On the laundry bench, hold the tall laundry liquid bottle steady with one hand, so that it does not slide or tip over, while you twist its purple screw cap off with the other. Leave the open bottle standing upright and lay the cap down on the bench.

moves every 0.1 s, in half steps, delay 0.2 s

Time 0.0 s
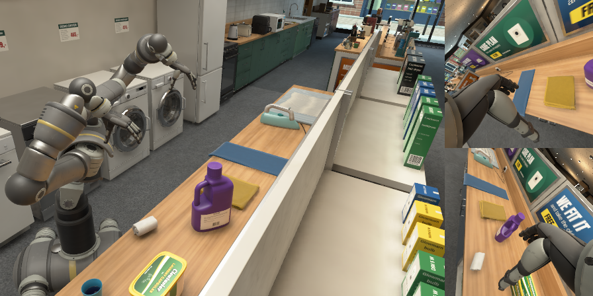C528 R429621485500600500595500531081t513490603i518589604m503590605r489590602l476588586e378633430 L468604577500600500405500469080t513510603i518411604m503411605r489410602l476412586e407597630

hold
Lt500501500i500498500
Lt500507497i500492496m500495498r500498499
Lt500514493i500488493m500490494r500492496l499496497
Lt499517489i500483489m500482488r500486492l499491493
Lt500515488i500484488m500487490r500485490l498485486
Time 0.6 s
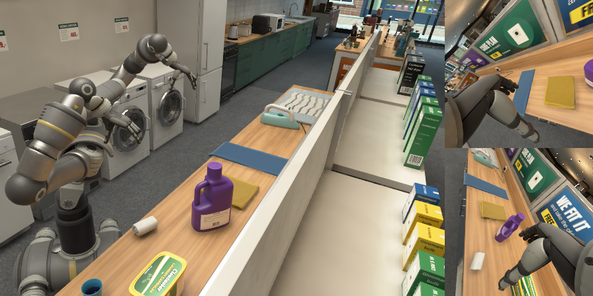C528 R429621485500600500595500531081t513490603i518589604m503590605r489590602l476588586e378633430 L468604577500600500405500469080t513514602i518408603m503408604r489409602l476412586e407597630

Lt499508492m500491493l499487488
Lt500504495i500493493m500494495r500494495l499491491
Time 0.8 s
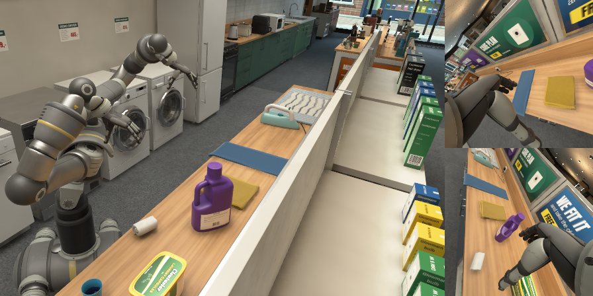C528 R429621485500600500595500531081t513490603i518589604m503590605r489590602l476588586e378633430 L468604577500600500405500469080t513523598i518402600m503401600r489403598l476410584e407597630

Li500497496m500496497r500495495
Lt501500500i500501500m500499500r500498498
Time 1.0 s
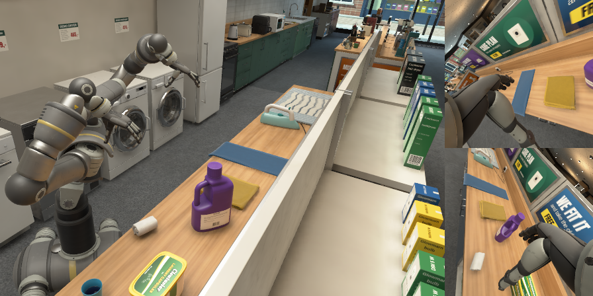C528 R429621485500600500595500531081t513490603i518589604m503590605r489590602l476588586e378633430 L468604577500600500405500469080t512530591i518393593m503393594r489394592l475401577e407597630

R510502503500502500500 L501512490505506497500t500497504i500505504m500504504r500503502l500500501
R525506508500506500500 L505532477513516494500t500495505i500502502m500501501
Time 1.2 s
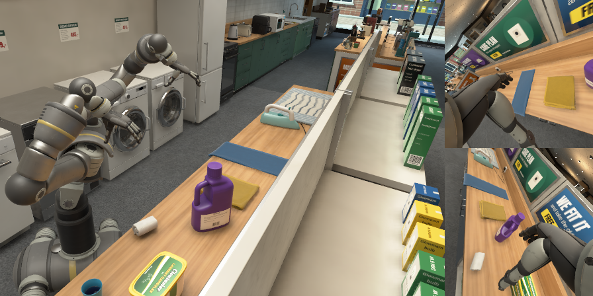C528 R429621485500600500595500531081t513490603i518589604m503590605r489590602l476588586e378633430 L468604577500600500405500469080t512531589i518390590m503390591r489391590l475398574e407597630

R546510515499512502500 L512558458522528490500t500483510i500510505m500506502
R563512520499516504500 L513582441530540486500t500499500i500502501m500502501r500501501
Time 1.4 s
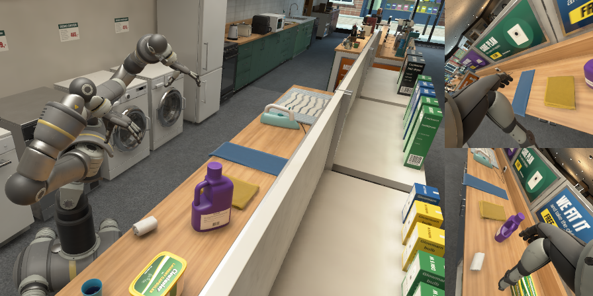C528 R430622486501600500596499529081t513490603i518589604m503590605r489590602l476588586e379632430 L469606576502600503404502473080t513529591i518393592m503392594r489392590l475398574e408597630

R570516523499518502500 L511594432535548482500t500494503i500505503m500504502e524518491
R572516523499520502500 L510596432536548480500t501481508i500511505m500507503e526518485
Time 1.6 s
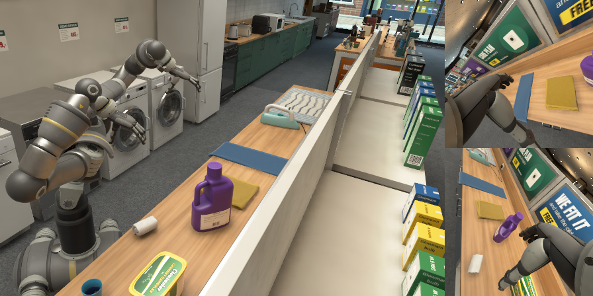C528 R434622487500600500597500526081t513490603i518589604m503590605r489590602l476588586e379630431 L470611573505599509402507481080t512525594i518395593m503393593r489394592l475399574e409598630

R570516523499520502500 L508596431534546479500t500503499i500498499m500499500e528518480
R572518523500518500500 L507600433532548479500t500508496e531522474
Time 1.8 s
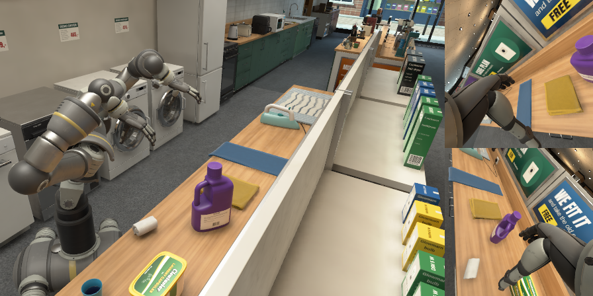C528 R444625490498600499598502517081t513490603i518589604m503590605r489590602l476588586e382622434 L472624564517596524402516506080t512522596i518398595m503396595r489394592l475399574e413601627

R572520523500518500500 L507602433532548479500t500514492m500496499
R574520524500520500500 L508600435532546479500
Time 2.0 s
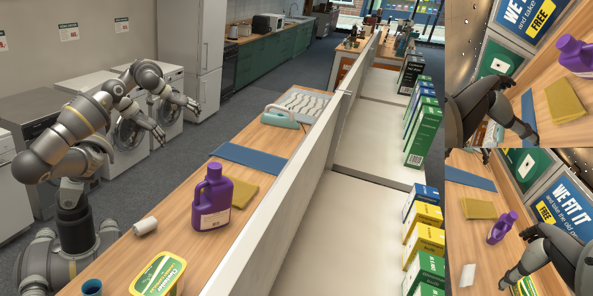C528 R450626492497600499599503511081t513490603i518589604m503590605r489590602l476588586e383618436 L473632558526592530404521520080t513512601i517404598m503399596r489394592l475399574e415602626

R573518521501520498500 L504596434530544478500e529522455
R569516522501518498500 L501596433531544476500e535532450
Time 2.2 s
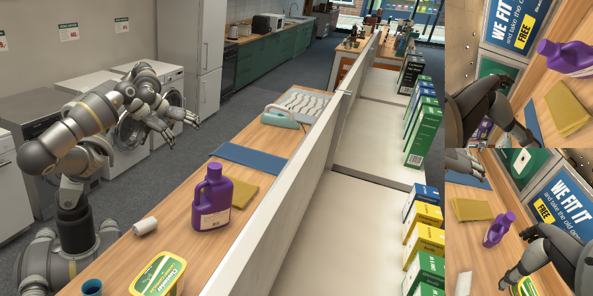C528 R458628495497600499600503505081t513490603i518589604m503590605r489590602l476588586e387613439 L474643551540585535412524541080t512524595i518396594m503395595r489394592l475399574e419605623

R569520522501518498500 L503598434531542476500e554570457
R575524522500520500500 L508602435531542476500e567610467
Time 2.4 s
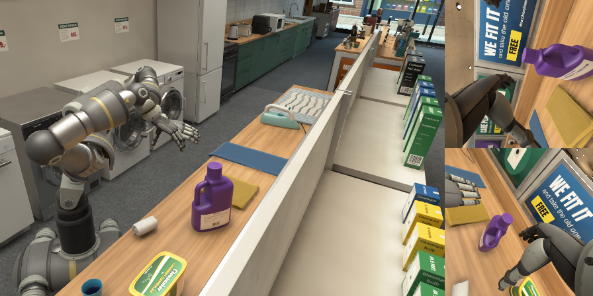C528 R466630497497600499600503497081t513490603i518589604m503590605r489590602l476588586e390607443 L475654544553577537422525558080t513526593i518395594m503395595r489394592l475399574e422608618

R575522522500520500500e562478535 L508600435531540476500e562628470
R569518522501520498500e576498525 L505596432529538474500e550634470
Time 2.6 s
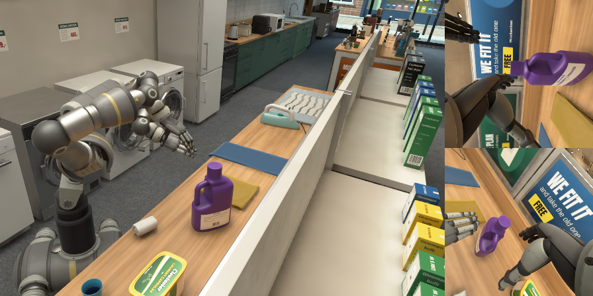C528 R476633500497600500599503488081t513490603i518589604m503590605r489590602l476588586e398599451 L476667534568564536439523576080t513526593i518395594m503395595r489394592l475399574e432622611

R569520520501520496500e572496530 L508594431529538474500e537636470
R570522523501520496500e569496535 L511596432529538474500e521636473
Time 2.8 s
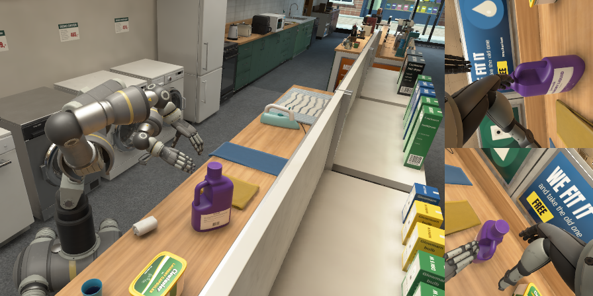C528 R482635503497600499598503482081t513490603i518589604m503590605r489590602l476588586e402598452 L477675529576556533450519584080t513526593i518395594m503395595r489394592l475399574e435629610

R570520525499518497500e571504534 L515592435529534474500e509628471
R567520522499518497500e572512532 L515588435527532475500e499614470
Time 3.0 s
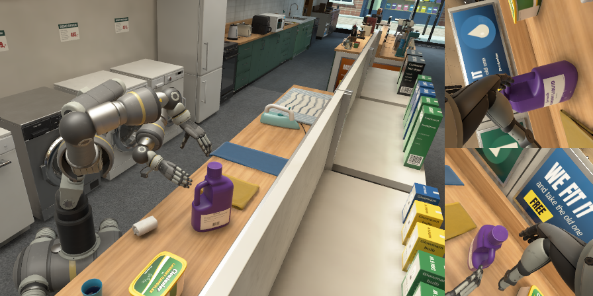C528 R492638505498600500596502473081t513490603i518589604m503590605r489590602l476588586e414598458 L478688519587542525468512594080t513526593i518395594m503395595r489394592l475399574e440651605

R554518515501516498500e557514525 L513572447521526480500e492590479
R536512512501510498500e536510518 L509548467515518486500e491564489
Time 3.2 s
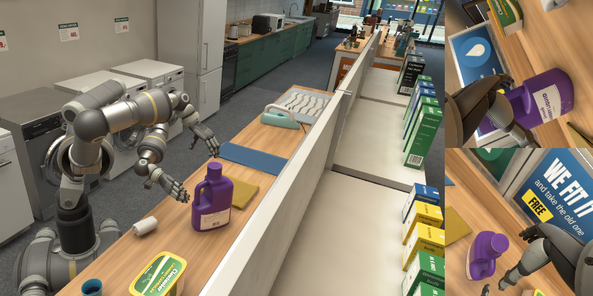C528 R500639508499600500594501466081t513490603i518589604m503590605r489590602l476588586e422599461 L480698512593531518480504598080t513526593i518395594m503395595r489394592l475399574e440664601

R517504507501506498500e518504510 L502524482509510492500e494538494
Re506502502 L500510494
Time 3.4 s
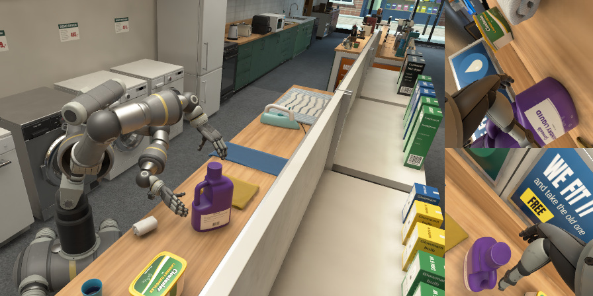C528 R504641509499600500592501462081t513490603i518589604m503590605r489590602l476588586e425600462 L481704507596525512488498599080t513526593i518395594m503395595r489394592l475399574e440669600

L501502498500502500500
hold
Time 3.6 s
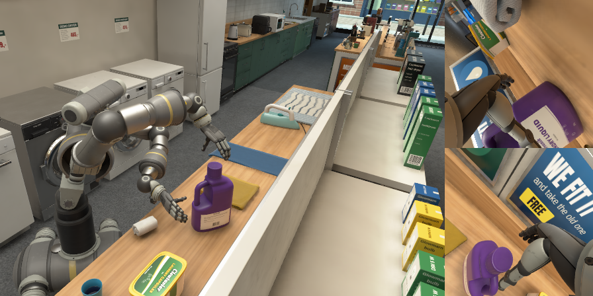C528 R506642510500600500591500459081t513490603i518589604m503590605r489590602l476588586e427600464 L481706505597521509492495600080t513526593i518395594m503395595r489394592l475399574e439673599

Lt500501499i500499499l500499499
R500502500t500503501i500497501m500496500r500496500l500497501 L514500502t500498502i500502502m500504503r500504503l501502502e499510504
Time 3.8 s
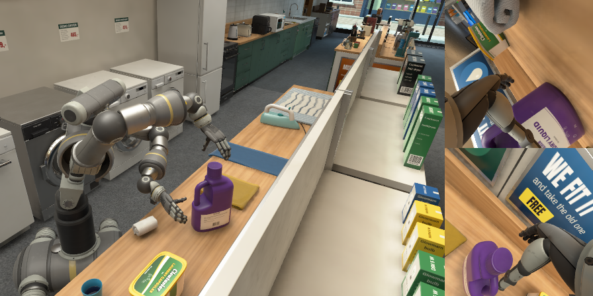C528 R506642510500600500591500459081t513490603i518589604m503590605r489590602l476588586e427600464 L481707504597521508493495600080t513526593i518395594m503395595r489394592l475399574e439674599

R500506500t500508502i500496501m500498500l500497502 L532500504500498500500t500497503i500503503m500505504r500505504l501503503e496522507
R500510500t501528504i499486504m500492501 L547500505i500504503r500505504e493534508
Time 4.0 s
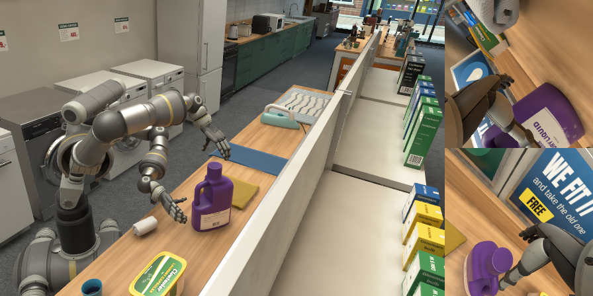C528 R506642510500600500591500459081t513490603i518589604m503590605r489590602l476588586e427600464 L481707504597521508493495600080t513526593i518395594m503395595r489394592l475398574e439674599

R500514500t500501500i500499500m500498500l500501500 L555502505t500497502i500505504m500505504r500505504l500504504e489542507
R502514501l500499500 L551502506i500506503m500505503r500506504e488540505
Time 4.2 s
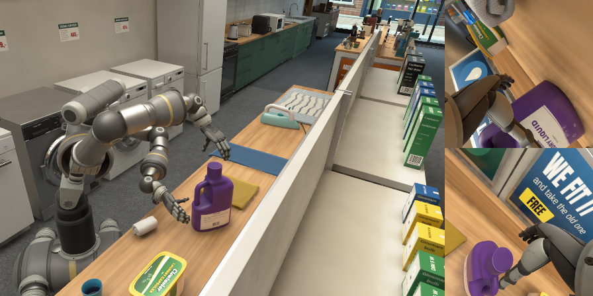C528 R506642510500600500591500459081t513492604i518587605m503587605r490587602l476585587e427601464 L485707505597521509492495600080t513525595i518396595m503398597r489397594l476400576e438676600

R502516501 L539500504t500498501i500505503m500506503r500507504l500504503e489532501
R500516500 L522500503t500497502i500506503m500506503r500507503l500505504e494522500
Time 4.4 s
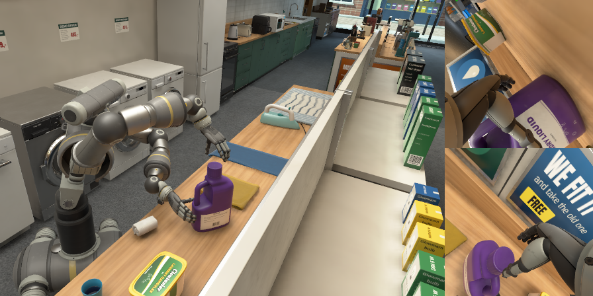C528 R507644510500600500591500459067t513503606i517581606m503584606r490586602l476586587e428601463 L492707506597521509492495600080t513523596i518400598m503401600r489401597l476402578e437682601

R500516500l500502499 L510500501t500496502i500503502m500505503r500506503l500505504
R500516500 Lt500496502i500503502m500504502r500505502l500505504
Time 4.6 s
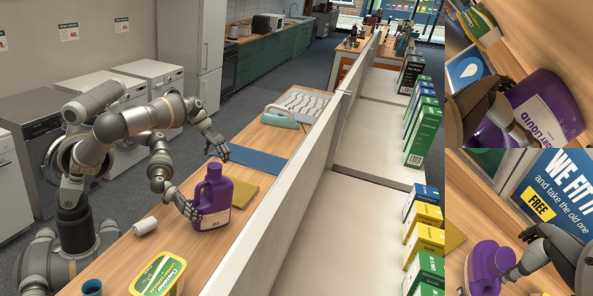C528 R507646510500600500591500459077t513495605i518585605m503585605r490586602l477583588e428601463 L495707506597521509492495600080t513522597i517403599m503403601r490404599l476404580e436684601

R500516500 Lt500496502i500503502m500505502r500504501l500505503
R501516498 Lt500497502i500503502m500505501r500505500l500505503
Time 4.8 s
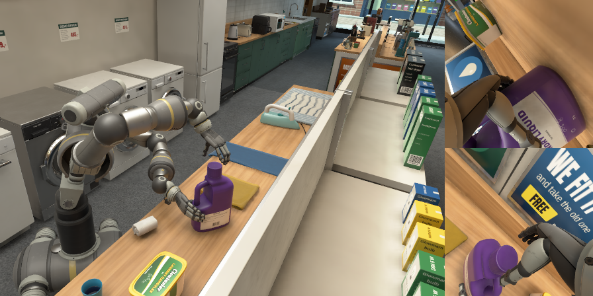C528 R507647510500600500591500459079t513494604i518585605m503585605r490586602l477582589e428602463 L497707506597521509492495600080t513519598i517405601m503407603r490408601l476407582e436685601

R500516500 Lt500496503i500504503m500504501r500505500
R500516500498500499500 Lt500496502i500499499m500505500r500501500
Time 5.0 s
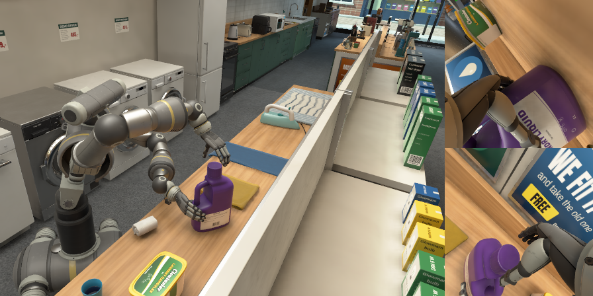C528 R507649510500600500591500459079t513493604i518585605m503585605r490586602l477584588e429602463 L497707506597521509492495600080t513517599i517407602m503409604r490411602l476410584e436685601

R500516500 Lt500494502i500499499m500501500
R502516501 Lt500494502
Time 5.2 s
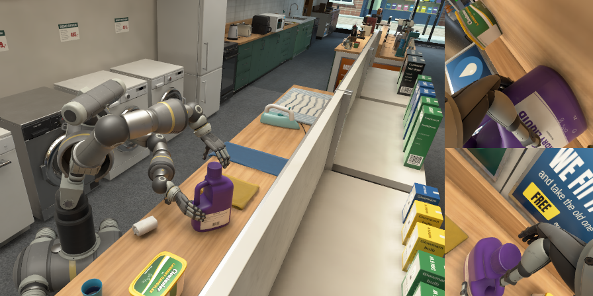C528 R507651510500600500591500459079t513493604i518585605m503585605r490586602l477585588e429603462 L496707506597521509492495600080t513515601i517408603m503412605r490413602l476413586e436685601

R502516501 Lt500486504i500508503m500505501r500503501l500502502
R500516500 Lt501463503i500520505m500513501r500507501
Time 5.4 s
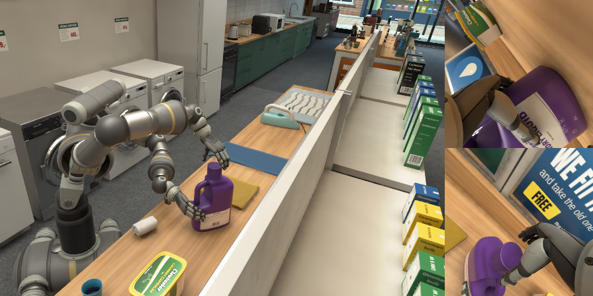C528 R507653510500600499591499459079t513493604i518585605m503585605r490586602l477585588e430603462 L496707506597521509492495600080t513513602i517407602m503412605r490413602l476413586e436685601

R498516499 Lt503442495i499531504m500520500r500510502
R500516500 Lt503438492i499530503m500521500r500510502
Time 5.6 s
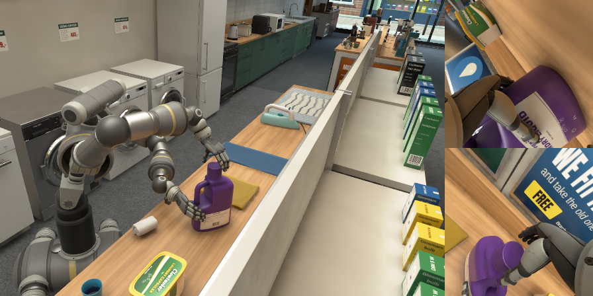C528 R507654510500600499591499459079t513493604i518585605m503585605r490586602l477585588e430603462 L496707506597521509492495600080t513512603i517408602m503412605r490412602l476414586e436685601

R502516501 Lt503434490i499535503m500525498r500510501l500502501
R500516500 Lt503435489m501526497l501504502
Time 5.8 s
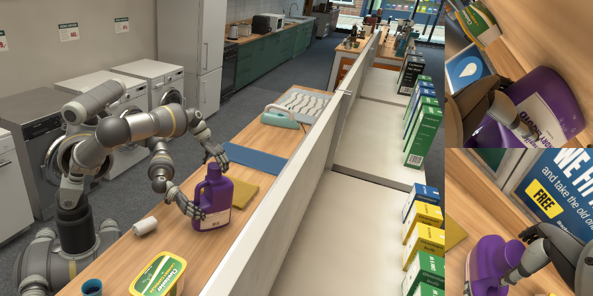C528 R507656510500600499591499459079t513493604i518585605m503585605r490586602l477585588e430604462 L496707506597521509492495600080t513509604i518413604m503414605r489414602l476415588e436685601

R500514500 Lr501510501l501505503
R500512500 Lm501524497
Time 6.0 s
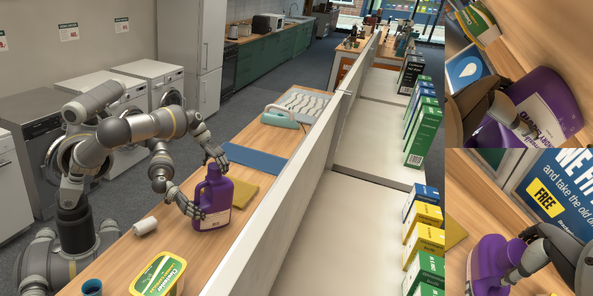C528 R507658510500600499591499459079t513493604i518585605m503585605r490586602l477585588e431605462 L496707506597521509492495600080t513508604i517413604m503415605r489415602l476416588e436685601

R500510500 Lr501509501l500502501
R500506500
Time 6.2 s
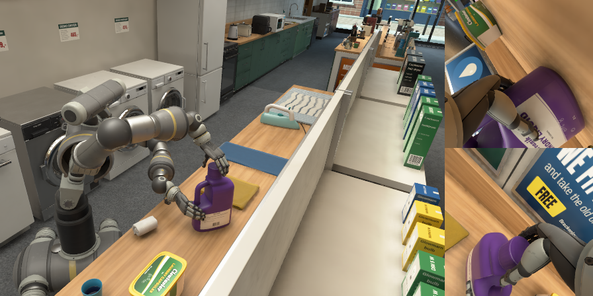C528 R507660510500600500591499459079t513493604i518585605m503585605r490586602l477585588e431605462 L496707505597521509492495600080t513509604i517414605m503416605r489416602l476418589e436685601

R499504502
hold
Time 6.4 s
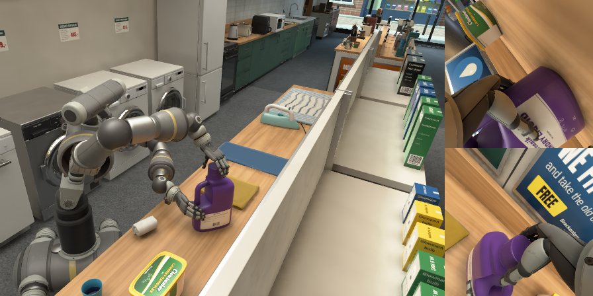C528 R507661510500600500591500459079t513493604i518585605m503585605r490586602l477585588e431605462 L496707506597521509492495600080t513509604i517414605m503416605r489416602l476418589e436685601

L501500503i499531502l500503501
hold
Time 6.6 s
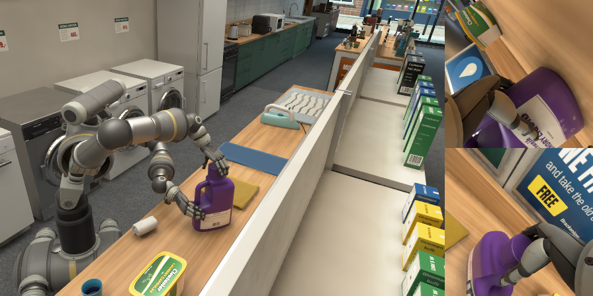C528 R507661510500600500591500459079t513493604i518585605m503585605r490586602l477585588e431605462 L496707506597521509492495600080t513509604i517415605m503416605r490417603l476418589e436685601

hold
R503498499t500503500i500497500m500498500r500498500l500498501
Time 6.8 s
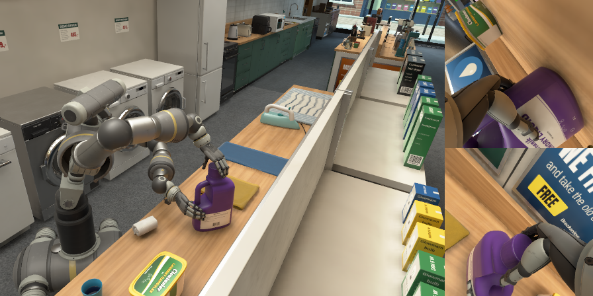C528 R507661510500600500591500459079t513493604i518585605m503585605r490586602l477585588e431605462 L496707506597521509492495600080t513509604i517415605m503416605r490417603l476419589e436685601

R504496499501500503500t500506500i500494500m500495500r500495500l500496502
R503498499t500506500l500496502
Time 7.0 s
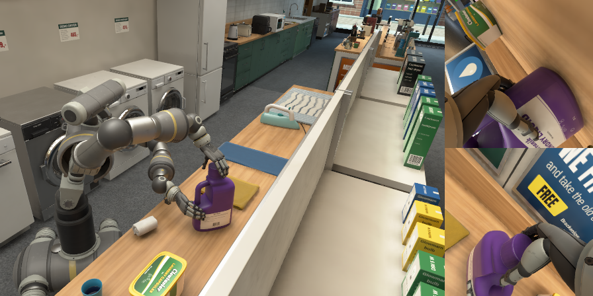C528 R507661510500600500591500459079t513494604i518585605m503585605r490586602l477585588e431605462 L496707506597521509492495600080t513508604i517415605m503416605r490417603l476419589e436685601

Rt500506500i500495500m500495500r500495500l500496502
Rt500506500i500495500m500495500r500495500l500496502
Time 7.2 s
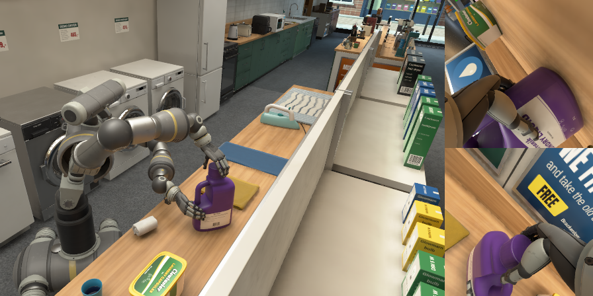C528 R507661510499600500591501459071t513498604i518581605m503582605r490583602l477582589e431605462 L496707506597521509492495600080t513508604i517415605m503416605r490417603l476419589e436685601

Rt500506500i500494500m500495500r500495500l500496502
Rt500506500i500495500m500495500r500495500l500496501
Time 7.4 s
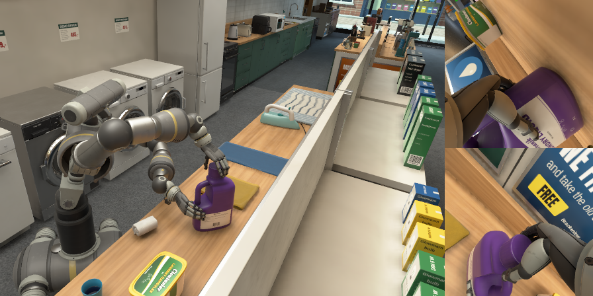C528 R507661510499600500591501459066t513501604i518578605m503579605r490580602l477579590e431605462 L496707506597521509492495600080t513508604i517415605m503416605r490417603l476419589e436685601

Rt500506500i500499500m500495500r500495500l500495501
Rt500505500m500495500r500495500l500495500
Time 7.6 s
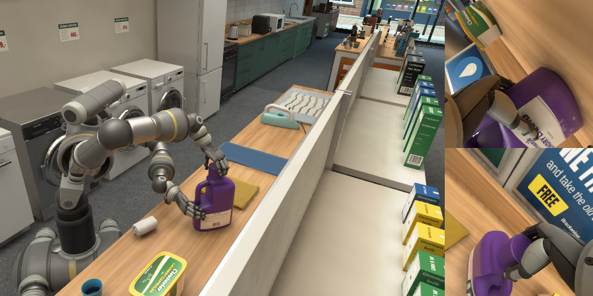C528 R507661510499600500591501459059t513504604i518575605m503576605r490577602l477577591e431605462 L496707506597521509492495600080t513508604i517415605m503416605r490417603l476419589e436685601

Rt500505500m499500500r500495500l500498499
Rt500501500i500498500m500499500r500496500
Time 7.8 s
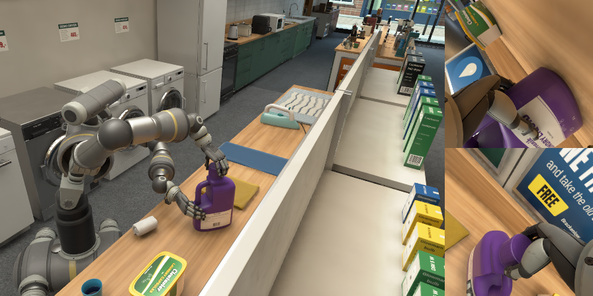C528 R507661510499600500591501459055t513508604i518575605m503574605r490574602l477571593e431605462 L497707506597521509492495600080t513508604i517415605m503416605r489417603l476419589e436685601

Rt501522497i500486500m500493499
Rt503541487i499474497m501486498 Lt502436489i500530502m501524498r501510501l501501501
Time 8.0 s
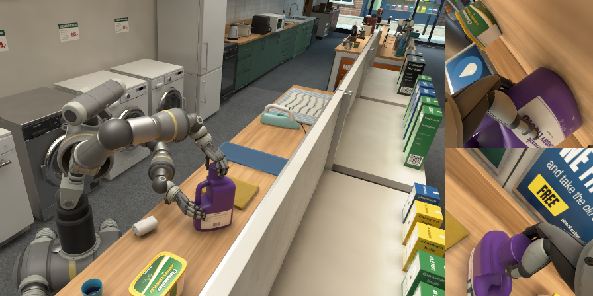C528 R507661510499600500591501459054t513509604i518576605m503575605r490571602l478569593e431605462 L497707506597521509492495600079t513507604i517415605m503416605r489417603l476419589e436685601

Rt506552474i499465493m501481496
Rt506550475
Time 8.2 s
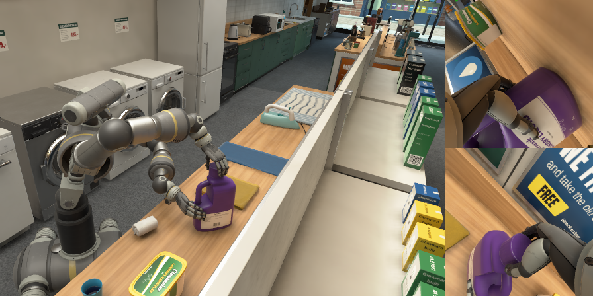C528 R507661510499600500591501459051t513511604i518575605m503574605r490569602l477570592e431605462 L497707506597521509492495600079t513507604i517415605m503416605r489417603l476419589e436685601

Rt506551473i499463491m501478495r500497500l500497500
hold
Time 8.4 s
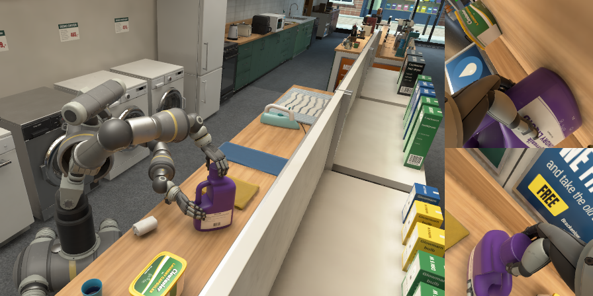C528 R507661510499600500591501459049t513513604i518575605m503574605r490569602l477571591e431605462 L497707506597521509492495600079t513507604i517415605m503416605r490417603l476419589e436685601

Rt506550473
R499500502500498500500i500462491r500492499
R500502500500484500500
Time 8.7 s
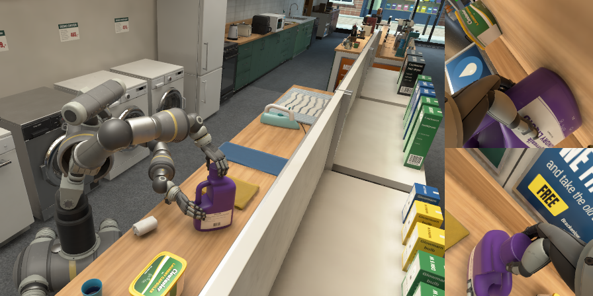C528 R507661510499600500591501459049t513514605i517575605m503574605r490568602l477568591e431605462 L497707506597521509492495600079t513507604i518415605m503416605r490417603l476419589e436685601

R498506499501470498500
R501510498501456498500t504551472r501500500
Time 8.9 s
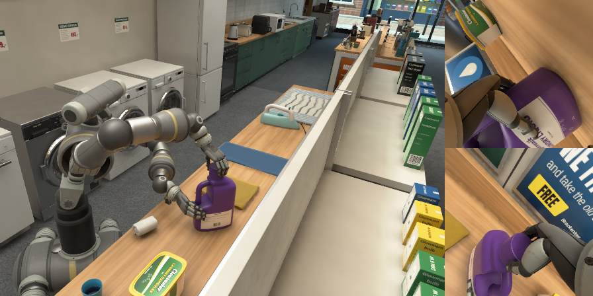C528 R507661510499600500592501461049t514513605i519575605m503574605r489566602l477568591e431606460 L497707506597521509492495600079t513507604i517415605m503416605r490417603l476419589e436685601

R503512499500446500500t501551472i498462491r500505500
R503512499499440502500 L500502500500500500500
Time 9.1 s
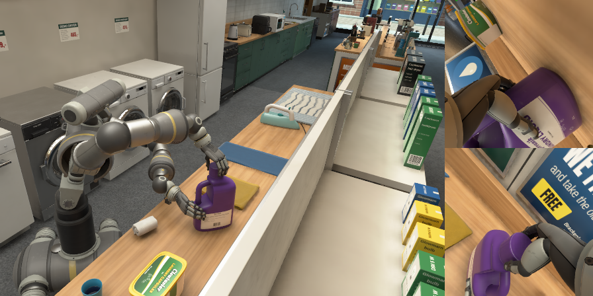C528 R507661510500600500595500469048t518513605i519575605m503573605r489563602l477568591e430607459 L497707506597521509492495600079t513507604i517415605m503416606r490417603l476419589e436685601

R503512499500436500500t492550473m502483496r500499500
R504512499500436500500r500492499
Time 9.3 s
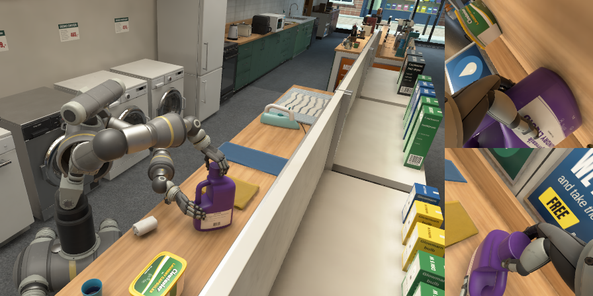C528 R507661509500600500599500487047t525514604i516575605m502571605r490564602l477568591e429611454 L497707506597521510491495599079t514507604i517415605m503416606r489417603l476419589e436685601

R504510499499434502500t484549474i505462491m505485497 Lt500437489i500528502l500502501
R504510501499430502500t481547474i506461491r500502500 L499502502
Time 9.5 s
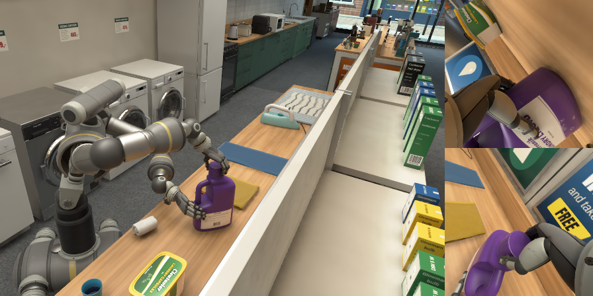C528 R507661509500600500600500509044t531516603i512575605m500569604r489567602l477568591e428616450 L496707506597521511490496599079t514507604i517415605m503416606r489417603l476419589e436685600

R504510501501428503500
R501508503501424503500t475544475i507461490m506488497r500506501 Lt499436490l501503501
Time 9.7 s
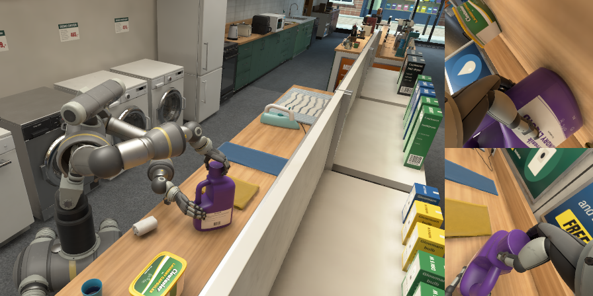C528 R507661508500600500595500530039t538519601i510574604m499566604r489560601l477568591e428621447 L497707506597521512489495599079t514507604i517415605m503417606r489417603l476419590e436685600

R501508503501420504500
R499506504501410504500t473544476m505488497r501500500
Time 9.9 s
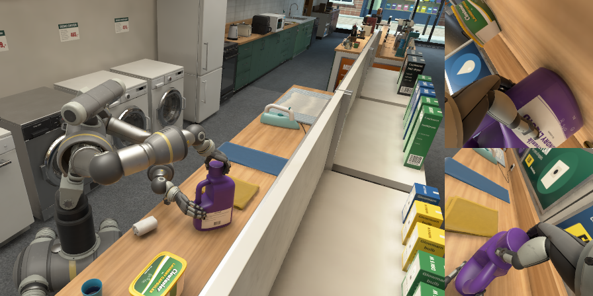C528 R508661508501600499583499556035t545521599i510573604m500564604r489564602l477568591e430626445 L496707506597521513488495599079t514508604i517415605m503417606r489418603l476420590e436686600

R497506503500402506500t477547474i503462490m504487496r501495499 L502502501t498436490l501500500
R497506501501400504500t491551473i498464493m502482496
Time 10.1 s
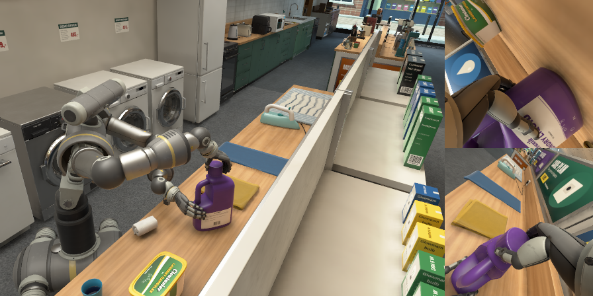C528 R509661508502600499569499572040t539518601i514575605m502567604r489565602l477568591e431627445 L496707506597521513488495599079t514508604i517416605m503417606r489418603l476420590e436686600

R496502501501400503500t500550474i495466493m500478495r500495499
R499500497502402501500 Li500526502l500502501
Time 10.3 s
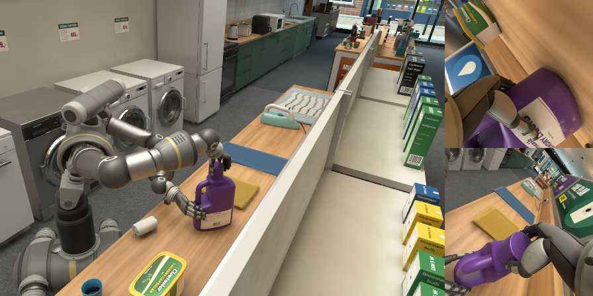C528 R508661508500600499532501595048t508515603i523575605m506575605r490566602l477568591e438628450 L497707506597521511490495599079t512508604i517416606m503417606r490417603l476419590e436685600

R503498497502402501500t513548477i494470494r500491499
R503496499500404500500t519547478i494471494
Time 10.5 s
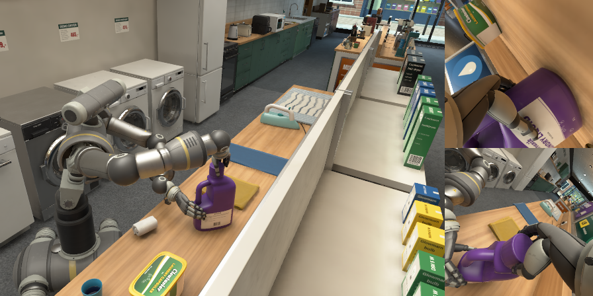C528 R508661509500600500504500600046t499516602i525572605m508576605r489569602l477568591e441628453 L497707506597521510491495599079t512508604i517416606m503417606r490417603l476419589e436685601

R504498501499408497500t521548477 Ll500503501
R502498501499424497500t522548476
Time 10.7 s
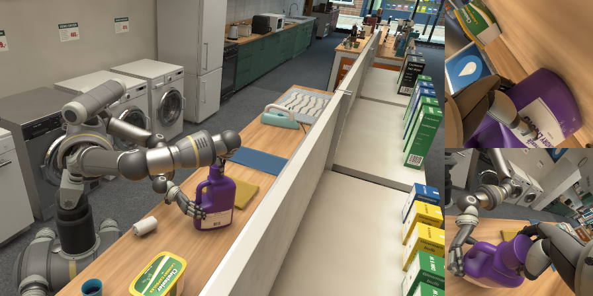C528 R508661508499600501460499592045t495516601i524571605m508575605r489570602l477568591e451628464 L497707506597521510491495599079t512508604i518416606m503417606r490417603l476420590e436685601

R500498500500444500500t522549475i494470493m497478495
R500498500500468500500 Lt501436490l500501500
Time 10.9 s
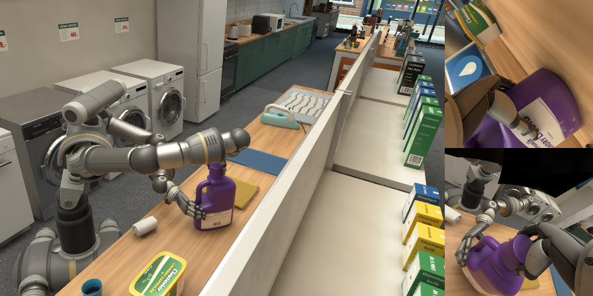C528 R509661509499600501438499578046t497515602i524572605m508575605r488569602l477568591e453628468 L497707506597521510491495599079t512508604i518416606m503417606r490417603l476420590e436685601

Rt519551473i494468492r501491499
hold
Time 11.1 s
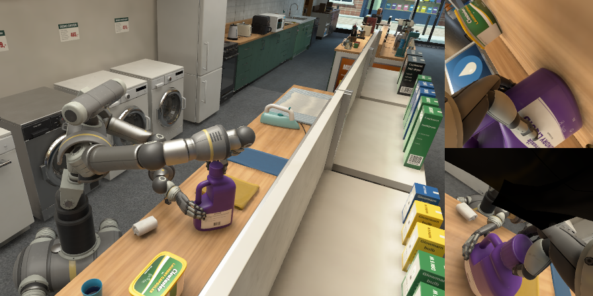C528 R509661509499600501422499563047t502514603i523572605m507575605r489567602l477568591e457628474 L497707506597521510491495600079t512508604i518416606m503417606r490417603l476420590e436685601

Rt516552472i496466492r501494499
Rt511544482i497474495m500484497r501499500 Lt501440492i499524502m501523498r500509501
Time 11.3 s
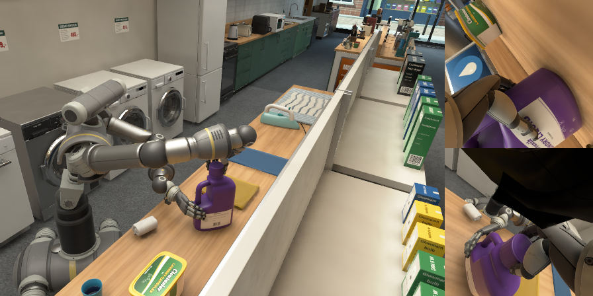C528 R509660509500600500419500558048t506513604i521573605m506574605r488566602l477568591e457628476 L497707506597521509491495600079t512508604i518416606m503417606r490417603l476420589e436685601

Rt501516498i499491500m500495500r500501500 Lt500449497i499518503m501520499r500508501
Rt495500499i501500500m501501500r500502500 Lt499457500i499513502m501517499r500507501
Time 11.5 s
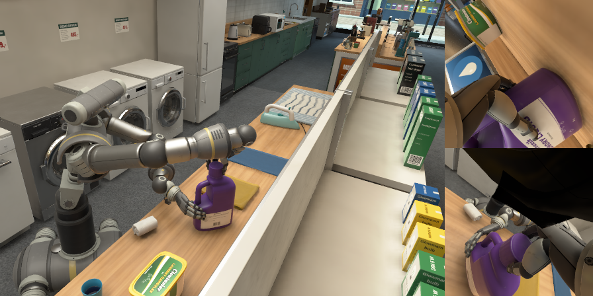C528 R509660509500600500419500558049t511512604i520574605m505573605r489563602l477568591e457628476 L497707506597521509491495600079t512508604i518416606m504417606r490417603l476419589e436685601

Ri501500500m501501500r500502500l500501500 Lt499462501i499511502m500516499r500506501
Rt497500499i501500500m501502500r500502500l500502500 Lt499466502i499508502m500515500
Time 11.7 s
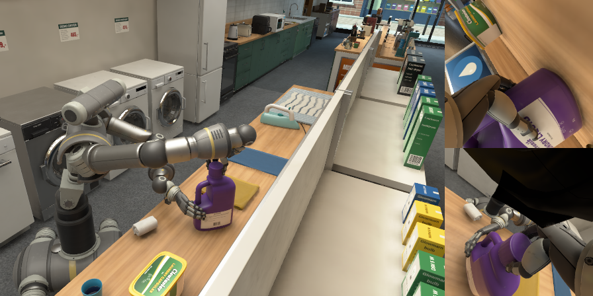C528 R509660509500600500419500558050t512512604i520574605m505574605r489564602l477568591e457628476 L497707506597521509491495600079t512508604i518415606m504417606r490417603l476419589e436685601

Ri500501500r500502500 Lt499468503m500514500r500505501
Rt500499500i500503500m500503500r500504500l500504500 Lt499470503i500507502m501514500
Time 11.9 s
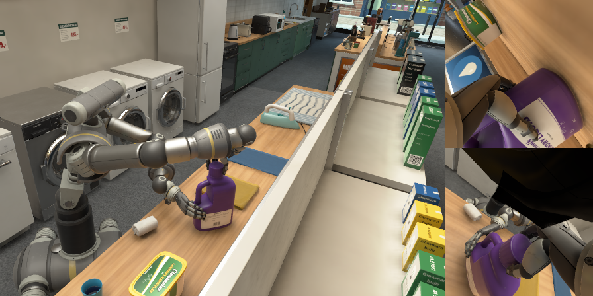C528 R509660509500600500419500558053t508510604i521575605m505575605r488565602l477568591e457628476 L497707506597521510491495599080t512509604i518416606m504417606r490417603l476420589e436685601

Rt502496500i499507500m500507500r500508500l500506500 Lt499471503i500508502m501513500r500504500
Rt505491500i498509500m499511499r501512500l500506500 Lt499472504i500507502m501511500r500503500
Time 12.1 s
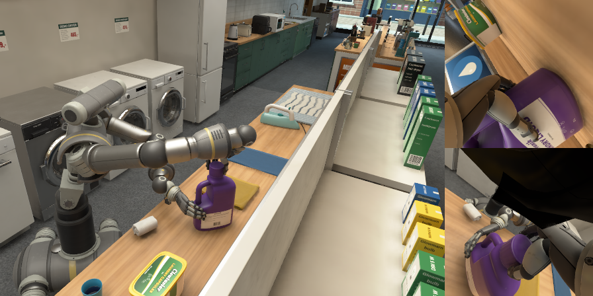C528 R509660509500600500419499559054t507509603i521576605m505576605r488567602l477569591e457628476 L497707506597521510491495599080t512509604i517414605m503417606r489417603l476420589e436685601

Rt504488501i498508500m499511500r502515499l500506499 Lt498472504r500502500l501501501
Rt503488501i498507499r501512499l500508497 Lt498473504i500506502m501510500
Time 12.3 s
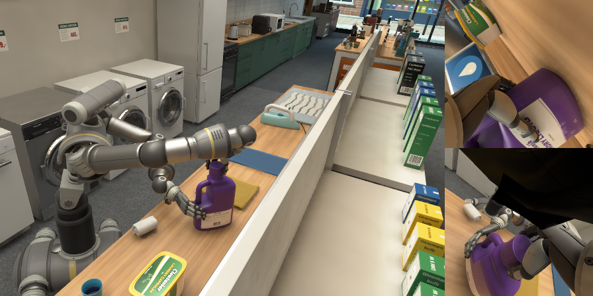C528 R509660509499600500419499559058t508508603i521579605m505579606r488570602l477573591e457628476 L497707506597521510491495599080t512510603i518414605m504418606r489418603l476420590e436685601

Rm499503500r501506500l500507497
R498500499500504500500t501497500
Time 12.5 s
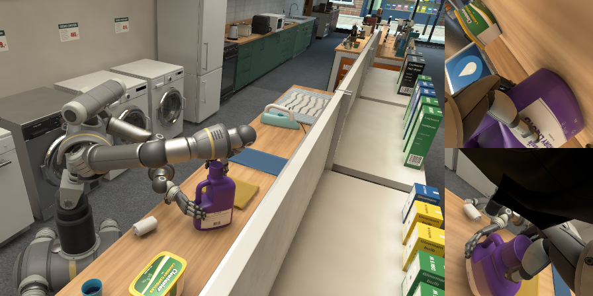C528 R509660509499600500419499559072t511502604i519585605m504587605r489579602l477577591e457628475 L497707506597521510491495599080t513511603i518415605m504418606r489418603l476420590e436685601

R498500499500524500500r500499501
R498500499500546500500 Lt497473504
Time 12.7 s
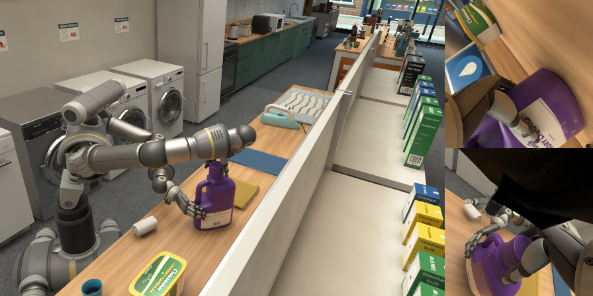C528 R509660509499600500419499559081t512494604i518589604m504590605r490586602l477583589e457628475 L497707506597521510491495599080t513511603i518414605m504418606r489418603l476420590e436685601

R496500499500570500500i500499500
R496500499500588500500m500499500
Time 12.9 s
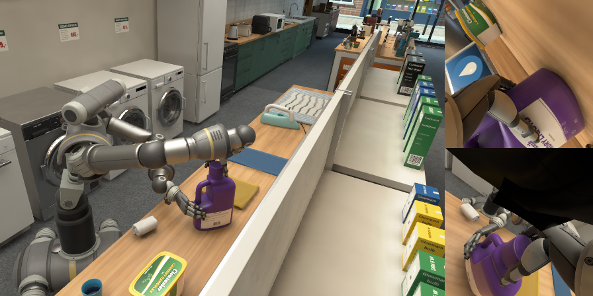C528 R509660509499600500424499565081t512494605i518589604m504590605r490585602l477583588e456628473 L497707506597521510491495600080t513511603i518414605m504418606r489418603l476421590e436685601

R496500501500594500500i500498501m500498500
R495500503500594500500i500498501m500497500
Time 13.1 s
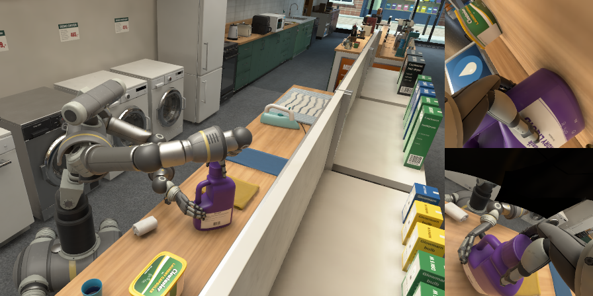C528 R508661509499600500443500582081t512494604i518589604m504590605r490585602l477584588e452628467 L497707506597521510491495600080t513511603i518414605m504418606r489418603l476421590e436685601

R497500503500594500500i500497501m500497500
R499500502500594500500m500497500
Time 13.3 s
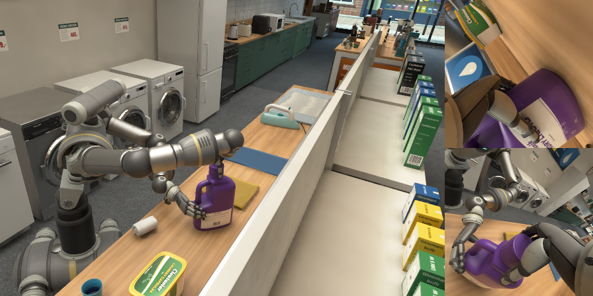C528 R508661509500600500484500599081t512494604i518588605m504588605r490584602l477584588e443628455 L496707506597521510491495599080t513511603i518414605m504418606r489418603l476421590e436685601

R501500503500596500500i499497500m500497500 Lt498473504m500509500l500502501
R501500503500596500500
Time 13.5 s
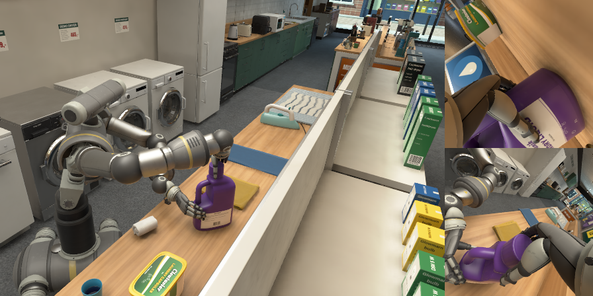C528 R507661509500600500511500599080t512494604i518587605m504587605r490584602l477584588e440628452 L496707506597521510491495599080t513511603i518414605m504418606r489418603l476421590e436685601

R501500503501594498500
R501498503501592498500e475466500
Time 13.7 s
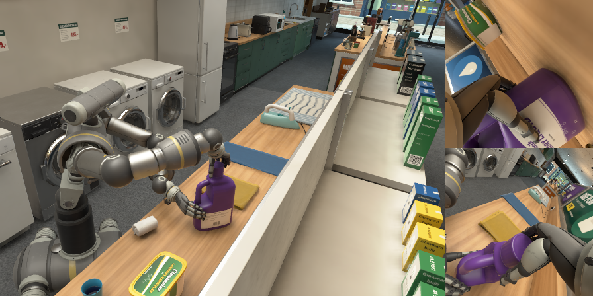C528 R508661510500600499545501589078t512494604i518585605m504585605r490584602l477584588e434628447 L496707506597521510491495599080t513511603i518414605m504418607r489418603l476421590e436685601

R501498503502590501500
R502500501502590501500
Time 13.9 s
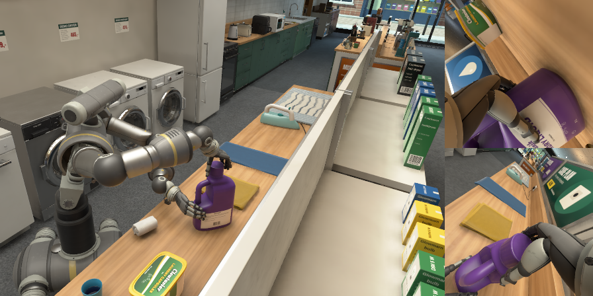C528 R508661510500600499573500568077t512494604i517583605m504584605r490584602l477584588e430625446 L496707506597521510491495599080t513511603i518414605m503418607r489418603l476421590e436685601

R503500499500592500500
R503500499500594500500
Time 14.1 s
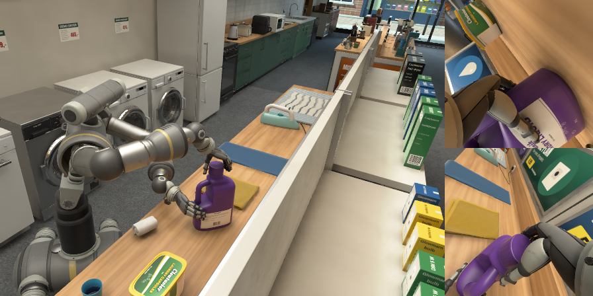C528 R508660510500600500592500540077t512494604i517583605m504584605r490584602l477584588e428620447 L496707506597521510491495599080t513511603i518414605m503418607r489418603l476421590e436685601

R502500501500582500500
R502500501500562500500e520470549
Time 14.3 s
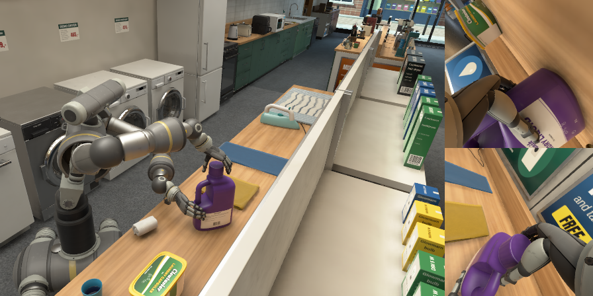C528 R508660510500600500600500506077t512494604i517583605m504584605r490584602l477584588e428612453 L496707506597521510491495599080t513511603i518414605m503418607r489418603l476421590e436685601

R503500499500536500500
hold
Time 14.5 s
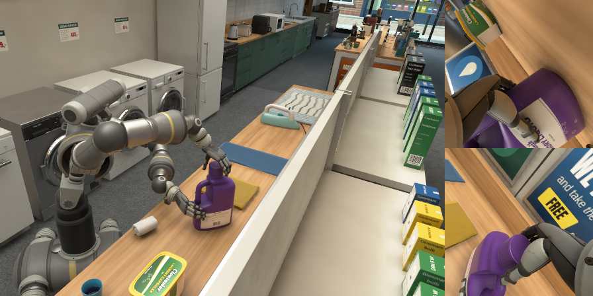C528 R508660510500600499597500474077t512494604i517583605m504584605r490584602l477584588e429605460 L496707506597521510491495599080t513511603i518414605m503418607r489418603l476421590e436685601

hold
R500500506t500501500i501498500m500499500l500499500
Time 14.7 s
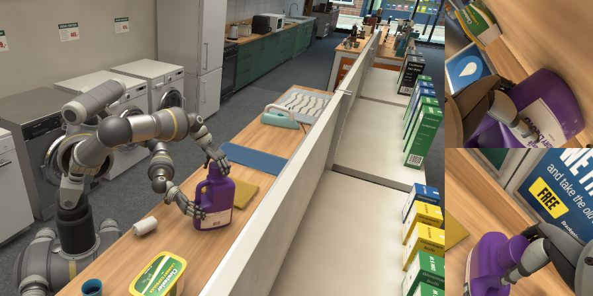C528 R508660510500600499592500460077t512494604i517583605m504584605r490584602l477584588e431604463 L496707506597521510491495600080t513511603i518414605m503418607r489418603l476421590e436685601

R499502510t500505500i501495500m500495500r500496500l500497502
R499502508i500495500m500495500
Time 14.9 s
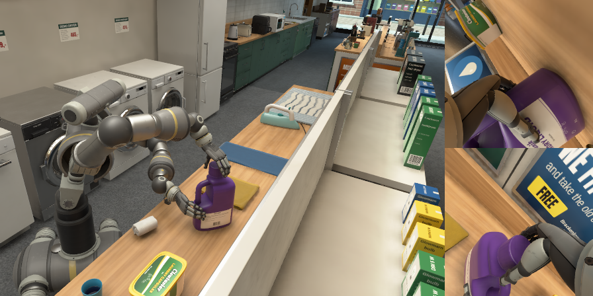C528 R508660510500600499591500459077t512494604i517583605m504584605r490584602l477584588e431603464 L496707506597521510491495599080t513511603i518414605m503418607r489418603l476421590e436685601

Rt500505500i500495500m500495500r500496500l500499501
Rt500504500i500495500m500495500r500496500l500497501
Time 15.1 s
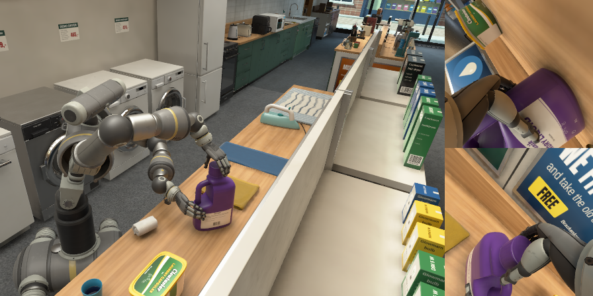C528 R508661511500600499591500460074t512496605i518581605m504583605r490584602l477582589e431603464 L496707506597521510491495600080t513511603i518414605m503418607r489418603l476421590e436685601

Rt500504500i500495500m500495500r500496500l500498501
Rt500505500i500495500m500495500r500496500l500496502
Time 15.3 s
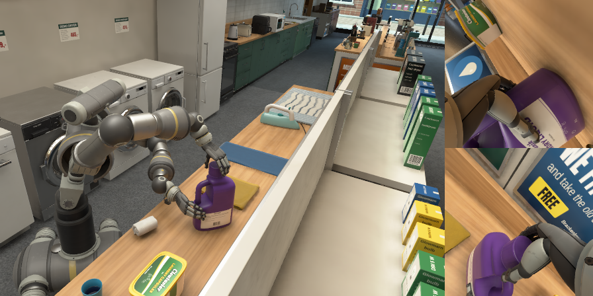C528 R508661512500600499591500460067t512499605i518578605m504579605r490581602l477581589e432603464 L496707506597521510491495599080t513511603i518414605m503418607r489418603l476421590e436685601

Rt500504500i500494500m500495500r500496500l500495501 Li499506502r501503500l501503501
Rt500504500i500499500m500495500r500496500
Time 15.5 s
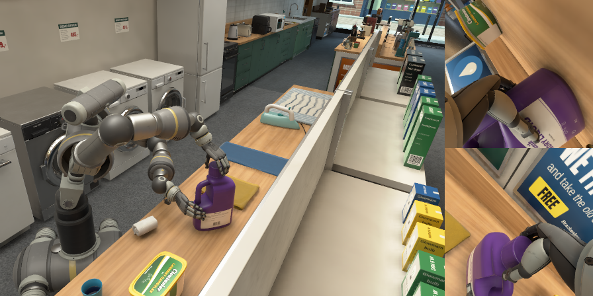C528 R508661512500600499591500460061t512502605i518575605m504576605r490578602l477578591e432603464 L496707506597521510491495600080t513511603i518414605m503418607r489418603l476421590e436685601

R500500500500496500500t500504500m499500500r500496500l500496500
R497500501500478500500t500504500m500501500r500496500l500495500
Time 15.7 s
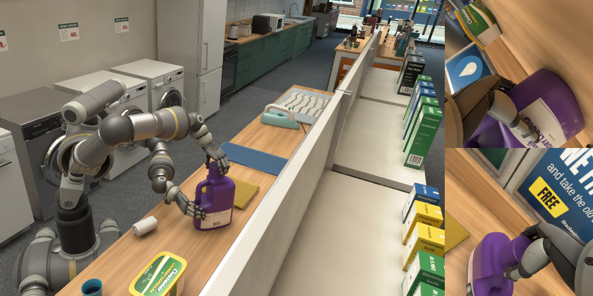C528 R508661512500600499591500460057t512504605i518573605m504574605r490576602l477576591e432603464 L496707506597521510491495600080t513511603i518414605m503418607r489418603l476421590e436685601

R496500501500454500500t500504500r500495500l500495500
R496500501502430501500t500504500r500495500l500495500 Lm501511499r501504501
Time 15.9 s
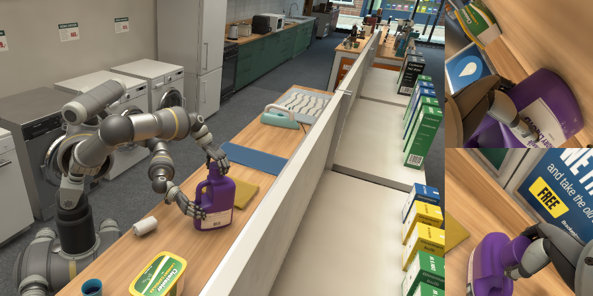C528 R509661511500600499592500461055t513506605i518573605m503574605r490573602l477573592e432603464 L497707506597521509491495600080t513510603i517414605m503417607r490417603l476421590e436685601

R496500501502414501500t499500500r500498500l500501500
R496498499500408500500t500508499i500494500m500497500
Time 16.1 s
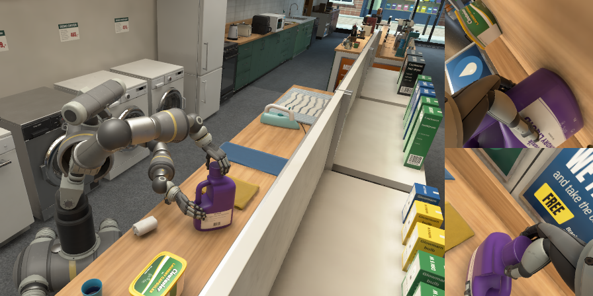C528 R508661511500600499597500476054t513508605i518574605m503575605r490571602l477569592e430606460 L497707506597521509492495600080t513510603i517414605m503417606r490417603l476421590e436685601

R496498499498408499500t500517498i500489500m500494500r500498500
R496500499500408500500t501523496i500487499m500493499r500497499
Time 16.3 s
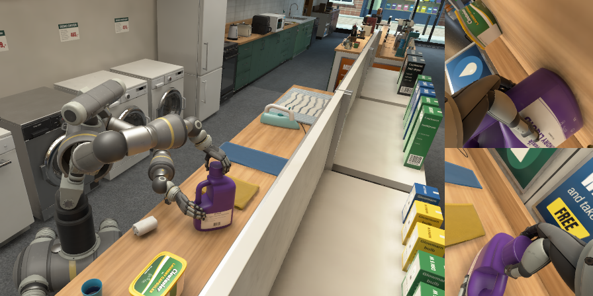C528 R508661511500600500599500517054t513508605i518574605m503576605r489570602l477568592e429617449 L497707506597521509492495600080t513510604i517414605m503417606r490417603l476421590e436685601

R499500497500408500500
R499500497500406500500t501524496i499486499m500492499r501497500l500499500
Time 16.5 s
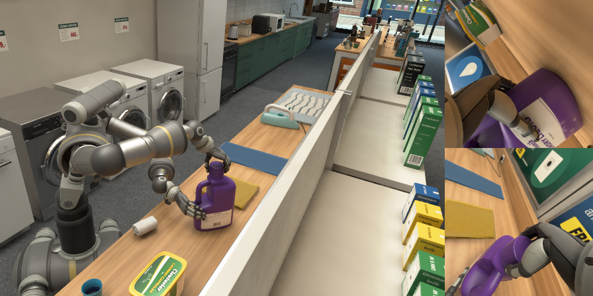C528 R507661511500600500591500542052t513510604i518573605m503575605r489570602l477570592e429620447 L497707506597521509492495600080t513510604i517414605m503417606r490417603l476421590e436685601

R499498497500406500500i499487499r501497500
R501498498498404499500t500524495 Lt496474503
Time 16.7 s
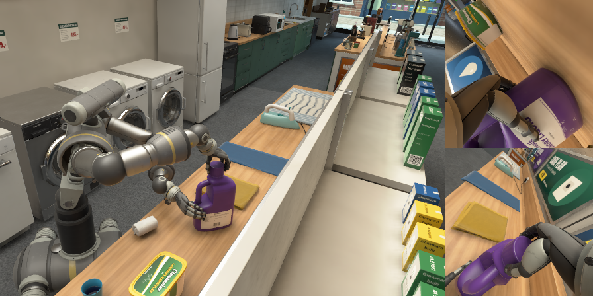C528 R507661511500600500572500570050t513510604i518572605m503574605r489569602l477570592e431626446 L497707506597521509492495600080t513510604i517414605m503417606r490417603l476421590e436685601

R500498500501404498500
R502498501501404498500
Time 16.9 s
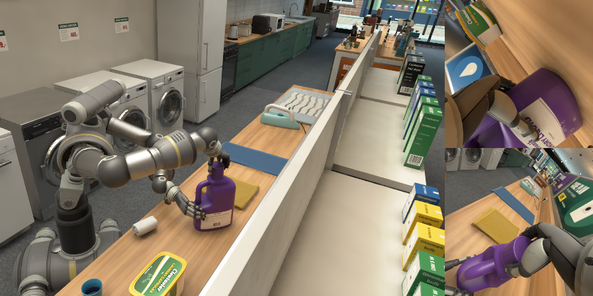C528 R507661510499600500543501590050t514510605i517571605m503573605r489569602l477569592e435628448 L496707506597521509492495600080t513509604i517414605m503417606r490417603l476421590e436685601

R502498501500404500500
R504498501500402500500t498524495
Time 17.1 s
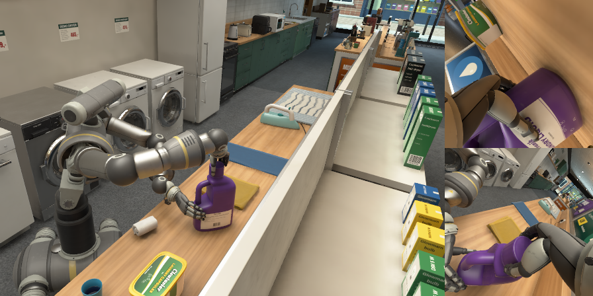C528 R507660510500600500508500600050t514510605i517571605m503573605r489568602l477569592e440628452 L496707506597521509492495600080t513509604i517414605m503417606r490417603l476421590e436685601

R504498501498404499500
R503496503498420499500
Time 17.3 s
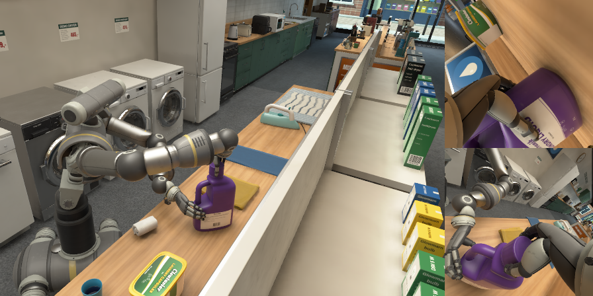C528 R507660509500600500473500596050t514510604i518571605m503573605r489568602l477569592e446627459 L496707506597521509492495600080t513509604i517414605m503416606r490417603l476421590e436685601

R503494503497438501500
R501496503497464501500
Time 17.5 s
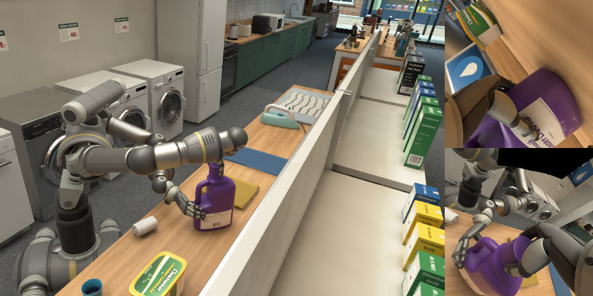C528 R508660509501600500440500580050t514510604i518571605m503573605r489568602l477569592e452627467 L496707506597521509492495600080t513509604i517414605m503416606r490417603l476421590e436685601

R501498503498486499500
hold
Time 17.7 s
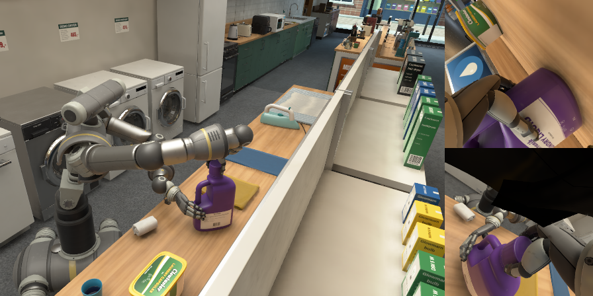C528 R508659509500600501421500561050t514510604i518572605m503573605r489568602l477569592e456627474 L496707506597521509492496600080t513509604i517414605m503416606r490417603l476421590e436685601

hold
R501488503t497524495i500487499m501493499
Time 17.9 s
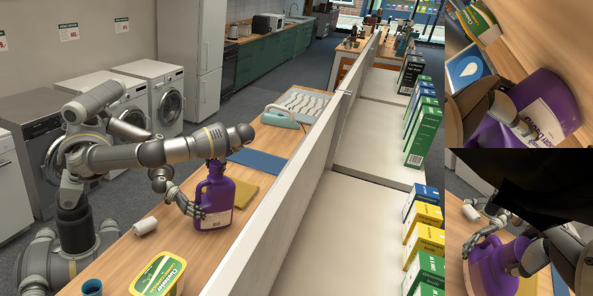C528 R508659509500600501419500559050t514510604i518572605m503573605r489568602l477569592e457627475 L496707506597521509492496600080t513509604i517414605m503416606r490417603l476421590e436685601

R501474503 Lt496476503i501507502m501512500r500504501l501505502
R499462504e496462524
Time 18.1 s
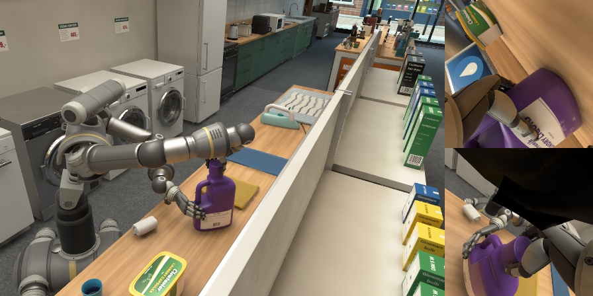C528 R508659509500600501419500559050t514510604i518572605m503573605r489568602l477569592e457627475 L496707506597521509492496600080t513509604i517414605m503416606r490417603l476421590e436685601

R499458504e487436540
R499458504e485434546
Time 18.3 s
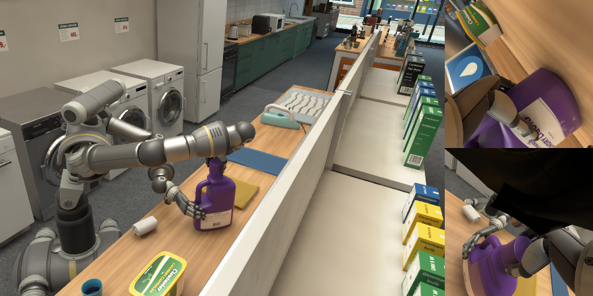C528 R508657509500600501419500559050t513510604i518571605m503574605r489569602l477569592e457626476 L496707506597521509492496600080t513509604i517413605m503416606r490417603l476421590e436685601

R499468504e490460532
R500484500498502499500t501523496e492482510
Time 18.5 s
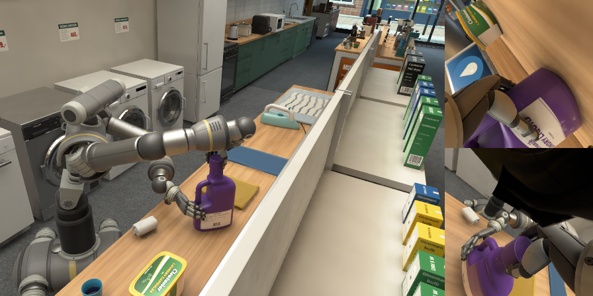C528 R508652509500600501419499558050t512510604i518571605m504574605r489569602l477569592e455620480 L496707506597521509492496600080t513509604i517413605m503417606r489417603l476421590e435685601

hold
Rt503523496
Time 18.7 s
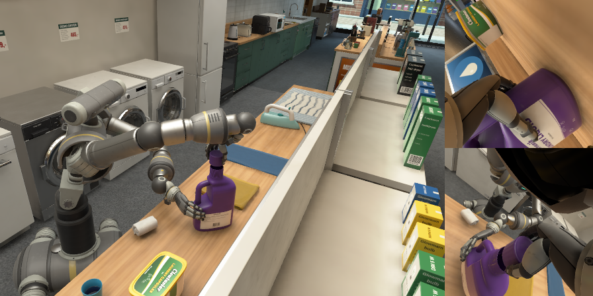C528 R508649510500600500419500559050t510510604i518571605m504574605r489570602l477569592e454615483 L496707506597521509492495600080t511509604i518414605m503417606r490417603l476421590e436686601

Lt498476503r500502500
hold
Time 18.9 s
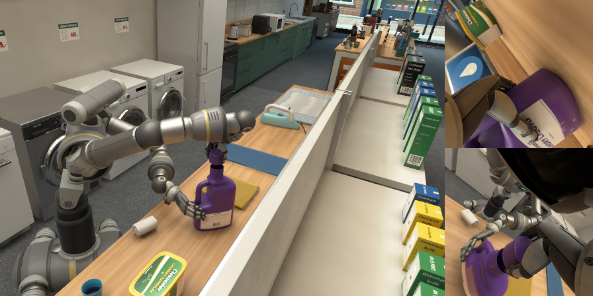C528 R507648510501600500419500559050t510510604i518571605m504574605r489570602l477569592e453614483 L496707506597521509492495600080t512509604i518414605m504417606r490417603l476421590e436685601

hold
R507498485500512500500 Lt499488503i500503501m500505500r500501500l501502501
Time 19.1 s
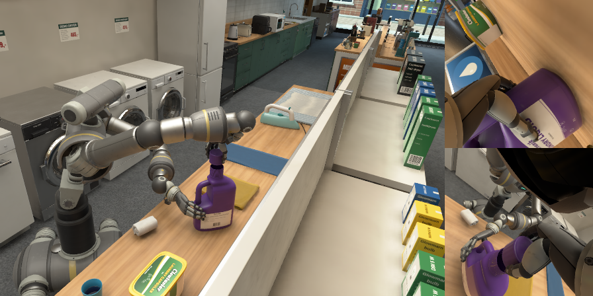C528 R507648510501600500419500559050t511510604i518571605m504574605r489569602l477569592e454614483 L496707506597521509492495600080t512509604i518414605m504417606r490417603l476421591e436685601

R514496469499526502500e500516481 Lt499500500i500499500m500499500r500500501l500499500
R519496449499540502500e501524465 Lt500501500r500499500
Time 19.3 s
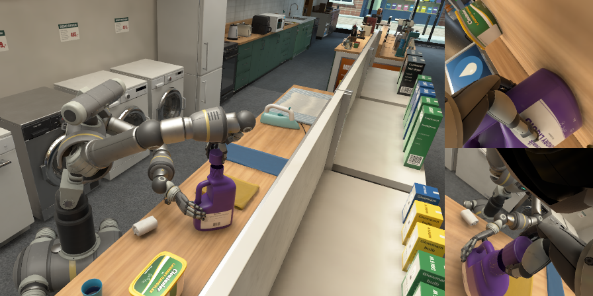C528 R507648510501600500419501559050t512510604i518571605m504574605r489569602l477569592e453614483 L496707506597521509492495600080t512509604i518415605m504417606r490417603l476422591e436685601

R521498435500550500500t503524495i498488499e495530450 Li500499500m500499500
R524500432500554500500e494534448 Lt499499500i500499500m500499500r500499500l500498499
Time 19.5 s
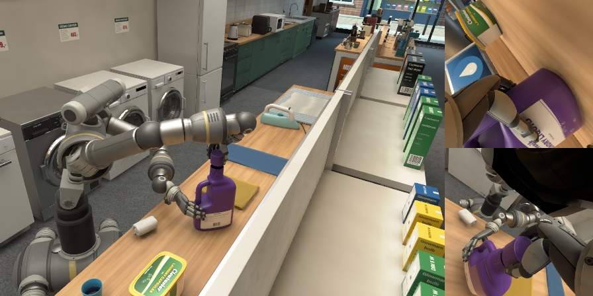C528 R509647507500600500425500566050t512510604i518571605m504574605r489569602l477569592e454616482 L496707506597521509492495600080t512511603i518414605m503417606r490417603l476421590e435685601

R522498431500556500500e488528452 Lt500500499i500498499m500499500r500498500
R520504431498556499500e483524455 Lt500504497i500494497m500495499r500494499l500495498
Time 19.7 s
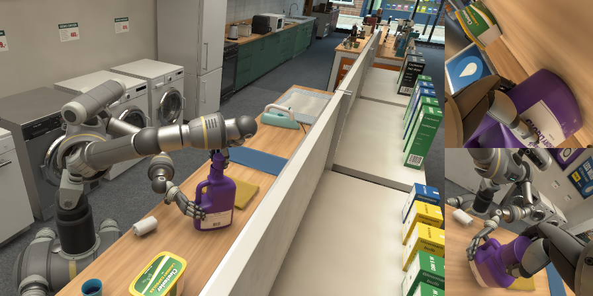C528 R511647500500600500439500579050t512510604i518571605m504574605r489569602l477569592e453619476 L496707506597521509492495600080t512512603i518413605m503416606r490416603l476421590e436686601

R522512433498556499500 Lt499508494i500489493m500488495r500488495l500489494
R522522438500556500500 Lt499512492i500482488m500485492l500484490
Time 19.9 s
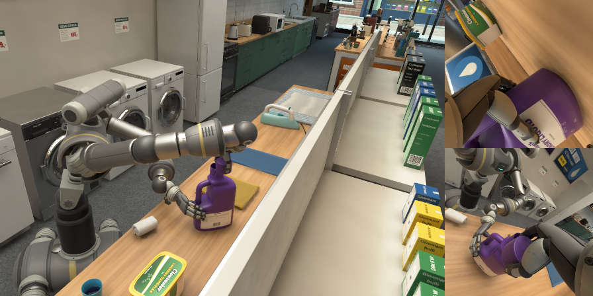C528 R514647492500600500457500590050t513510604i517572605m503574605r489569602l477569592e452622471 L496707506597521509491495600080t512512602i518413605m503415606r490415603l476421590e436685601

R519532441500556500500 Lt499512493i500485489m500485491r500489493l500485489
R515546448500556500500 Lt501511493i500488492m500487491r500489493l499487489
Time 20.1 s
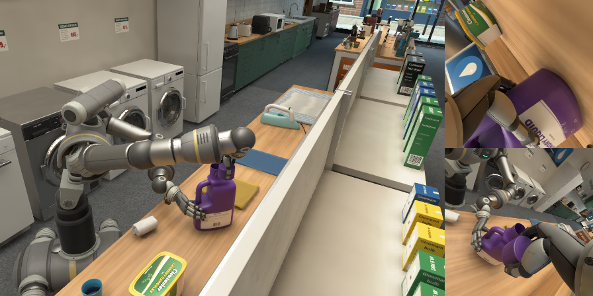C528 R517649483500600499483501599050t513510604i517572605m503574605r489569602l477569592e449625464 L497707506597521509491495600080t512517599i518406602m503408603r490408601l476414587e436685601

R513556460501556498500 L496500499t501508494i500492494m500489492r500488491l498489489
R509564471499556497500t500523496i499487499 L484500499r500490493e494516504
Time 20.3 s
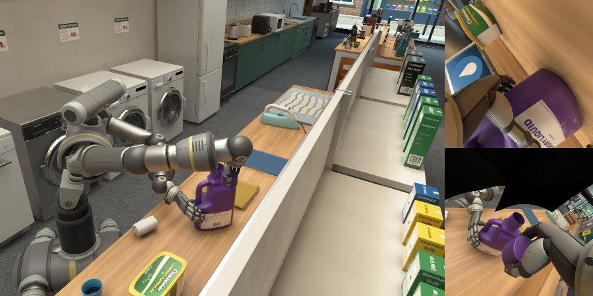C528 R518652478499600499499501600050t513510604i517572605m503574605r489569602l477569592e447626461 L496707506597521509491495600080t511524595i518397595m503400599r490403598l476407582e436685601

R506568483500556500500 L468500500i500498498r500493494l499495494e487536506
R503570490500556500500 L449500500e479552508
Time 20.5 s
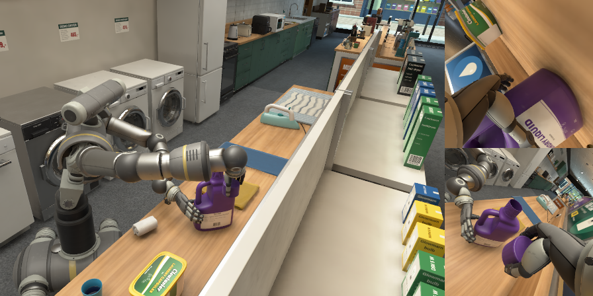C528 R520658473500600500521500598050t513510604i517572605m503574605r489569602l477569592e442629454 L496707506597521509491495600080t512530591i518392592m503393594r490396593l476400576e436685601

R501572496500556500500 L436500502e470562509
R498570499500556500500 L431494511e470558514
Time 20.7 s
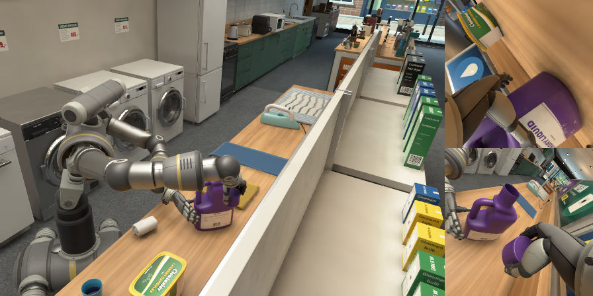C528 R520667471499600500546501589050t513510604i517572605m503574605r489569602l477569592e435634445 L491707506597521509492495600080t512531589i518390590m503390591r489390588l475396571e433692602

R498570499500556500500 L433488520
R502572501500556500500 L443480534
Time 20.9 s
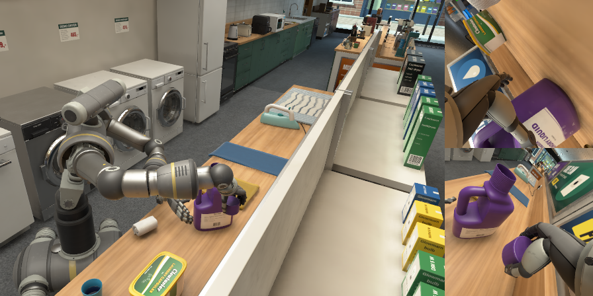C528 R521673470499600499560501580050t513510604i517572605m503574605r489569602l477569592e432636442 L486707506597521509492495600080t512531589i518390590m503389591r489389588l475396571e431696602

R502576501501554498500 L452476543
R500588500501538498500 L459474548
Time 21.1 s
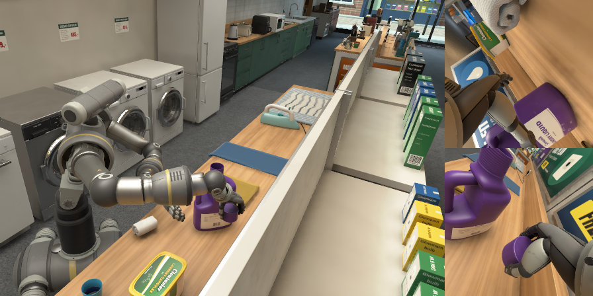C528 R520683470499600499579501561050t513510604i517572605m503574605r489569602l477569592e427642438 L477705509597521509492495600080t512532589i518390590m503389591r489389587l475396571e429700607

R498600499500520500500 L462474545
R499606497 L474480534
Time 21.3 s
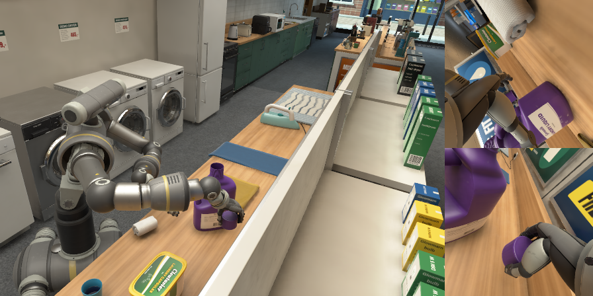C528 R520692471500600500589500546050t513510604i517572605m503574605r489569602l477569592e426645437 L472702514597521509492495600080t512532589i518390590m503389591r489389587l475396571e428700612

R501600498500502500500 L485488520
R501584498 L493494508
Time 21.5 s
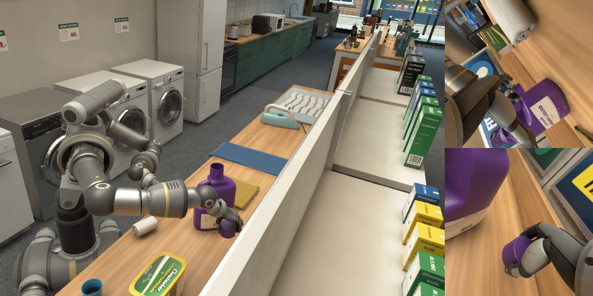C528 R520700470500600500591500541050t513510604i517572605m503574605r489569602l477569592e426646437 L469700518597521509492495600080t512532589i518390590m503389591r489389587l475396571e428700614

R500566500 L497498503
R500542500
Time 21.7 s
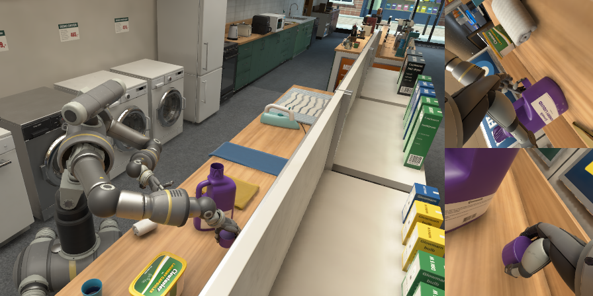C528 R520714470499600500591501541050t513510604i517572605m503574605r489569602l477569592e429647438 L466698521597521509492495600080t512532589i518390590m503389591r489389587l475396571e428700616

R500524500
R500510500
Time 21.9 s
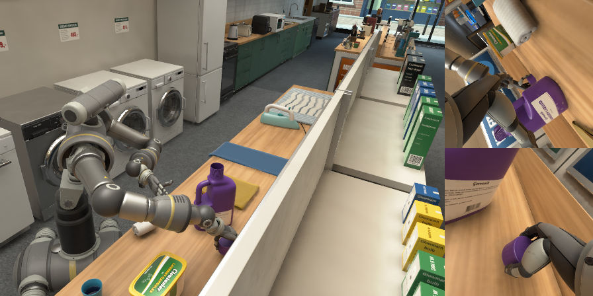C528 R520719470500600500591500541050t513510604i517572605m503574605r489569602l477569592e430647439 L466698521597521509492495600080t512532589i518390590m503389591r489389587l475396571e428700616

R500504500
hold
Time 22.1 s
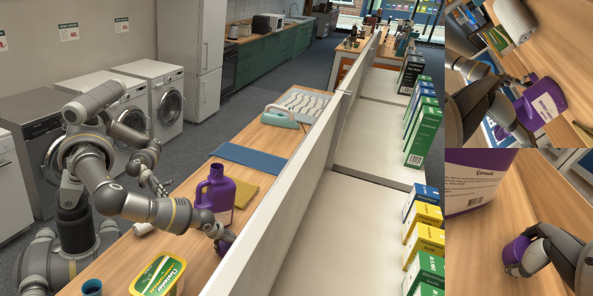C528 R520722470500600500591500541050t513510604i517572605m503574605r489569602l477569592e431647439 L466698521597521509492495600080t512532589i518390590m503389591r489389587l475396571e428700616

hold
Rt500518498i500490500m500494500r501497500
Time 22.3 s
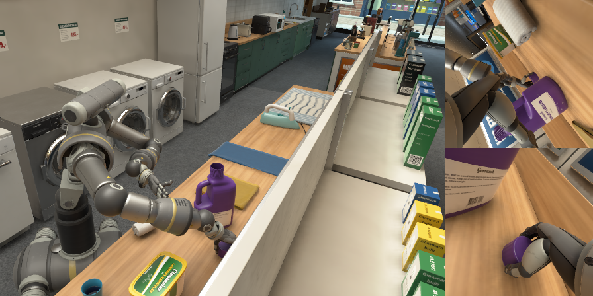C528 R520723470500600500591500541050t513510604i517572605m503574605r489569602l477569592e431647439 L466698521597521509491495600080t512532589i518390590m503389591r489389587l475396571e428700616

Rt500506500i500497500m500498500r500499500
Rt500499500i500501500m500501500r500501500
Rl500501500
Ri500501500m500501500r500501500l500502500
Rt500500499i500501500m500501500r500502500
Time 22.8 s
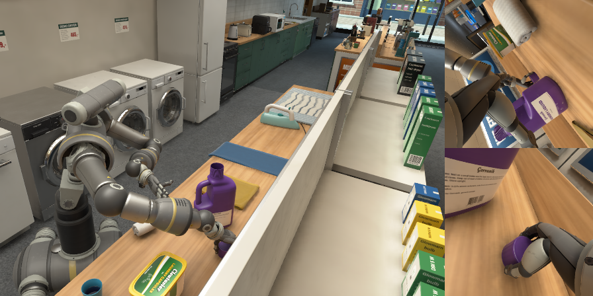C528 R520723470500600500591500541054t513508605i518573605m503575605r489570602l477569592e431647439 L466698521597521509491495600080t512532589i518390590m503389591r489389587l475396571e427700616

Rt500498500i500503500m500503500r500504500l500504500
Rt500492500i499507500m500506500r500508500l500508499
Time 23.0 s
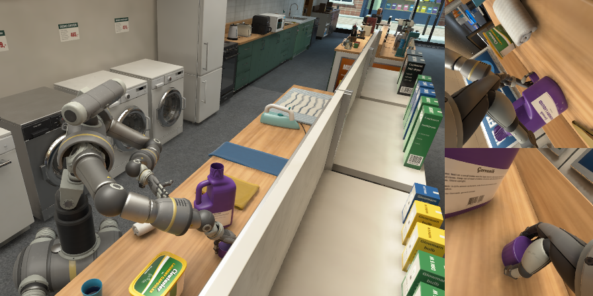C528 R520723470500600500591500541054t513508604i518574605m503576605r489571602l477571592e431647439 L466698521597521509491495600080t512532589i518390590m503389591r489389587l475396571e428700616

Rt500488500i500509500m500509500r500510500l500510497
Rt500489500i500508500m500509500r500509500l500509497
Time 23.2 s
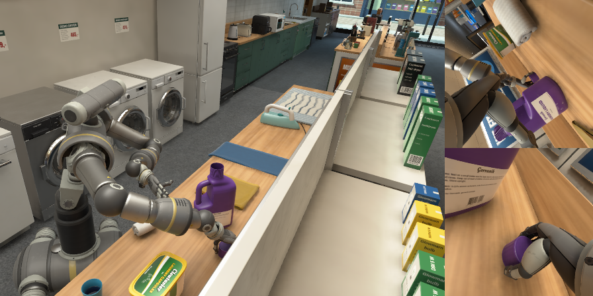C528 R520723470500600500591500541057t513507604i518575605m503577605r489573602l477573592e431647439 L466698521597521509491495600080t512532589i518390590m503389591r489389587l475396571e428700616

Rt500494500i500504500m500505500
Ri501500500m500501500
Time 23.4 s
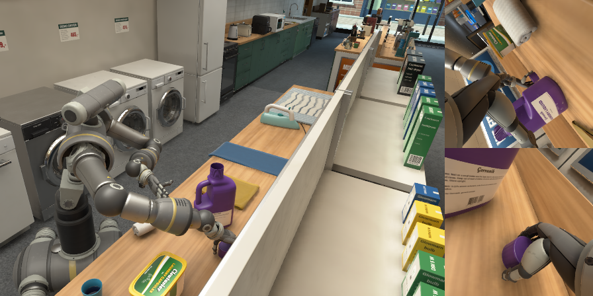C528 R520723470500600500591500541071t513499605i517582605m503583605r489579602l477579590e431647439 L466698521597521509491495600080t512532589i518390590m503389591r489389587l475396571e428700616

R500496500i500499500m500499500
R500480500i500499500m500498500
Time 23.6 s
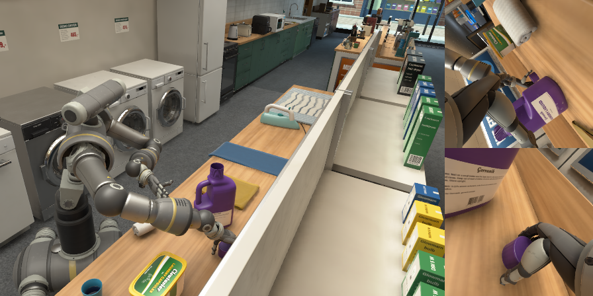C528 R520723470500600500591500541078t513495604i518584605m503586605r489583602l476583588e431647439 L466698521597521509491495600080t512532589i518390590m503389591r489389587l475396571e428700616

R498458499m500497500
R495432496
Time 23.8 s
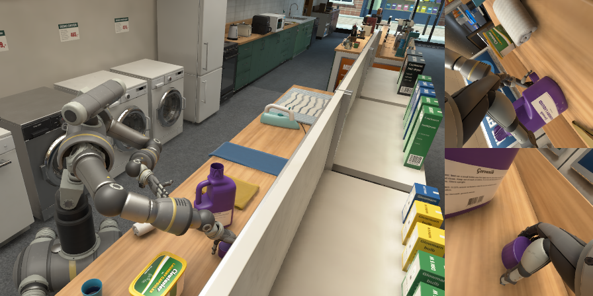C528 R520721470500600500591500541077t513495605i518583605m503585605r489583602l476583588e431647439 L466698521597521509492495600080t512532589i518390590m503389591r489389587l475396571e428700616

R488416492
R475416481
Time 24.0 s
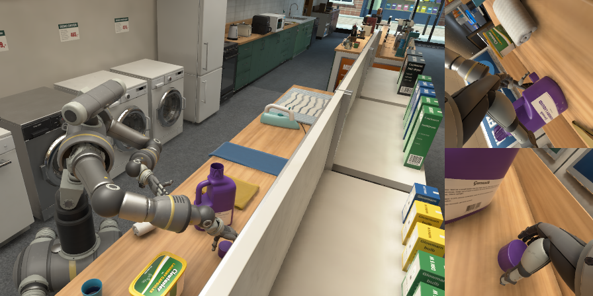C528 R520714470500600500591500541076t513495605i518583605m503583605r489583602l476583588e428648437 L466698521597521509492495600080t512532589i518390590m503389591r489389587l475396571e428700616

R459426470
R451438463e452606480 L501500498
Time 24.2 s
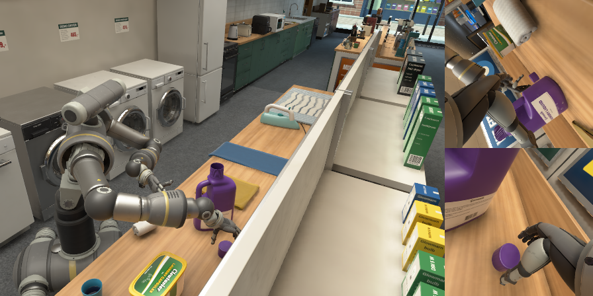C528 R518706469500600500591500541075t513495605i518583605m503583605r489583602l476583588e426649436 L466698521597521509492495600080t512532589i518390590m503389591r489389587l475396571e428700616

R450448461
R458462467
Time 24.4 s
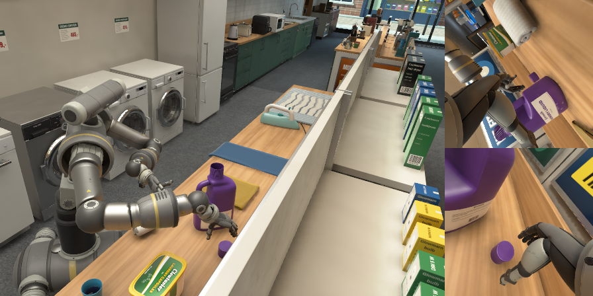C528 R513699465500600500591500540075t513495605i518583605m503583605r489583602l476583588e420658432 L466698521597521509492495600080t512532589i518390590m503389591r489389587l475396571e427700616

R473476479
R489490490
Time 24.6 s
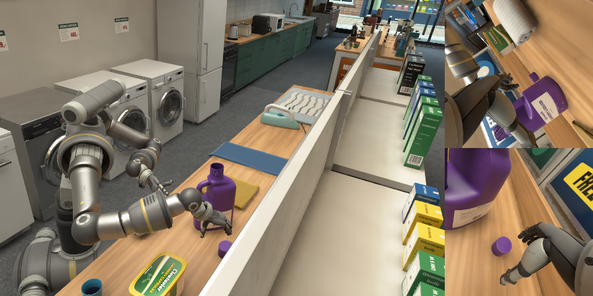C528 R507693460500600500591500540075t513495605i518583605m503583605r489583602l476583588e414672432 L466698521597521509491495600080t512532589i518390590m503389591r489389587l475396571e427700616

hold
R500500500
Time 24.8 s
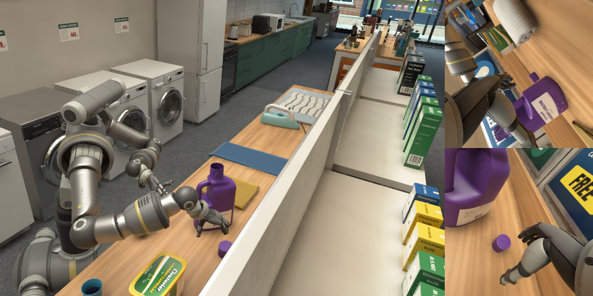C528 R506691459500600500591500540075t513495605i518583605m503583605r489583602l476583588e414673432 L466698521597521509491495600080t512532589i518390590m503389591r489389587l475396571e427700616

hold
hold
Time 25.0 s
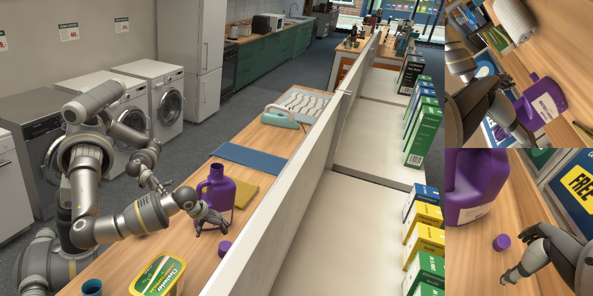C528 R505691459500600500591500540075t513495605i518583605m503583605r489583602l476583588e413673432 L466698521597521509492495600080t512532589i518390590m503389591r489389587l475396571e427700616

hold
hold
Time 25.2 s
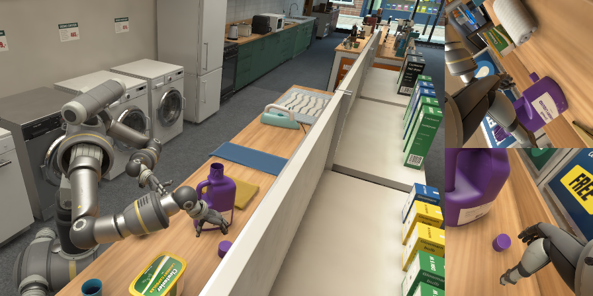C528 R505691459500600500591500541075t513495605i518583605m503583605r489583602l476583588e413673432 L466698521597521509492495600080t512532589i518390590m503389591r489389587l475396571e427700616

hold
hold
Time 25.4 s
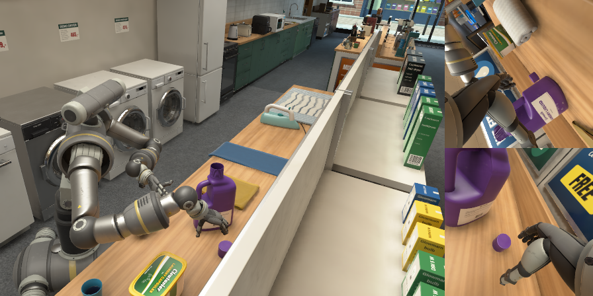C528 R505691459500600500591500541075t513495605i518583605m503583605r489583602l476583588e413673432 L466698521597521509492495600080t512532589i518390590m503389591r489389587l475396571e427700616

hold
hold
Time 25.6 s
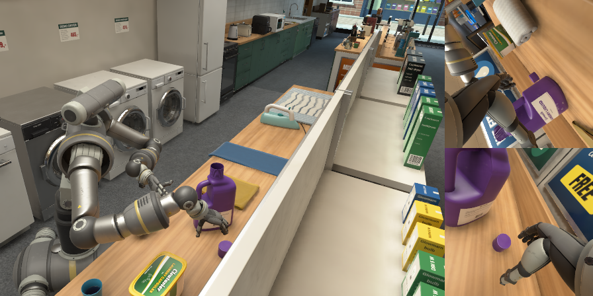C528 R505691459500600500591500541075t513495605i518583605m503583605r489583602l476583588e413673432 L466698521597521509492495600080t512532589i518390590m503389591r489389587l475396571e427700616

done
